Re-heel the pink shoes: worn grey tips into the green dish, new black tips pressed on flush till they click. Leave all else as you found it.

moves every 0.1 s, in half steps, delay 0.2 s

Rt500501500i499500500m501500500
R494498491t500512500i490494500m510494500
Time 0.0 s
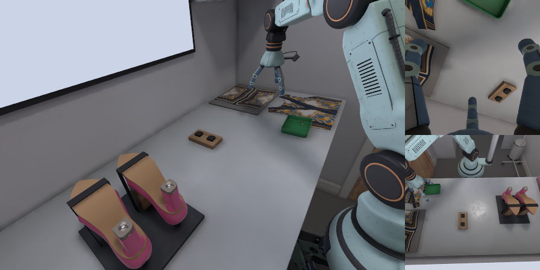C534 R569576453500600500436500423142t500418647i571541647m429541647e580501368

R487492481500502500500
R471486460500510500500t500510499i491495499m509495499
R458480441500522500500t500507499i491495499m509495499
R442474420500538500500t500506500i490495500m510495500
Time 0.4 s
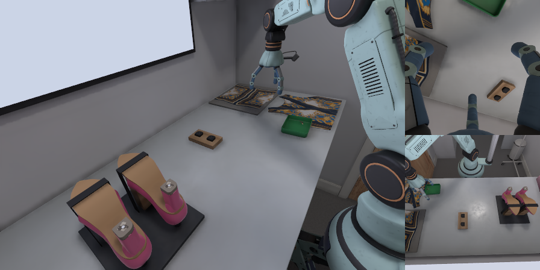C534 R565575449500600500433500425123t500430647i560535647m440535647e579499364

R432472406500552500500t500505500i490494500m510494500
R425472398498560501500t500506500i489494500m511494500
R425474398498564501500t500507500i490494500m510494500
R425476398498564501500t500508500i490494500m510494500
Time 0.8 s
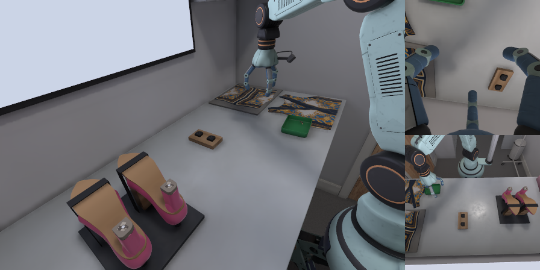C534 R551569429500600501412501453099t500438646i548528647m452528647e579492348

R423476394498564501500t500509500i490494500m510494500
R422478392498564501500t500509500i490494500m510494500
R422482392499564502500t500509500i491494500m509494500
R423484396499564502500t500511500i496497500m504497500
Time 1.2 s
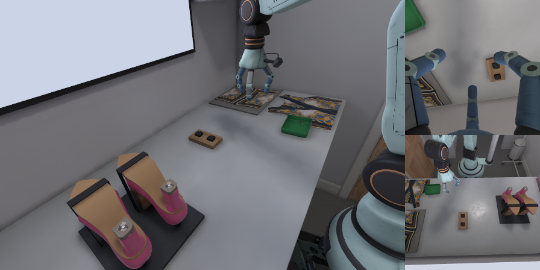C534 R535564407501600501400501499073t500449646i536521647m464521647e582488335

R421486395498566501500t500512500i496498500m504498500
R423486396498564501500t500505500i498500500m502500500
R422488392499562502500t500506499i488494497m512494497
R420490391499564502500t500505500i499499500m501500500
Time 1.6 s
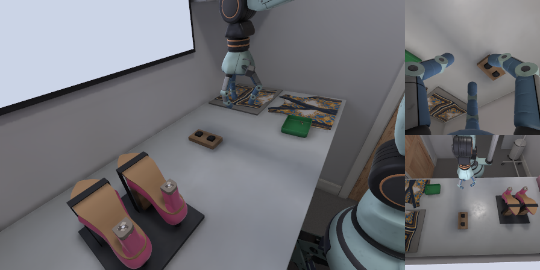C534 R519561385501600501411500545056t500462647i530518647m470517647e586486330

R420492393497564503500t500508499i492495498m508495498
R420496393497564503500t500502500i505502501m495502501
R423498394498564501500
R421500395498564501500t500498501
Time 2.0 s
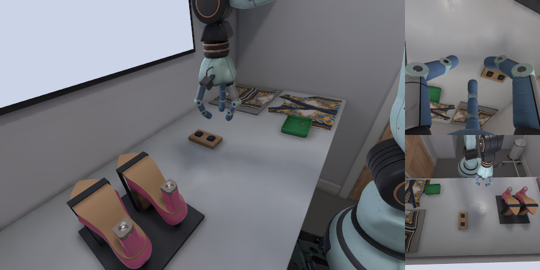C534 R502559361500600501441500581042t500468646i524514645m476514645e583487332

R418506391499564502500
R420512393499564502500
R425516396499562502500
R432526406498552501500
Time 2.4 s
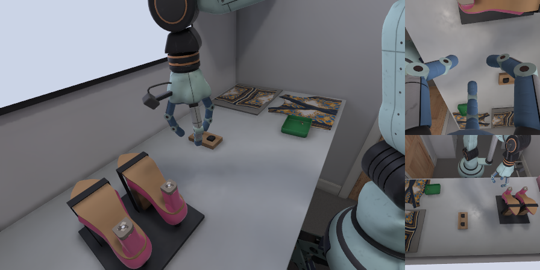C534 R486560339500600501485499599051t500466647i529517646m471517646e572490332

R443538424498534501500
R463542452499518502500
R483540475499508502500
R496526493
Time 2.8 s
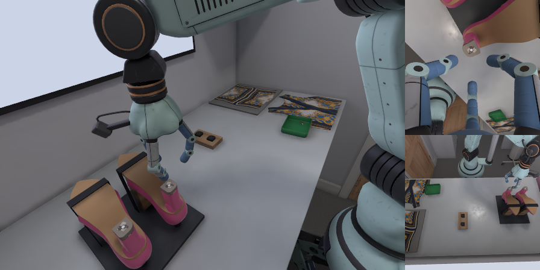C534 R474567323500600501513499599052t500466647i529517646m471517646e560494329

hold
hold
R501502502
R499510504
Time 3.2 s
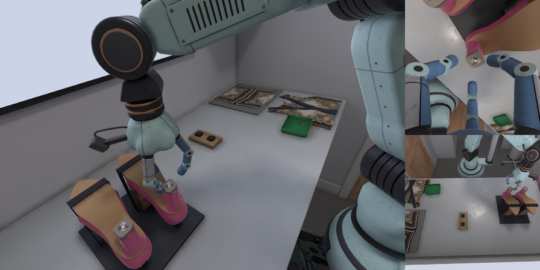C534 R473570322500600500514500599052t500466647i529517646m471517646e559494329

R500518506
R500526506500498500500
R502528506
R501526502
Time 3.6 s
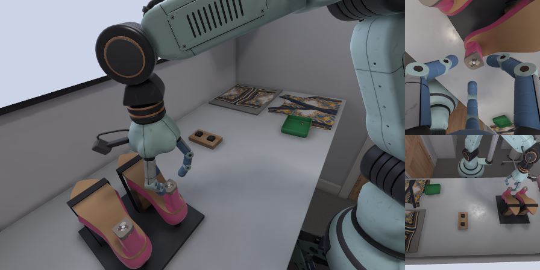C534 R473574323500600500513500599052t500466647i529517646m471517646e558495329

R500524500
R500520500
R500518500498500501500t500505500i496498500m504498500
R500512500
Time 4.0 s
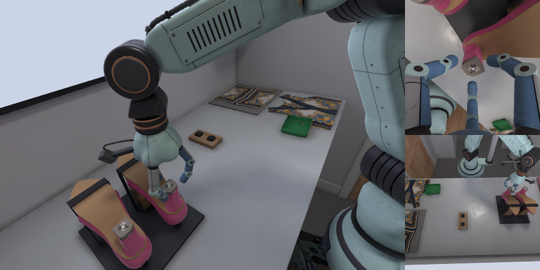C534 R473579323500600500513500599052t500466647i529517646m471517646e557495329

R500506500t500506500i496498500m504498500
Rt500505500i496498500m504498500
Rt500505500i496498500m504498500
Rt500505500i496498500m504498500
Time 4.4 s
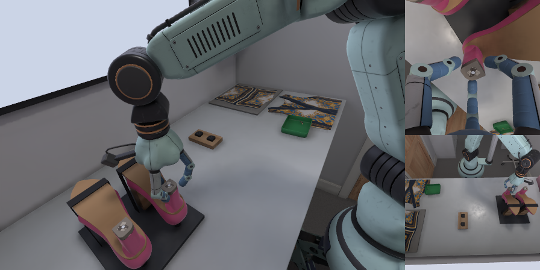C534 R473581323500600499513501599040t500473647i525514646m475514646e557495329

Rt500505500i496498500m504498500
Rt500500499i496498500m504498500
Ri496498500m504498500
Rt500503499i499500500m501499500
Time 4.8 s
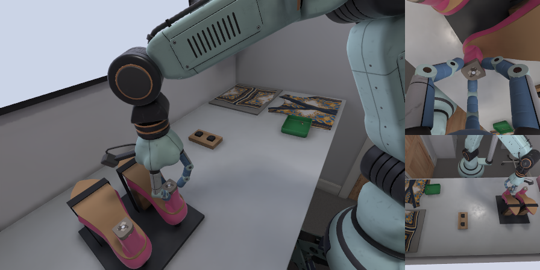C534 R473581323499600499513501599032t500475647i520512647m479512647e557495329

Rt500513496i489494495m512493495
R500492500t500522490i478487486m523487486
R500484500t500527486i470483479m531482479
R501474502
R501464502
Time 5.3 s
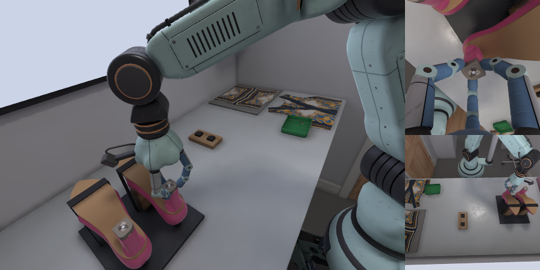C534 R473580323500600499513501599028t500478646i518510646m481512647e557495329

R506452507i472484481m530481479
R516454514499498498500t500522489i475486484m527482482
R540460535499496498500t500518492i480489489m521485487
R567472559502492499500
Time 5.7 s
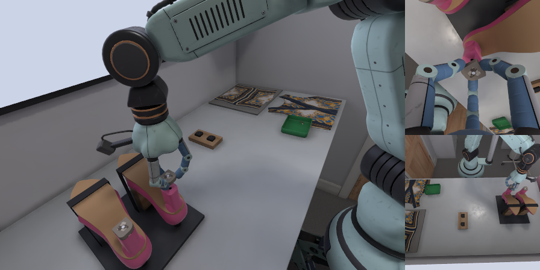C534 R475571325500600499512501599027t500479646i518510646m481512646e560494330

R588484576502490499500t500518492
R597496584499488498500t500519491i479488487m523485485
R602504589499486498500t500522489i476487485m526483482
R603510591502484499500t500524488i473485483m529482480
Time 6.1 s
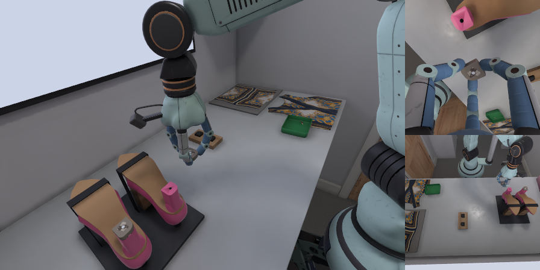C534 R492568339500600499505501600028t500478646i518510646m480512646e577488332

R604514590502484499500t500525487i472484481m529481479
R602520589501486498500
R599522586501486498500i472485481
R597524586501486498500
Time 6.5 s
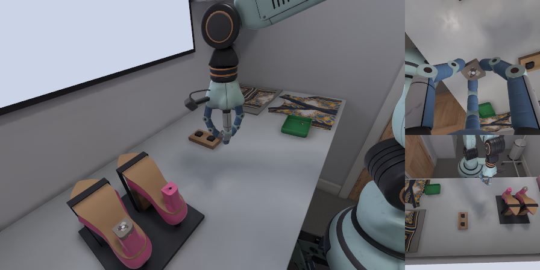C534 R514570358499600499494501600027t500478646i518510645m481512646e592485328

R600524588501486498500
R600526588501486498500
R600530588501486498500
R600532588501486498500
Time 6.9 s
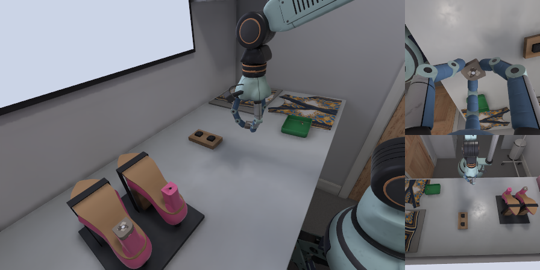C534 R535576377499600499484501599027t500478646i518510645m481512646e595485321

R600534588501486498500
R595536587502486499500
R597540586502486499500
R597542584503486497500
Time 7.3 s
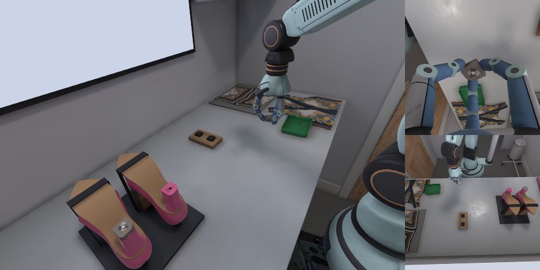C534 R556583395499600499473501596027t500478646i518510645m481512646e588485323

R597544586503486497500
R595546585501486498500
R594554583501486498500m529480479
R589560580501486498500
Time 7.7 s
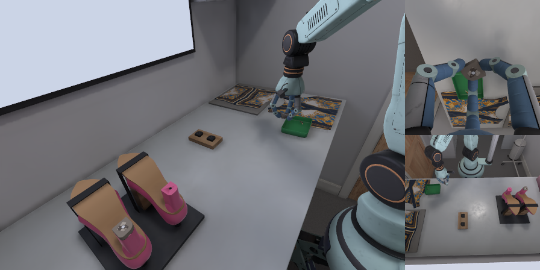C534 R577592413499600499463500593027t500478646i518510645m481512646e583488337

R576566567501488498500
R556564549502492499500
R535556530
R514542513
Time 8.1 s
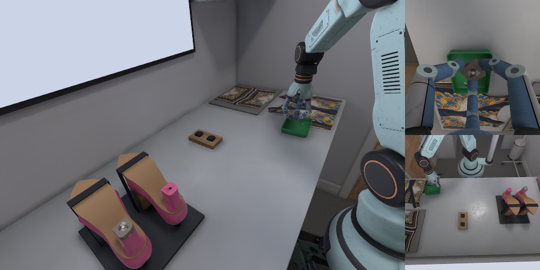C534 R593604427500600499456500590027t500478646i518510645m481511646e585493356

R503522503501500498500
R500508500
R500502500
hold
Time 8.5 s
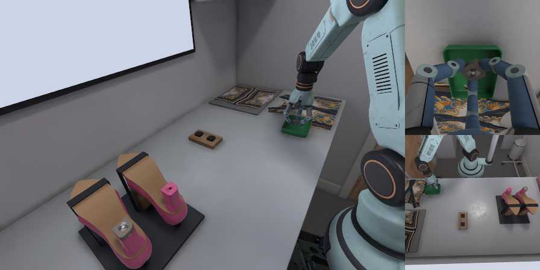C534 R595610429500600500455500589027t500478646i518510645m481511646e585495360

Ri472486482m529479478
R503506505
R507512511
R509518512
R507522511
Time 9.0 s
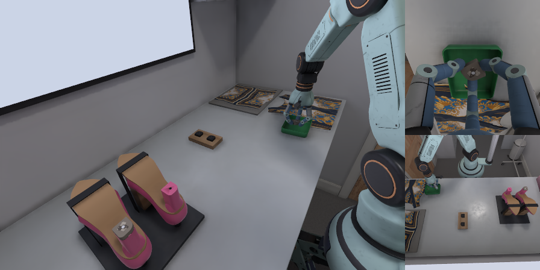C534 R595611429501600500455500589027t500478646i518510645m480511646e586496362

R504524507
R501524502
R500522500
R500518500t500519491i479489488m523484485
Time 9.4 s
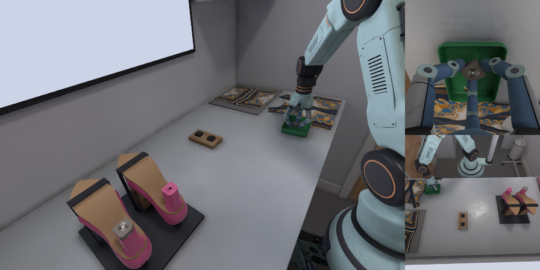C534 R597616431500600500455500589027t500478646i518510645m480511646e586498366

R500512500t500507497i492496496m508494496
R500508500t500499500i501500500m499500500
Rt500497500i503501500m498501500
Rt500496500i504502500m497502500
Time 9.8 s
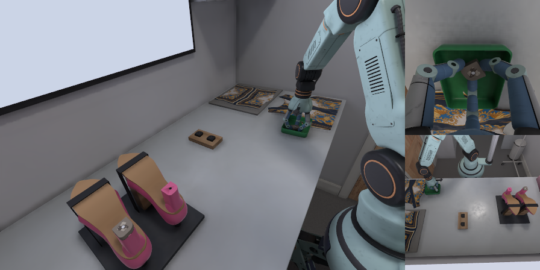C534 R596619431501600500455500589029t500477647i518511646m479512647e586499367

Rt500497500
Rm498501500
Rt500499500i502501500
Rt500499500i502501501
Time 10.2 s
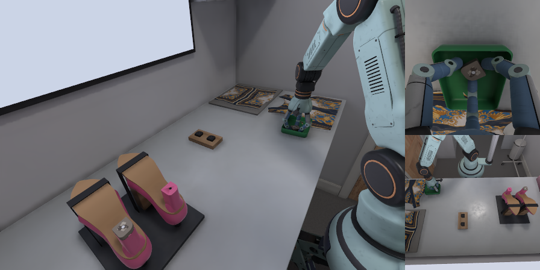C534 R596620431501600500455500589037t500473647i522513646m476513647e586499367

hold
hold
hold
hold
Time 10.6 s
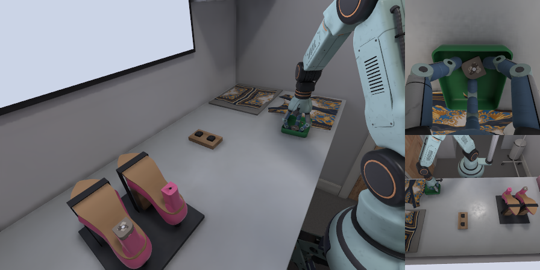C534 R597620431501600500455500589040t500472647i524514647m476514647e586499367

hold
R500498500
R500484500
R499468498t500496500i504502500m496502500
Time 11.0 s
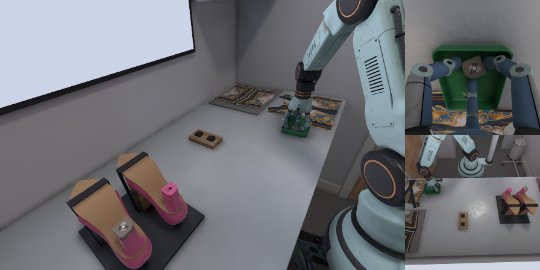C534 R596619431501600500455500589040t500472647i524514647m476514647e586499367

R494452493
R486440487i503502500m497502500
R464434466501504502500
R440432445499506502500t500499500
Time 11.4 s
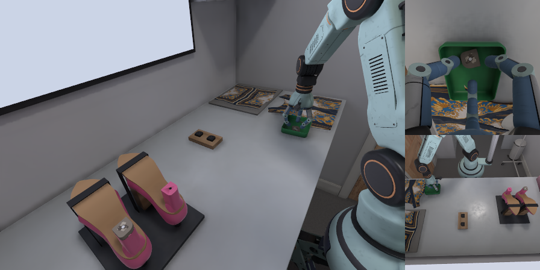C534 R595610430501600500455500589047t500468647i528516647m472516647e586496361

R426436433498508501500
R420442426498510501500
R415446421500512500500
R412450418498512501500
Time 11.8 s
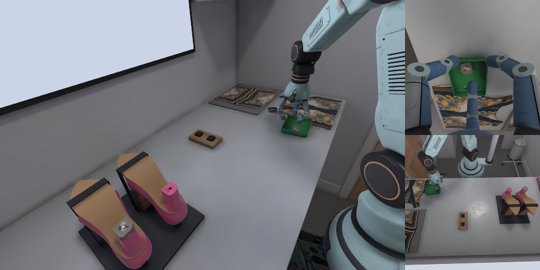C534 R580596416500600500461500592049t500467647i528516647m472516647e583489342

R412456418498512501500
R412458418498512501500
R412462418499512502500
R410462416499512502500
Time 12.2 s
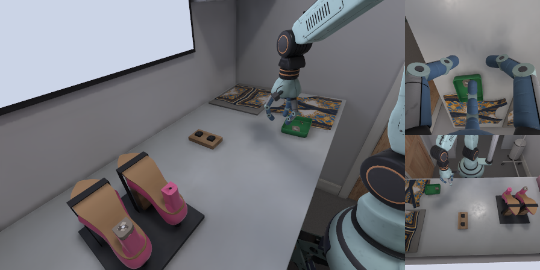C534 R562586399501600501469499595049t500467647i528516647m472516647e587486325

R408464417499512502500
R408466417499512502500
R405468413496512501500
R407468415496510501500
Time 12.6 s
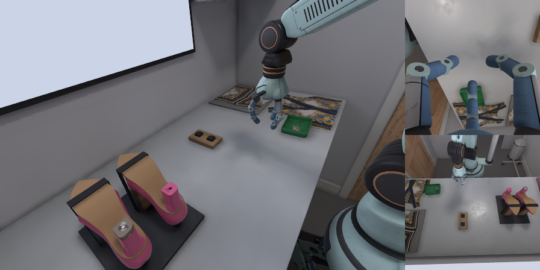C534 R542578381500600501478499598049t500467647i528516647m472516647e595485319

R407470415499510502500
R407472415499512502500
R405474413499512502500
R405478415499512502500
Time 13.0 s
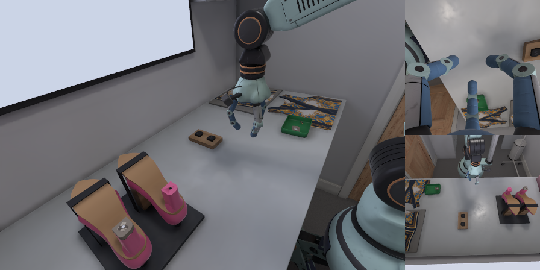C534 R523571362500600501486499599049t500467647i528516647m472516647e597485325

R407478413496512501500
R407478413496512501500
R405482413499510502500
R402484412499510502500
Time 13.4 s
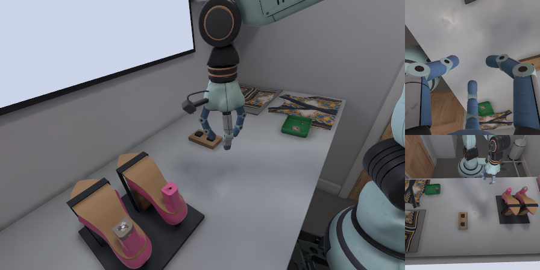C534 R503566344500600500495500600049t500467647i528516647m472516647e587486331

R402486410498512501500
R402488410498512501500
R404494410499512502500
R404498411499512502500
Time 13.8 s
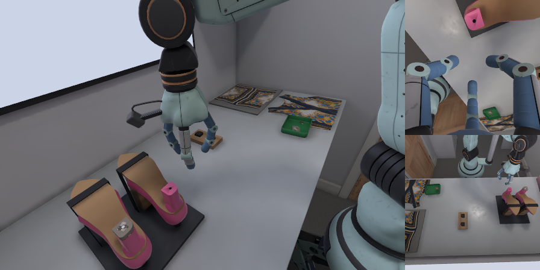C534 R483563325500600501503499600049t500467647i528516647m472516647e569491330

R405504413498510501500
R407514415498510501500
R423528429501508502500
R445538448501504502500
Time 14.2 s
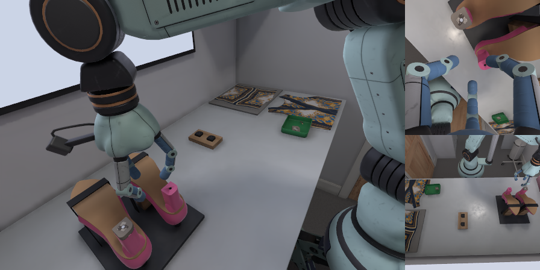C534 R463563307500600500512500599049t500467647i528516647m472516647e548500322

R470538471
R489534489
R498520499
hold
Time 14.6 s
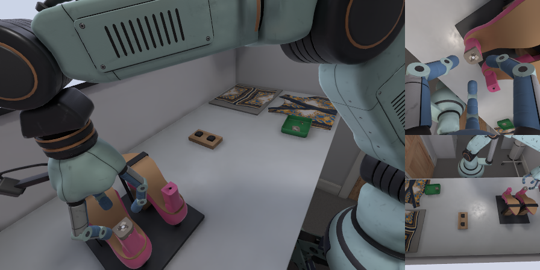C534 R455571299500600501514499599049t500467647i528516647m472516647e540506318

hold
hold
R501514502
R501528502
R500532500
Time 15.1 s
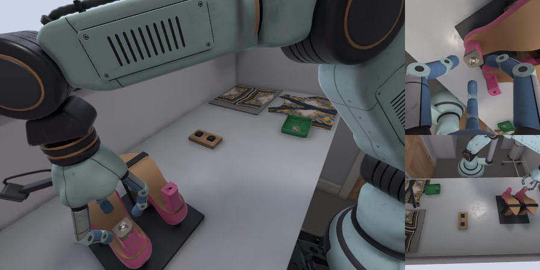C534 R455572299500600500514500599049t500467647i528516647m472516647e540506318

R500530500
R500526500
R500520500498500501500t500505500i495497500m505497500
R500514500
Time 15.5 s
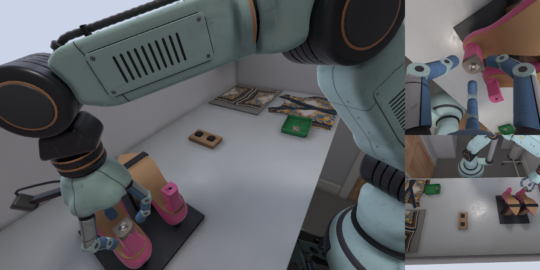C534 R455579300500600500513500599049t500467647i528516647m472516647e539506319

Rt500505500i495497500
R500502500t500505500i495497500m505497500
Rt500505500i495497500m505497500
Rt500505500i495497500m505497500
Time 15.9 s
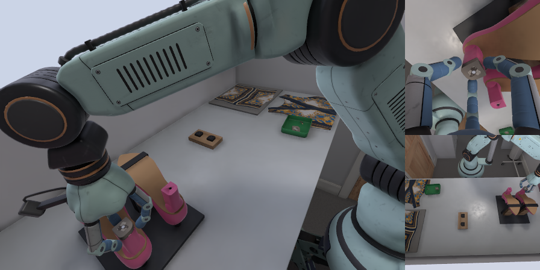C534 R455581300500600499513501599037t500473647i523513647m477513647e539507319

Rt500501500i499500500m505497500
Rt500507497i491495496m508495496
Rt500517492i479488488m519489488
Rt500520491i476486486m523487486
R501492502
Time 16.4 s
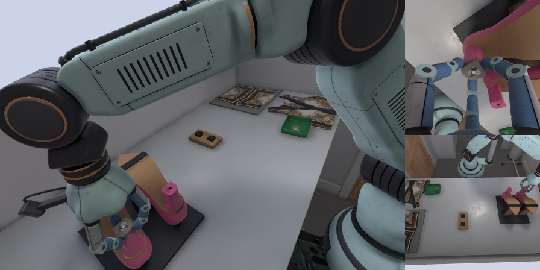C534 R455581300500600499513501599030t500476647i520512647m481511647e539507319

R501482502t500518492
R500474500t500519491i476486486m523487486
R501466502t500522489i473485483m526485483
R505458505t500524487i471483480m528483480
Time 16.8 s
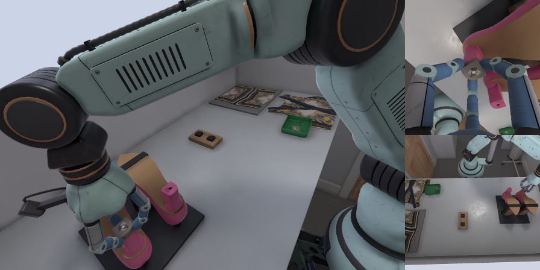C534 R455580300500600500513500599028t500477646i519511646m481511646e539506319

R509456510m528483481
R530454529500498500500
R555458552500496500500t500523488
R577466573499492498500
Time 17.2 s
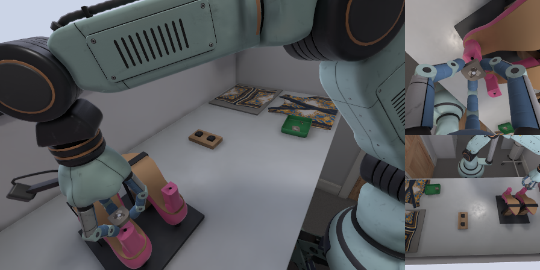C534 R457571301499600499513501599028t500478646i519511646m482511646e544503320

R588478582501490498500t500524487i470483479m529482479
R591490588502490499500
R594498589500490500500
R594502589499488498500
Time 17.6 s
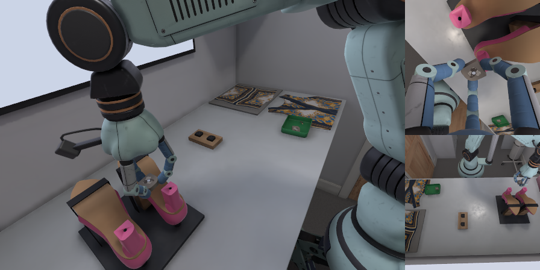C534 R473565317499600500507500600027t500478646i519511646m482511646e562493329

R592504590501488498500
R589506588501490498500
R589510588501490498500
R591512588501488498500
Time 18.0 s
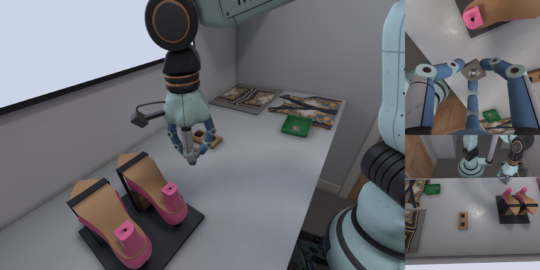C534 R493565336499600499499501600027t500478646i519511646m482511646e581487332

R591514588502488499500
R589516586502490499500
R592518590501490498500
R589518588501490498500
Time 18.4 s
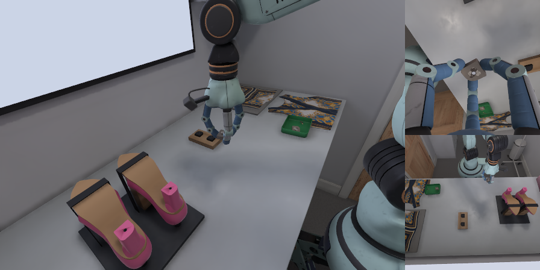C534 R513568355499600499491501600027t500478646i519511646m482511646e595485327

R587518589501488498500
R589522588501488498500
R592524590501490498500
R590524590502490499500
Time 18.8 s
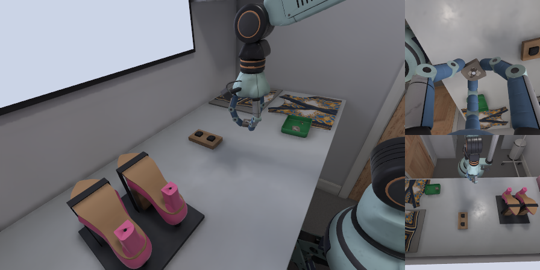C534 R533572374499600499482501598027t500478646i519511646m482511646e596485320

R589526588501488498500
R589528588501488498500
R590530590501488498500i470484480m529481479
R592532591501490498500
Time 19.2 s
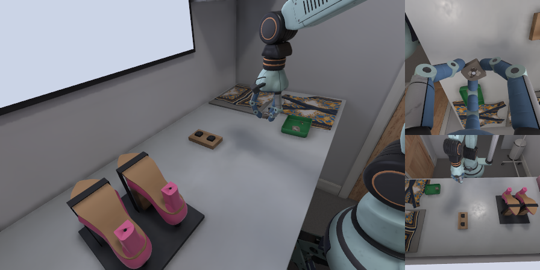C534 R552577392499600499474501597027t500478646i519511646m482511646e589485321

R589534588502490499500
R589536588504488499500
R587540589503488497500
R587544587501490498500
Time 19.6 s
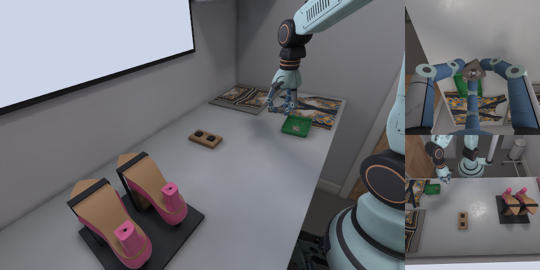C534 R571584411499600499467501594027t500478646i518511646m481511646e584487335

R586548585501490498500
R583552581501490498500
R579560579502490499500
R565566566502492499500
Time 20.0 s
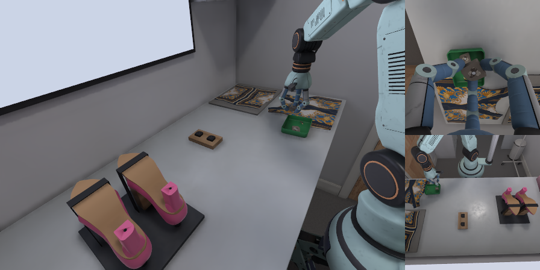C534 R590593429500600499459500591027t500478646i518511646m481511646e585493354

R548564547
R526554526
R509540512
R501522504
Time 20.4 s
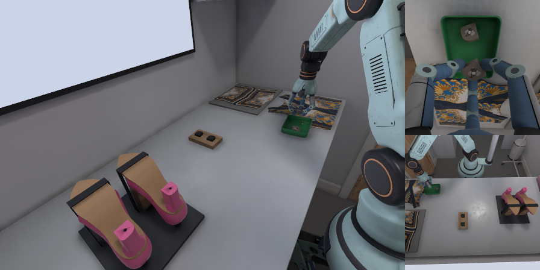C534 R603606441500600500455500589027t500478646i518511646m481511646e589500368

hold
hold
hold
R500512500500498500500
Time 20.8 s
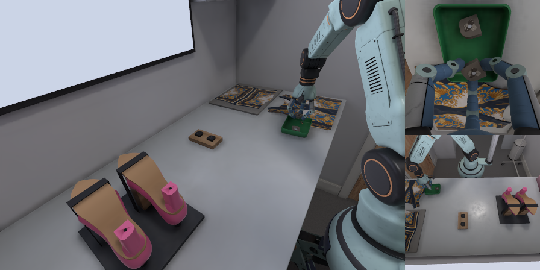C534 R603610442500600500455500589027t500478646i518511646m481511646e589500370

R500524500
R500532500
R500530500
R500528500
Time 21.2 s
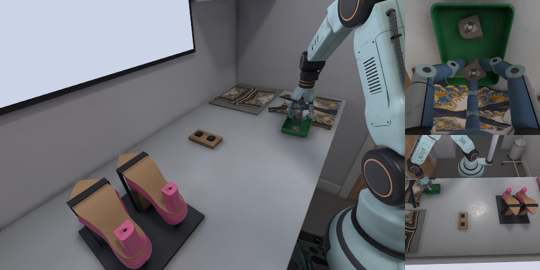C534 R603614442500600500455500589027t500478646i518511646m481511646e589502372

R500522500t500519491i476487486m523484485
R500514500t500506497i491495496m508494496
R500508500t500499500i501500500m499501500
Rt500497500i503501500m498502500
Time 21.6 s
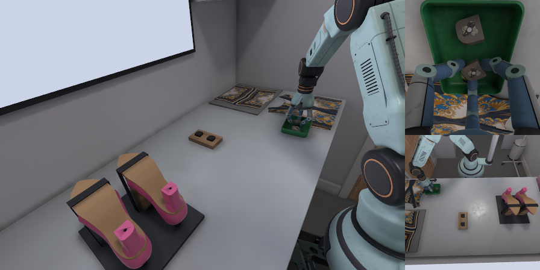C534 R603619442500600500455500589028t500477646i518511646m481511646e589504374

Rt500497500i504502500m497502500
hold
Rm498501500
Rm499501500
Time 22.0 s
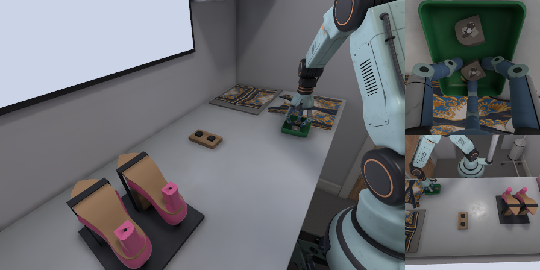C534 R603620442500600500455500589036t500473646i522513646m478513646e589504374

hold
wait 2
R500498500
R500484500
R498468499t500496500i504502500m495503500
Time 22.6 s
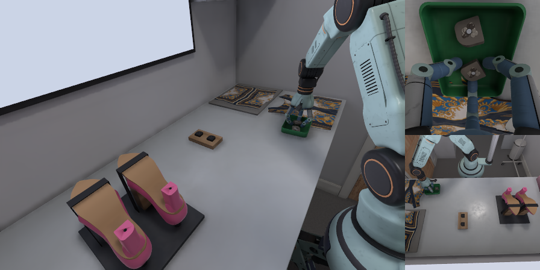C534 R603619442500600500455500589037t500473646i523513646m477513646e589504374

R491450496499498498500t500495500
R478440495499494498500i504502500
R444440490498484501500
R411444482498474501500
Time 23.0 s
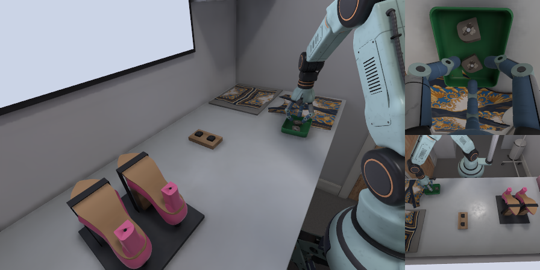C534 R601610441501600500453500588046t500469646i527515646m473516646e588500369

R389454478500468500500t500499500
R380466476500466500500
R375476475498466501500
R373482473499466502500
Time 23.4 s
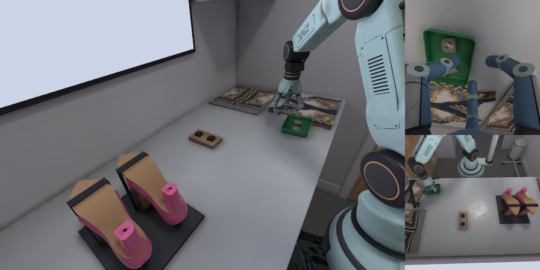C534 R579600437501600500435501576048t500468646i528516646m472516646e582496360

R373490473501466502500
R371492474501464502500
R371496474499464502500
R374502475498466501500
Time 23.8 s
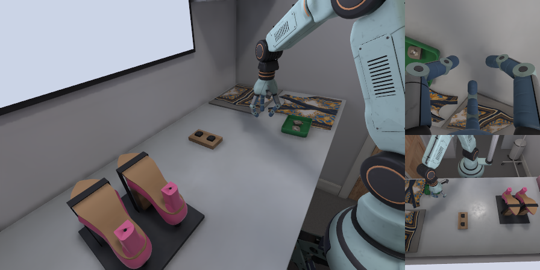C534 R551597431501600500417501556048t500467646i528516646m472516646e575496357

R369506474498466501500
R371510474501466502500
R373516473501466502500
R377522474499466502500
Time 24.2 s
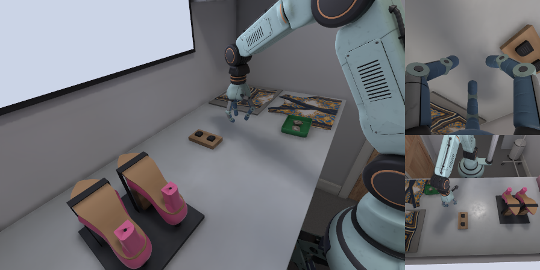C534 R523597425502600500406501533048t500467646i528516646m472516646e566500359

R397532479499472502500
R422538485501482502500
R454538491501490502500
R482532496
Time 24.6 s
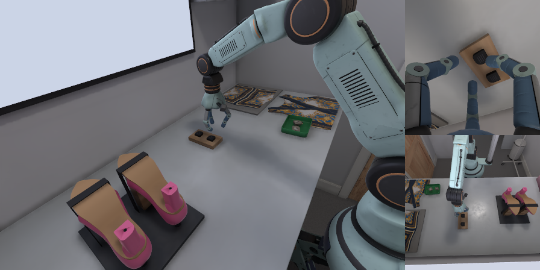C534 R501604420502600500401502513048t500467646i528516646m472516646e555508362

R498520501
hold
hold
hold
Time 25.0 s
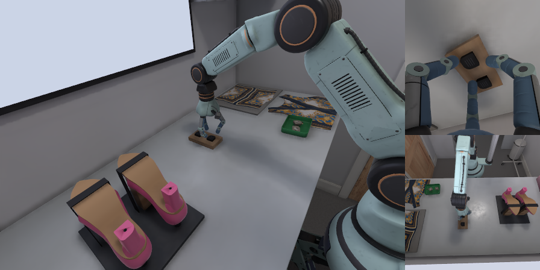C534 R499608420501600500401501512048t500467646i528516646m472516646e553510363

R503506505
R504514509
R504522509500502500500
R504524507
R503524503
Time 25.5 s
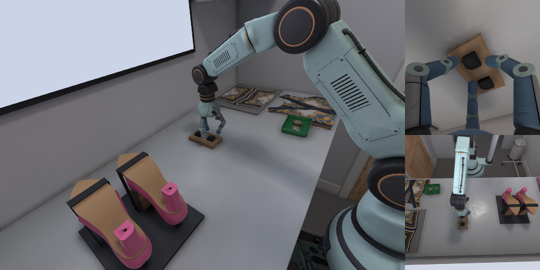C534 R499611422501600500401501512048t500467646i528516646m472516646e553511364

R501522502
R500518500
R500514500501500502500t500504500i496498500m504498500
R500510500
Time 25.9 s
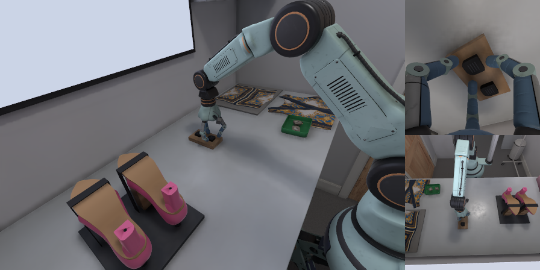C534 R500616422501600500401501513048t500467646i528516646m472516646e552513366

R500506500t500504500i496498500m504498500
Rt500504500i496498500m504498500
Rt500504500i496498500m504498500
Rt500504500i496498500m504497500
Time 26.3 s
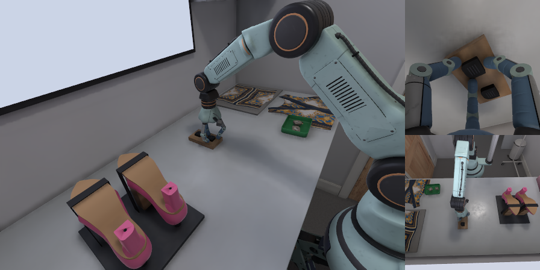C534 R500617422500600500401500513038t500473646i523514646m477514646e552513366

Rt500504500i496498500m504497500
Rt500504500i496497500m504497500
Rt500504498i494496497m506496497
R500500500t500513494i482489490m518490490
R500490500t500522488i472484481m528484481
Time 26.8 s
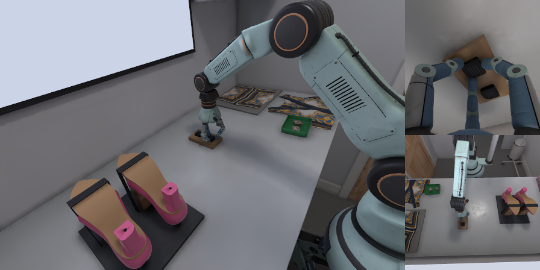C534 R500617422500600500401500513031t500476647i520512647m480512647e552513366

R500478500t500524487i471484480m529483480
R499464496500502500500i471485481
R497452488500506500500t500517492i477489487m522486486
R491438465500518500500t500515493i479490489m520487488
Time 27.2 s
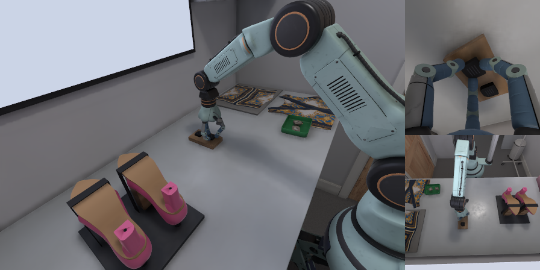C534 R500614422500600500401500513027t500478645i519510645m482512646e553511365

R484430438500530500500
R478426415498542501500
R475430403498550501500t500518492i477488487m523485486
R473434397498554499500t500520490i474487484m526483483
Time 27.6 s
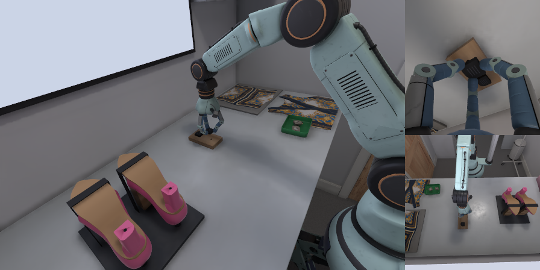C534 R497600412500600500404500529028t500478645i519510645m481512646e557504356

R472438394498554499500t500523488i471485481m529482480
R471444392500552500500
R471446390500554500500
R471450390498554501500i472486482
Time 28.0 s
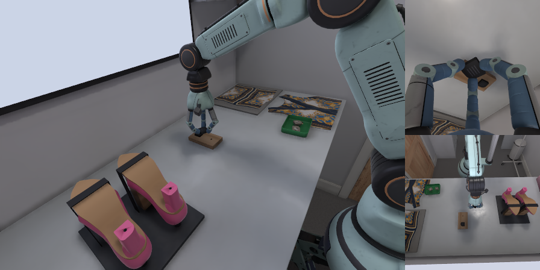C534 R491586390500600500423500564027t500478645i518510645m481511646e562496345

R469452388498554501500
R470456386498554501500
R469458384498554501500
R469462382498554501500
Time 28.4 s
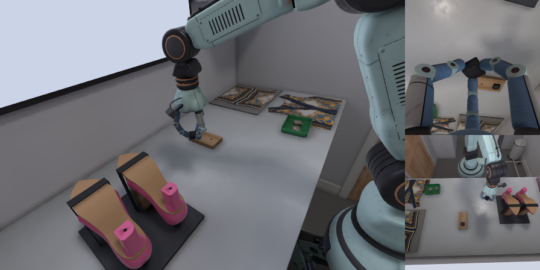C534 R485576366500600501453499588027t500478645i518510645m481511646e565493337

R470470386498552501500
R467480384498552501500
R469492390498548501500
R476510409498538501500
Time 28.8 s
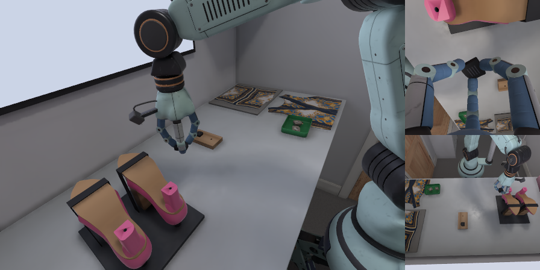C534 R478568341500600501491499600027t500478645i518510645m481511646e563493332

R483528436498524501500i471486482m528481480
R491534465498512501500t500520490i474488484m526482482
R497532488
R500520500i474488485
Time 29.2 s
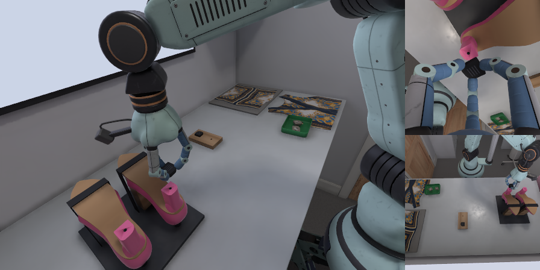C534 R474571324500600501515499599027t500478645i518510645m481511646e559494329

hold
hold
hold
R500502500
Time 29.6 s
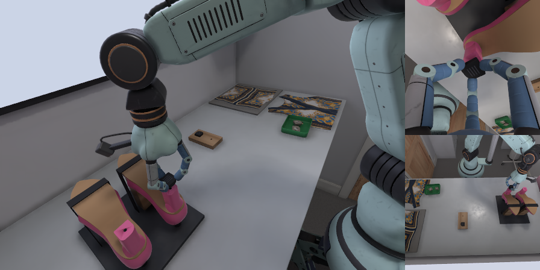C534 R474575323500600500516500599027t500478645i518511645m481511646e559495329

R500504500
R500508500
R500510500
R500510500
R498510501
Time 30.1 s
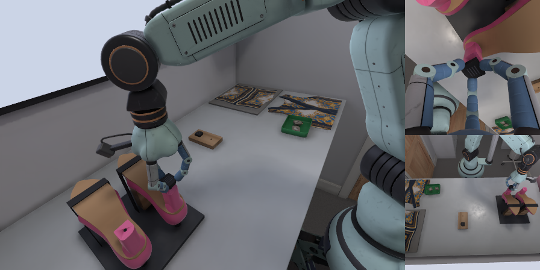C534 R474576323500600500516500599027t500478645i518511645m481511646e558495329

R498510501
R500510500
R500510500
R500514500500498500500t500522489i474487484m528482481
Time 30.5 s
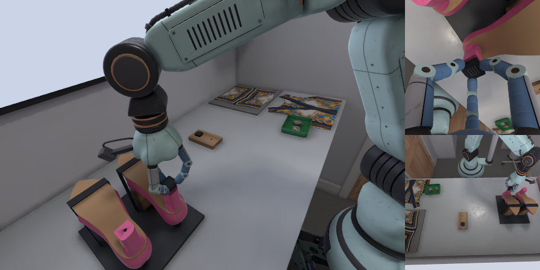C534 R473578323500600500516500599027t500478645i518511645m481511646e558495329

R500516500t500523488i472486482m529482479
R500518500500500500500i473486483
Rm529482480
R500508500
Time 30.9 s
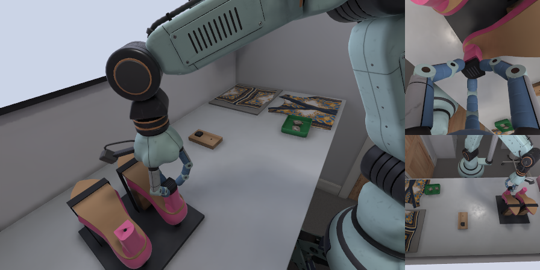C534 R473579323499600500515500599027t500478645i518510645m481511645e558495329

R500506500
R500506500
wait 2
R500502500
R500500500t500517492i479489489m523486487
Rt500506498i492496497m508495497
Rt500499500i501500500m499500500
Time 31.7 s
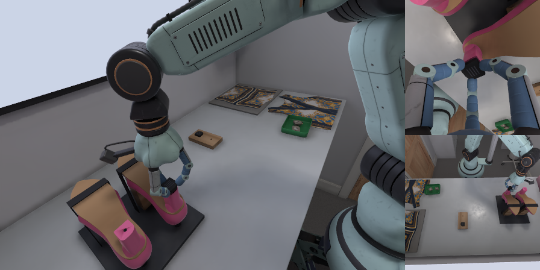C534 R473579323499600500516500599027t500478645i518510645m481511645e558495329

Rt500498500i501501500m499501500
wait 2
R500500500
R500492500
R500484500m500499499
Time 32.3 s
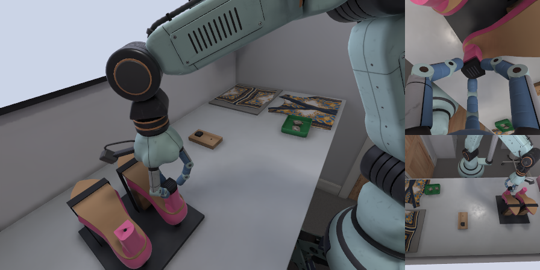C534 R473579323499600500515500599032t500475645i520512646m479512646e558495329

R500480500499500498500i499500499
R500482500i501500500m499500500
R498490501t500499501i503501501m498502501
Rt500498501i504502501
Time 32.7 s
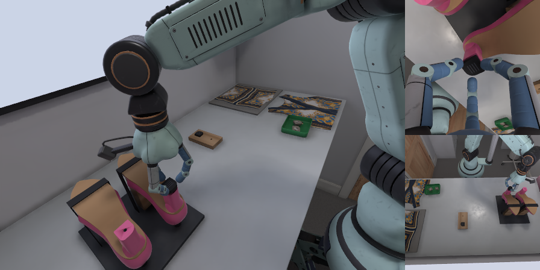C534 R473576323500600500515500599032t500475645i519512645m479511645e558495329

hold
Rt500505501i496498501m504498501
Rt500511500i491495500m510495500
Rt500511500i490494500m510494500
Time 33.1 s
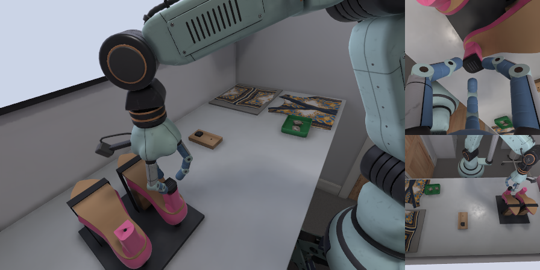C534 R473575323500600500515500599037t500474646i523513646m477513646e558495329

Rt500507497i492495496m509495496
Rt500502500i497498500m503498500
Rt500506498i493496497m508496497
Rt500500502i501500502m499500502
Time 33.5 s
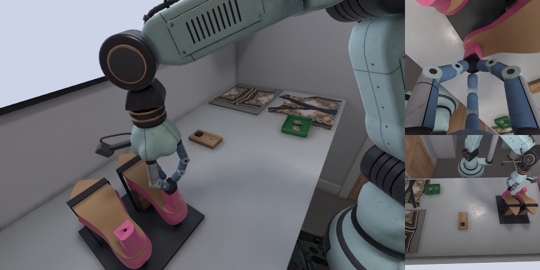C534 R473575323500600500515500599012t500485645i512507645m488507645e558495329

Rt500504498i494497497m506496497
Rt500497501i503502502m496502502
R500506500t500498501
R500514500
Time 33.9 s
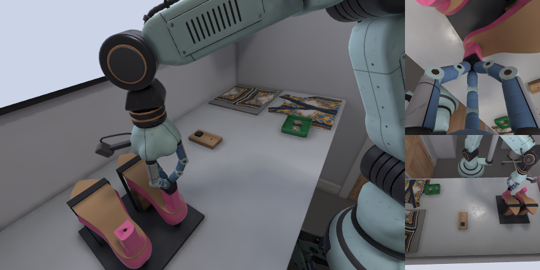C534 R473575323500600500515500599005t500488645i509505644m492505645e558495329

R500518500
R502518499
R502526499
R500532500
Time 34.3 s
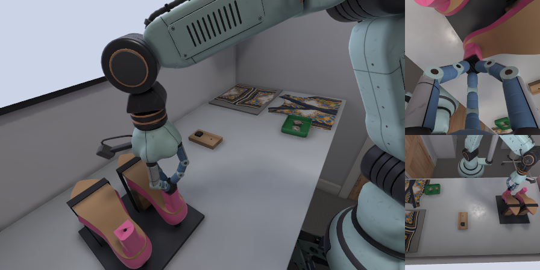C534 R473576323500600500515500599012t500486646i512507646m488507646e558495329

R500530500
R501532502t500498501
hold
R500530500
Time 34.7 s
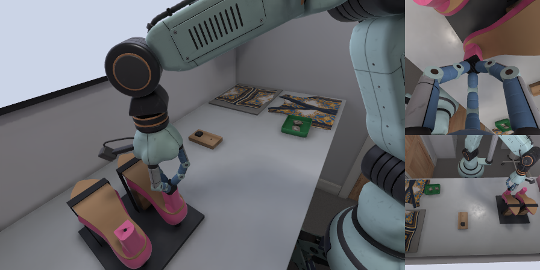C534 R473577323499600499515501599011t500487646i512507646m489507645e558495329

R500518500t500502500i496498499m503498499
R500504500t500504499i495497498m505497498
R500496500t500499500i499500499m500500499
R501490502t500490501i509505501m490505501
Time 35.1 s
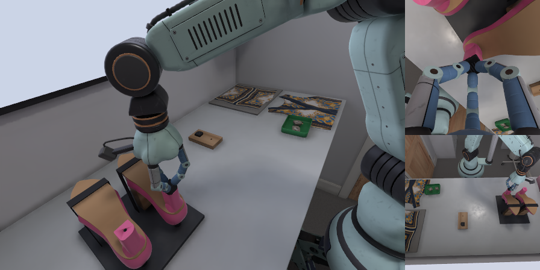C534 R473577323500600499515501599007t500488645i509506645m491506645e558495329

R500490500t500483501i516509502m484509502
Ri514508502m486508502
Rm492505501
hold
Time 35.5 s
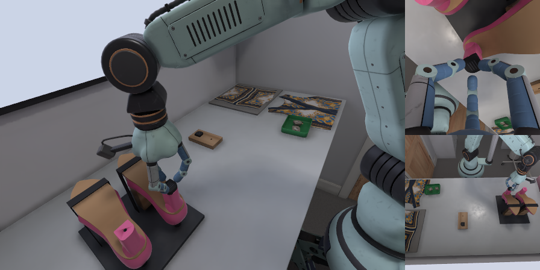C534 R473576323500600500515500599035t500473646i522512646m478512646e558495329

R500502500
R500508500
R501514502500498500500
R501518502
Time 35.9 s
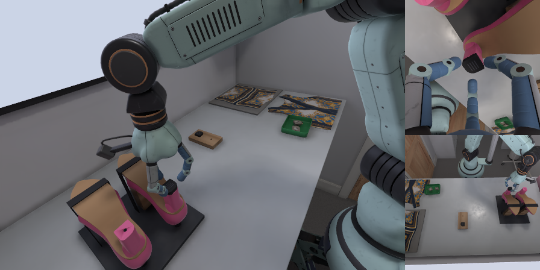C534 R473577323500600500515500599042t500471646i525514647m475514646e558495329

R500516500
R502510499
R502504499
hold
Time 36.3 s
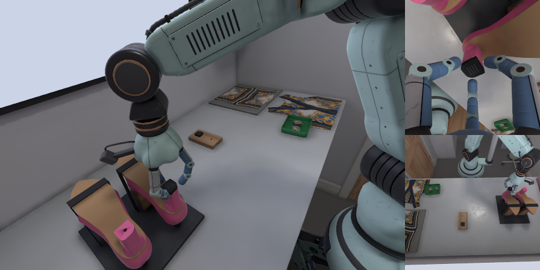C534 R474580323500600500515500599042t500471646i525514647m475515646e557495329

Rt500504500i496497500m504498500
hold
Rt500504500i495497500m504498500
Rt500499500i495498500m504497500
Ri495498500m504497500
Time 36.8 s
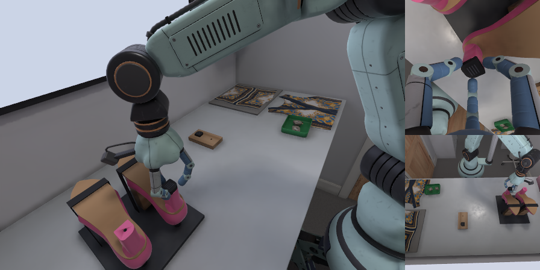C534 R474580323500600500515500599035t500474646i522512647m478513647e557495329

Ri500500499m504497500
Rt500505499i493496497m506497498
Rt500514495i482490491m517491491
Rt500519492i476487486m522487486
hold
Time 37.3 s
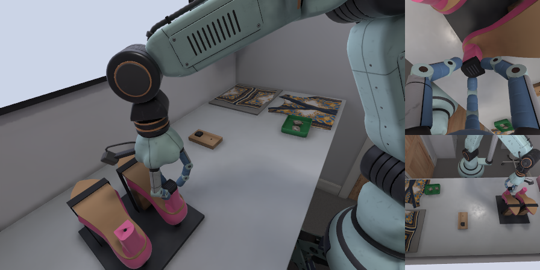C534 R474580323500600500515500599029t500476646i519511646m482510646e557495329

R500498500t500516493
R500496500
hold
Rt500519492i475486485m524486485
Rt500521490i472484482m527485482
Rt500517493i477487487m522488487
Rt500506498i492495497m508495497
Rt500499500i501501500m499500500
Rt500497500i503502500m497501500
Rt500495499i504502499m496502499
Rt500494500i506504500m493504500
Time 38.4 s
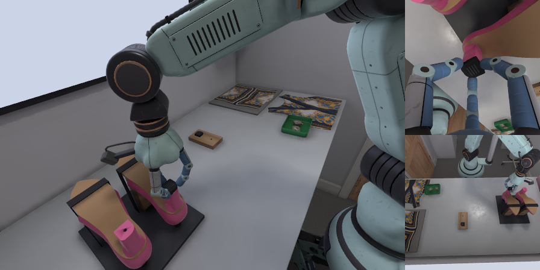C534 R474580323500600500515500599033t500474646i521512647m480511647e557495329

Rt500498500i505503500m495503500
hold
R500498500t500501501
R500486500
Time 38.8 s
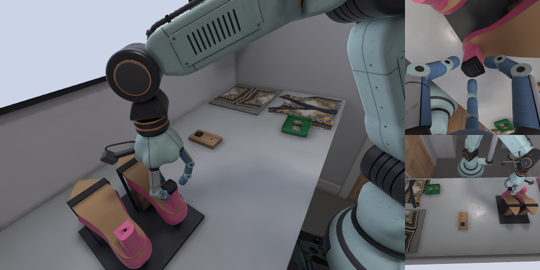C534 R474579323500600500515500599044t500470646i526515646m474514646e557495329

R500472500t500498500i502501500m498502500
R502462508500498500500
R501458520500496500500t500498500
R504468548500486500500
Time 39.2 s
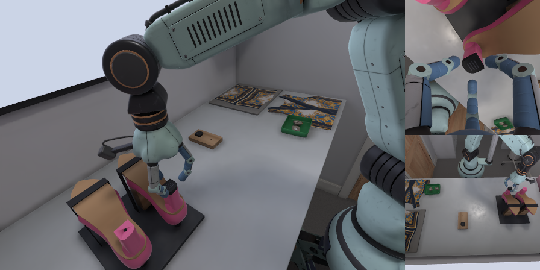C534 R474574324500600500514500599047t500469646i527516646m473516646e559495329

R508484578500474500500
R511500605500460500500
R513510619502452499500
R513518627502448499500
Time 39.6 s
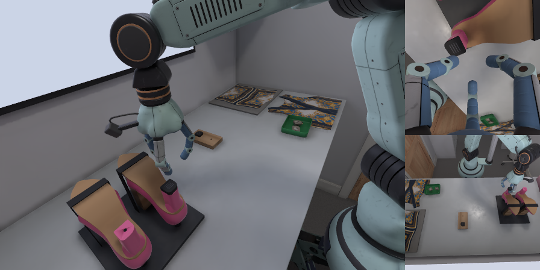C534 R475570339500600499496501600049t500468647i528516646m472516646e561494333

R512522625502448499500
R513526627502446499500
R514530623500446500500
R514534623500446500500
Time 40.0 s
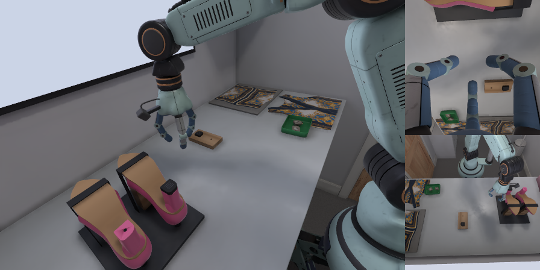C534 R478575366500600500458500591049t500468647i528516646m472516646e559496339

R514538623502446499500
R513538621502446501500
R513540619502448501500
R513546619502448499500
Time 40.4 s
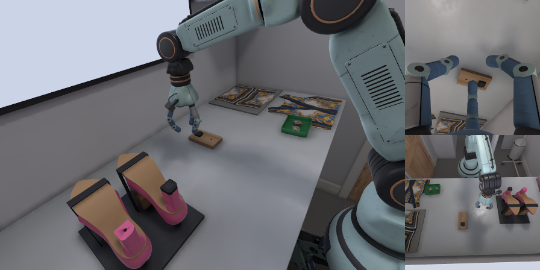C534 R481582393500600499426501567049t500468647i528516646m472516646e554502349

R512550615502448499500
R511556611502448501500
R512560607502448501500
R509564589500458500500
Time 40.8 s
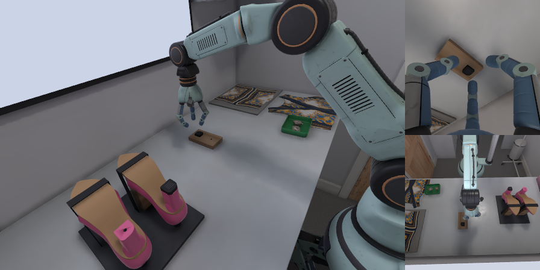C534 R484593418500600499406500534049t500468647i528516646m472516646e548513362

R505562565500472500500
R503552534502486499500
R501538512502494501500
R500520500
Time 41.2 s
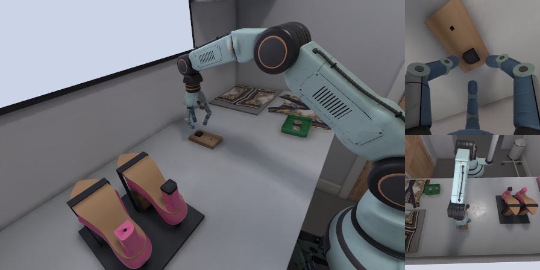C534 R485605432500600499401500512049t500468647i528516646m472516646e545524372

hold
hold
hold
R500512500
R502526501499502498500
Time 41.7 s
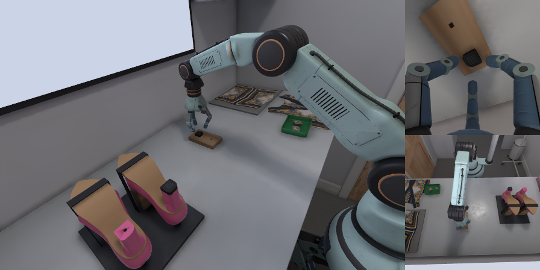C534 R485608433499600500401500511049t500468647i528516646m472516646e544524372

R502532501
R501532502502502499500
R500526500
R500518500t500505500i496498500m504497500
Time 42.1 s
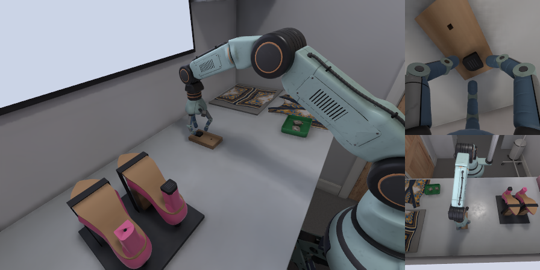C534 R486613433500600500401500512049t500468647i528516646m472516646e543527373

R500512500
R500506500t500505500i496498500m504497500
Rt500505500i496498500m504498500
R500502500t500505500i496498500m504498500
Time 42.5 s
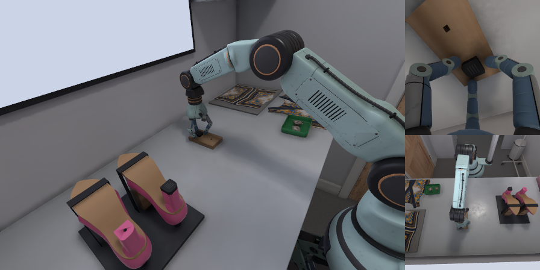C534 R486617433500600500401500513041t500472647i525514646m475514647e543527374

Rt500505500i496498500m504498500
Rt500501500i496498500m504498500
Rt500499500i496498500m499500500
Rt500506497i494496497m506496497
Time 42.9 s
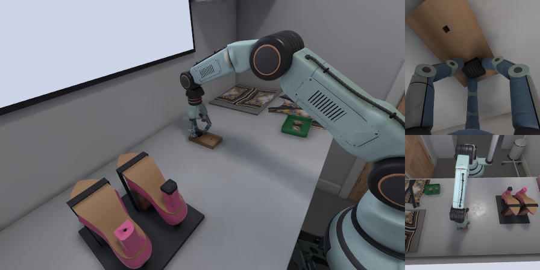C534 R486617433500600500401500513032t500477647i521512647m479513647e543527373

R500500500t500517493i483490491m518489491
R500490500t500525488i474485483m529484482
R500476500m528483482
R499460496500502500500t500517492i480489489m522486488
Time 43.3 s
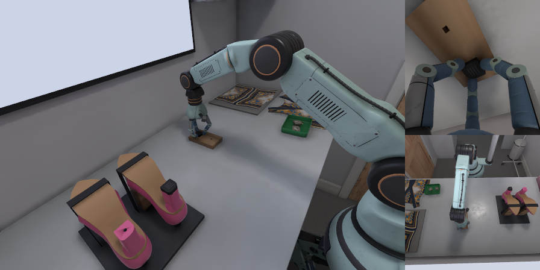C534 R486617433500600500401500513028t500479646i519511646m480512646e543527373

R496446486500504500500
R490430463500514500500m521485487
R485420436500524500500
R481422412498532501500
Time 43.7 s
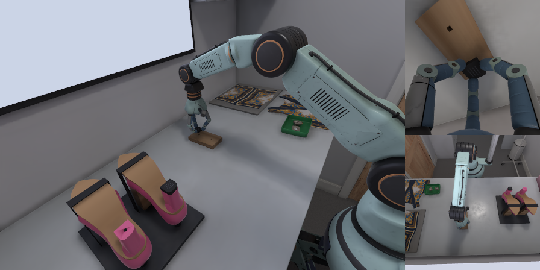C534 R485607431500600500401500516028t500479646i519511645m481513646e545522370

R477428398498540499500t500518491i478489488m523484486
R473434391499542498500t500521489i475487485m526482483
R472440387500542500500t500523488i473485483m528481481
R473444383498542501500t500524487i472485481m530480479
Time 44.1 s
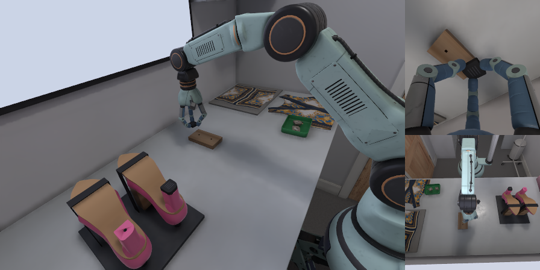C534 R481591411500600500409500541028t500479646i519511645m480512646e548510357

R473446381498542501500
R473452383498542501500i472485482
R473456381498544501500
R472458379498544501500
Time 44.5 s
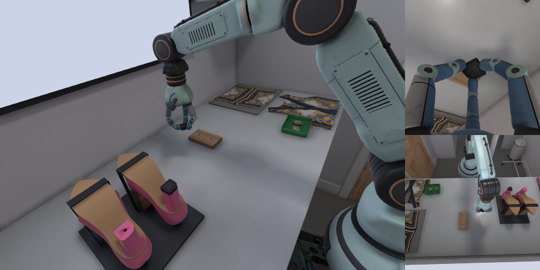C534 R475579386500600500425500567027t500479646i518511645m480512646e552502346

R470462380498542501500
R470464378498542501500
R471468375498542501500
R471472375498542501500
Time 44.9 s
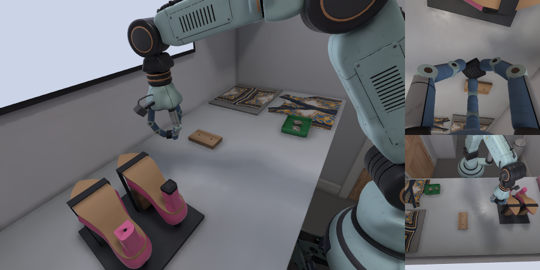C534 R469570360500600500450500587027t500479646i518511645m480512646e552499337

R472476377498542501500
R471482375498542501500
R471488373498542501500
R471500373500544500500
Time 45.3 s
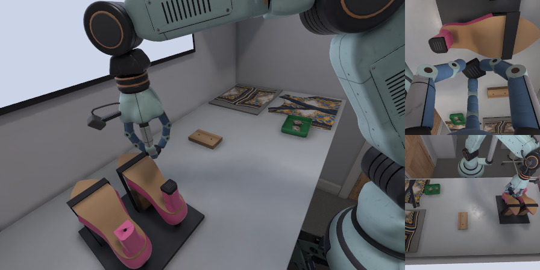C534 R463564333500600500479500598027t500479646i518511645m480512646e549500330

R471514382498540501500
R476532403498530501500
R484548430498520501500
R493548465498510501500
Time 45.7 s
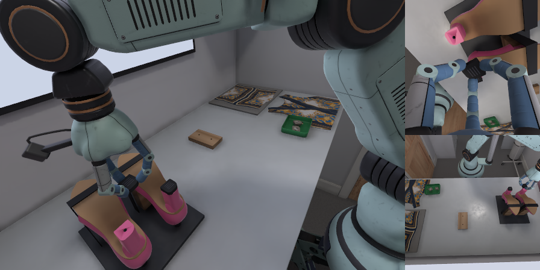C534 R456565306500600500509500600027t500479646i518511645m480512646e541505320

R497538488
R500520500i472486483m529479479
R501508502500500500500
hold
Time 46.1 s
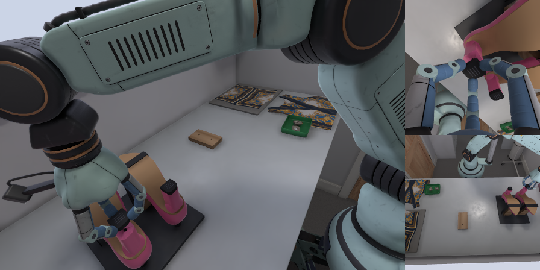C534 R455574299500600500516500599027t500479646i518511645m480512646e540506319

hold
hold
R499502498
R497506497
R498508499
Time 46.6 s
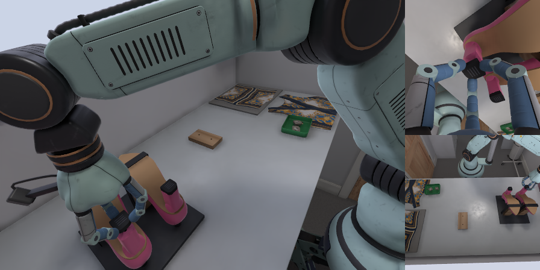C534 R455575300500600500516500599027t500479646i517511645m480511646e540506318

R500510500
R500510500
R500510500
R500512500
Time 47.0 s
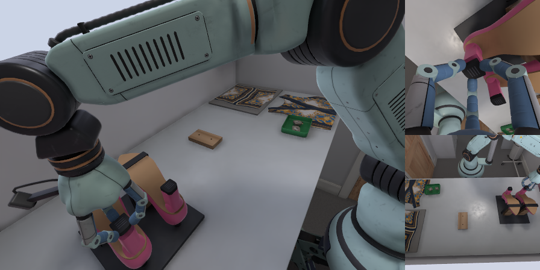C534 R455577299500600500516500599027t500479646i517511645m480511646e539507318

R500512500
R500512500
R500516500
R500518500
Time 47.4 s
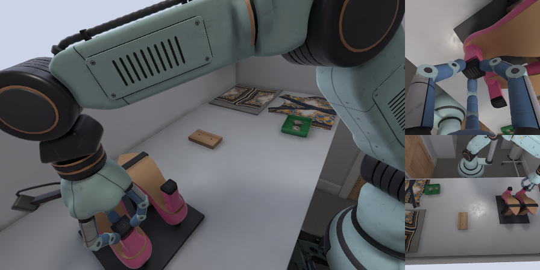C534 R455578299499600500516500599027t500479646i517511645m480511646e539507318

R500518500
R500514500
R500508500t499524487i474486484m530481479
hold
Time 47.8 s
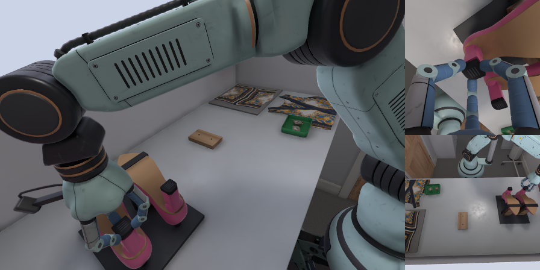C534 R455579299499600500516500599027t500479646i517511645m479511646e539507318

hold
R500504500
R500502500t499519491i480489489m524485486
R500502500t500506497i493496497m509494496
Rt500499500i501500500m499500500
R500502500t500497500i502501500m498501500
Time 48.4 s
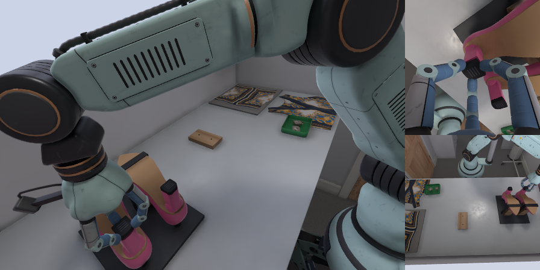C534 R455579299499600500516500599029t500478646i518511645m479512646e539507318

Rt500497500i502502500m498501500
Ri501501500
R500500500
R501492502
R501484502t500499500i502500500
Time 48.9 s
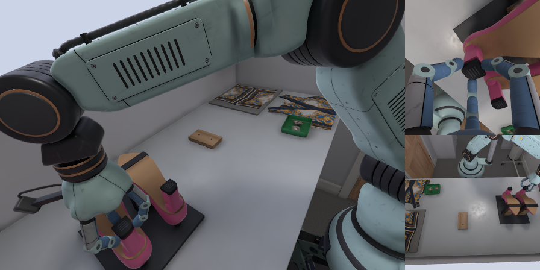C534 R455579299500600500516500599034t500475646i520513645m477513646e539507318

R501480502t500498500i503501501
R501482502
R501488502i502501501
hold
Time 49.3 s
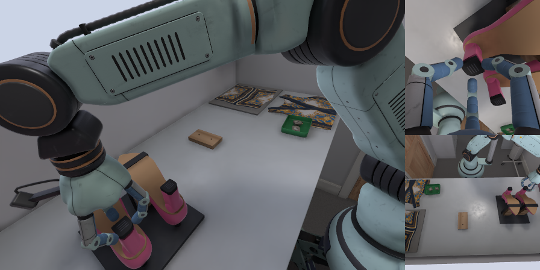C534 R455576300500600500516500599037t500474646i522513646m477513646e539506319

hold
R500500500t500505500i496497500m505498500
Rt500511500i490494500m510494500
Rt500511500i490494500m510494500
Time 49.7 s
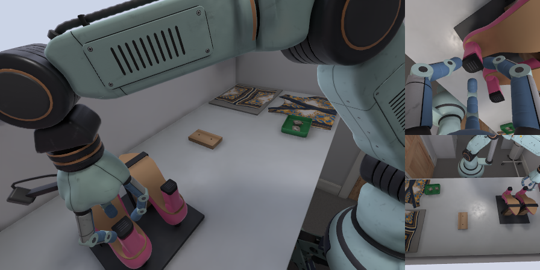C534 R455575300500600500516500599036t500474646i523513646m478513646e540506319

Rt500503499i495497498m505497498
Rt500511495i486492492m515492492
Rt500503499i495497498m505497498
Rt500509497i489493495m511494495
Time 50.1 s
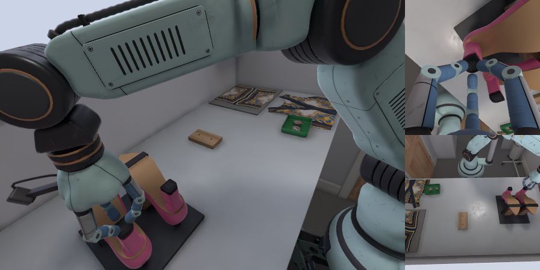C534 R455575300500600500516500599011t500485645i511507644m489506644e540506319

Rt500513493i484491489m516491489
Rt500498502i502502502m498502502
Rt500497502i501502502m499501502
Rt500495503i506505504m493505504
R500506500
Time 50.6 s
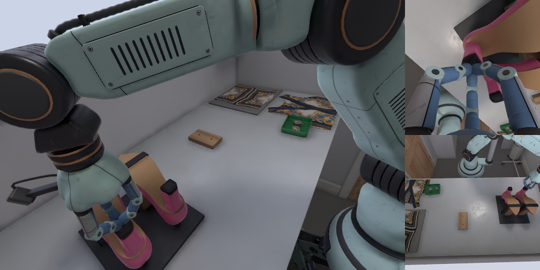C534 R455575300500600500516500599001t500490644i507503643m493503643e540506319

R500514500
R500518500t500499501i502501501
R500518500
R500526500t500499501m499500501
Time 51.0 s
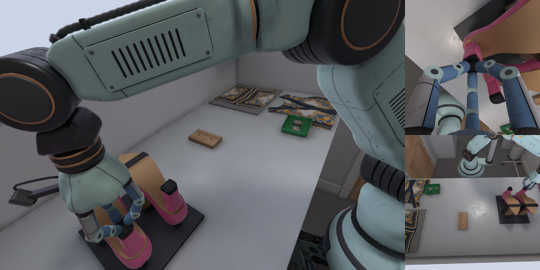C534 R455576300499600500516500599011t500486646i511507646m488507646e540506319

R500532500
R500536500t500498501i502500502
R500532500m498501502
R500534500
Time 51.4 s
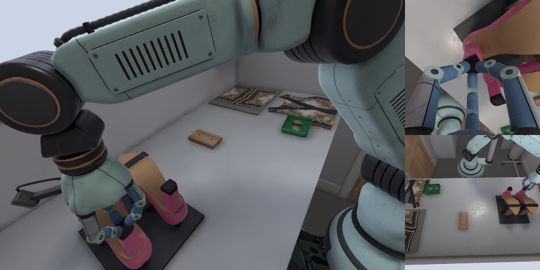C534 R455577300499600499516501599010t500487646i511507646m489507645e540506319

R500530500t500497502
R498518501t500500501i499499500m501499500
R500506500t500502500i497498499m502498499
R500498500t500498500i501501500m499501500
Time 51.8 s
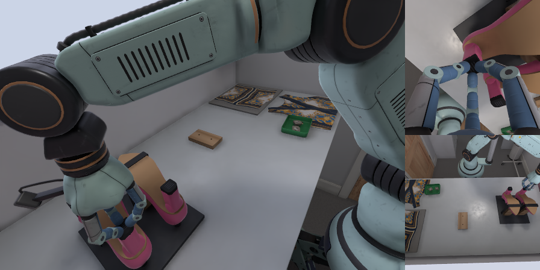C534 R455577300499600499516501599010t500487646i511506646m489507646e540506319

R500492500501500498500t500489501i509505501m491505501
R500490500t500484501i514508502m486508502
Ri512507501m488507501
hold
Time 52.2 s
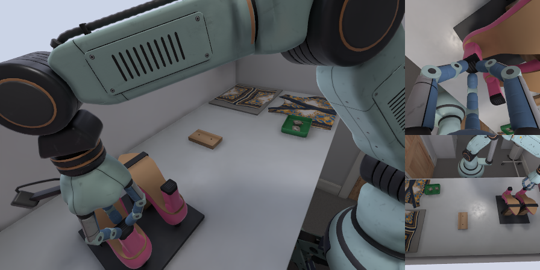C534 R455576300500600500516500599026t500477647i518510646m482510646e539507319

hold
R500508500500498500500
R500516500
R500520500500498500500
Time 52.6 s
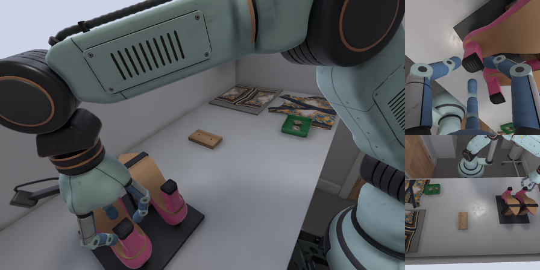C534 R455577300500600500515500599041t500471647i525514647m475514647e539507319

R500518500
R499510498
hold
R500500500
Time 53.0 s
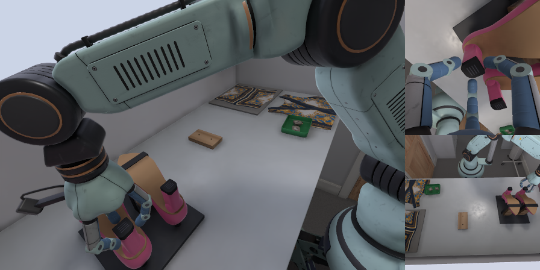C534 R455580300500600500514500599041t500471647i525514647m475514647e539507319

Rt500505500i495497500m504498500
hold
Rt500505500m504498500
R500500500500498500500t500501500i495497500m504498500
Ri499500500m504498500
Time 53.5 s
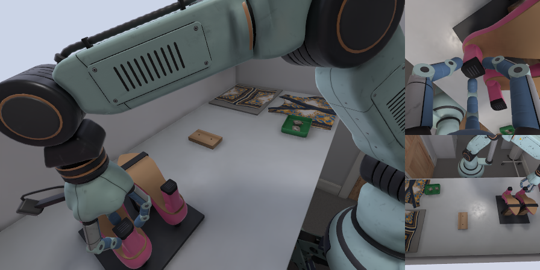C534 R455580300500600500514500599034t500475647i521512647m478513647e539507319

Rt500502499i498499499m501499499
Rt500512495i487493493m512493494
Rt500520491i478487487m521488488
Rt500520491i477487486m522487487
Ri478487488
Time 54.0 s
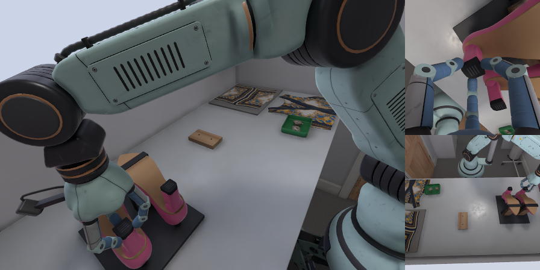C534 R455580300500600500514500599029t500477646i519511646m481511646e539507319

Rt500520491i477486487m523487487
Rt500518492i479487488m522488488
Rt500519491i477486486m523487486
Rt500522489i475484484m526485484
Rt500524488i472483481m528483481
R502496499t500525487i471482480m530483480
hold
R502494499
hold
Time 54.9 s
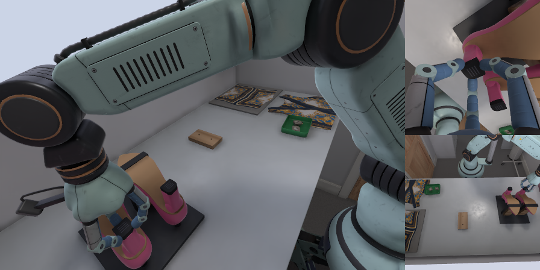C534 R455580300500600500514500599027t500478646i518510646m481511646e539507319

hold
R500500500
Ri470484480m528482480
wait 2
Rt500516493i481489490m518488490
Rt500503499i496498499m504498499
Rt500498500i501501500m499501500
Rt500496500i503502500m497502500
Rt500494500i506503500m495503500
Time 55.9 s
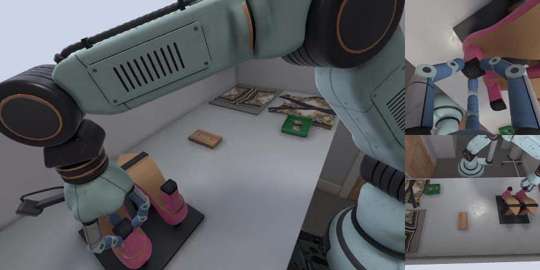C534 R455580300500600500514500599031t500476647i520511647m480513646e539507319

Rt500495500i506504500m494502500
Rt500497500i504503500m496501500
hold
R500492500
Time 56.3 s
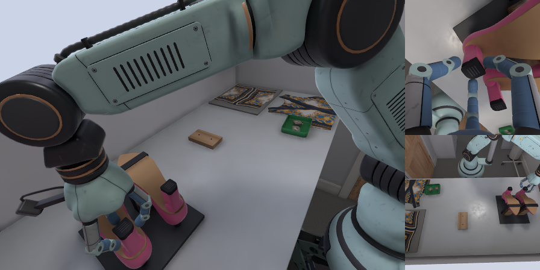C534 R455580300500600500514500599043t500470647i526515647m475515646e539507318

R500476500
R502458501
R506444500
R517438502
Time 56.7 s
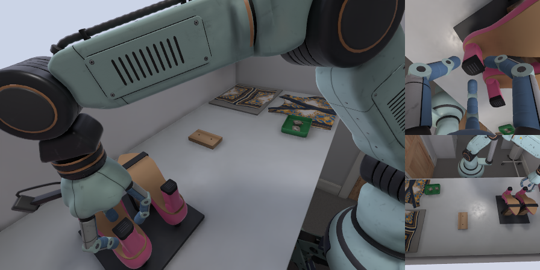C534 R455575300500600500514500599044t500470646i526515647m474515646e539506318

R536438505
R550448508
R545468507500500500500
R532484504
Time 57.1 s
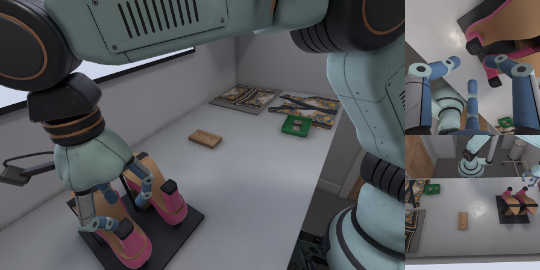C534 R462563301500600500514500599044t500470646i526515647m474515646e547501320

hold
hold
hold
R500500500
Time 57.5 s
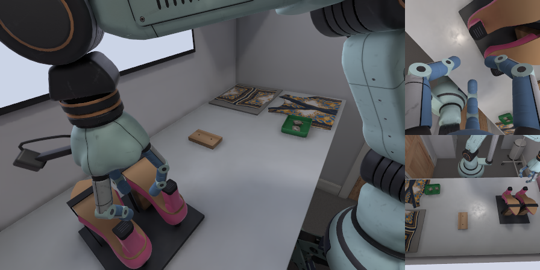C534 R466560301500600500514500599044t500470646i526515647m474515646e551498321

hold
hold
hold
hold
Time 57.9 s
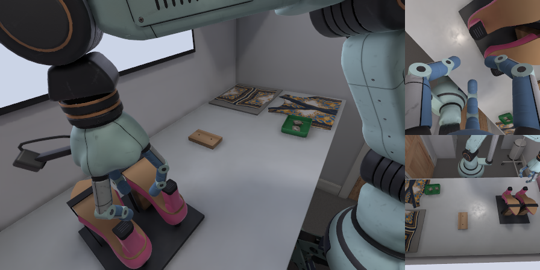C534 R466560301500600500514500599044t500470646i526515647m474515646e550498321

hold
hold
hold
hold
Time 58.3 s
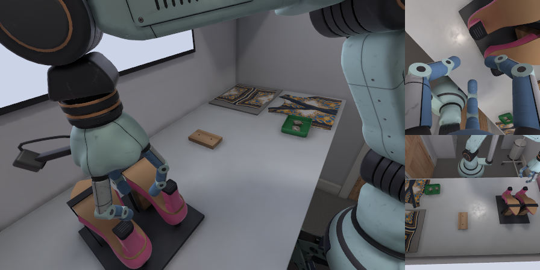C534 R466560301500600500514500599044t500470646i526515647m474515646e550498321

done
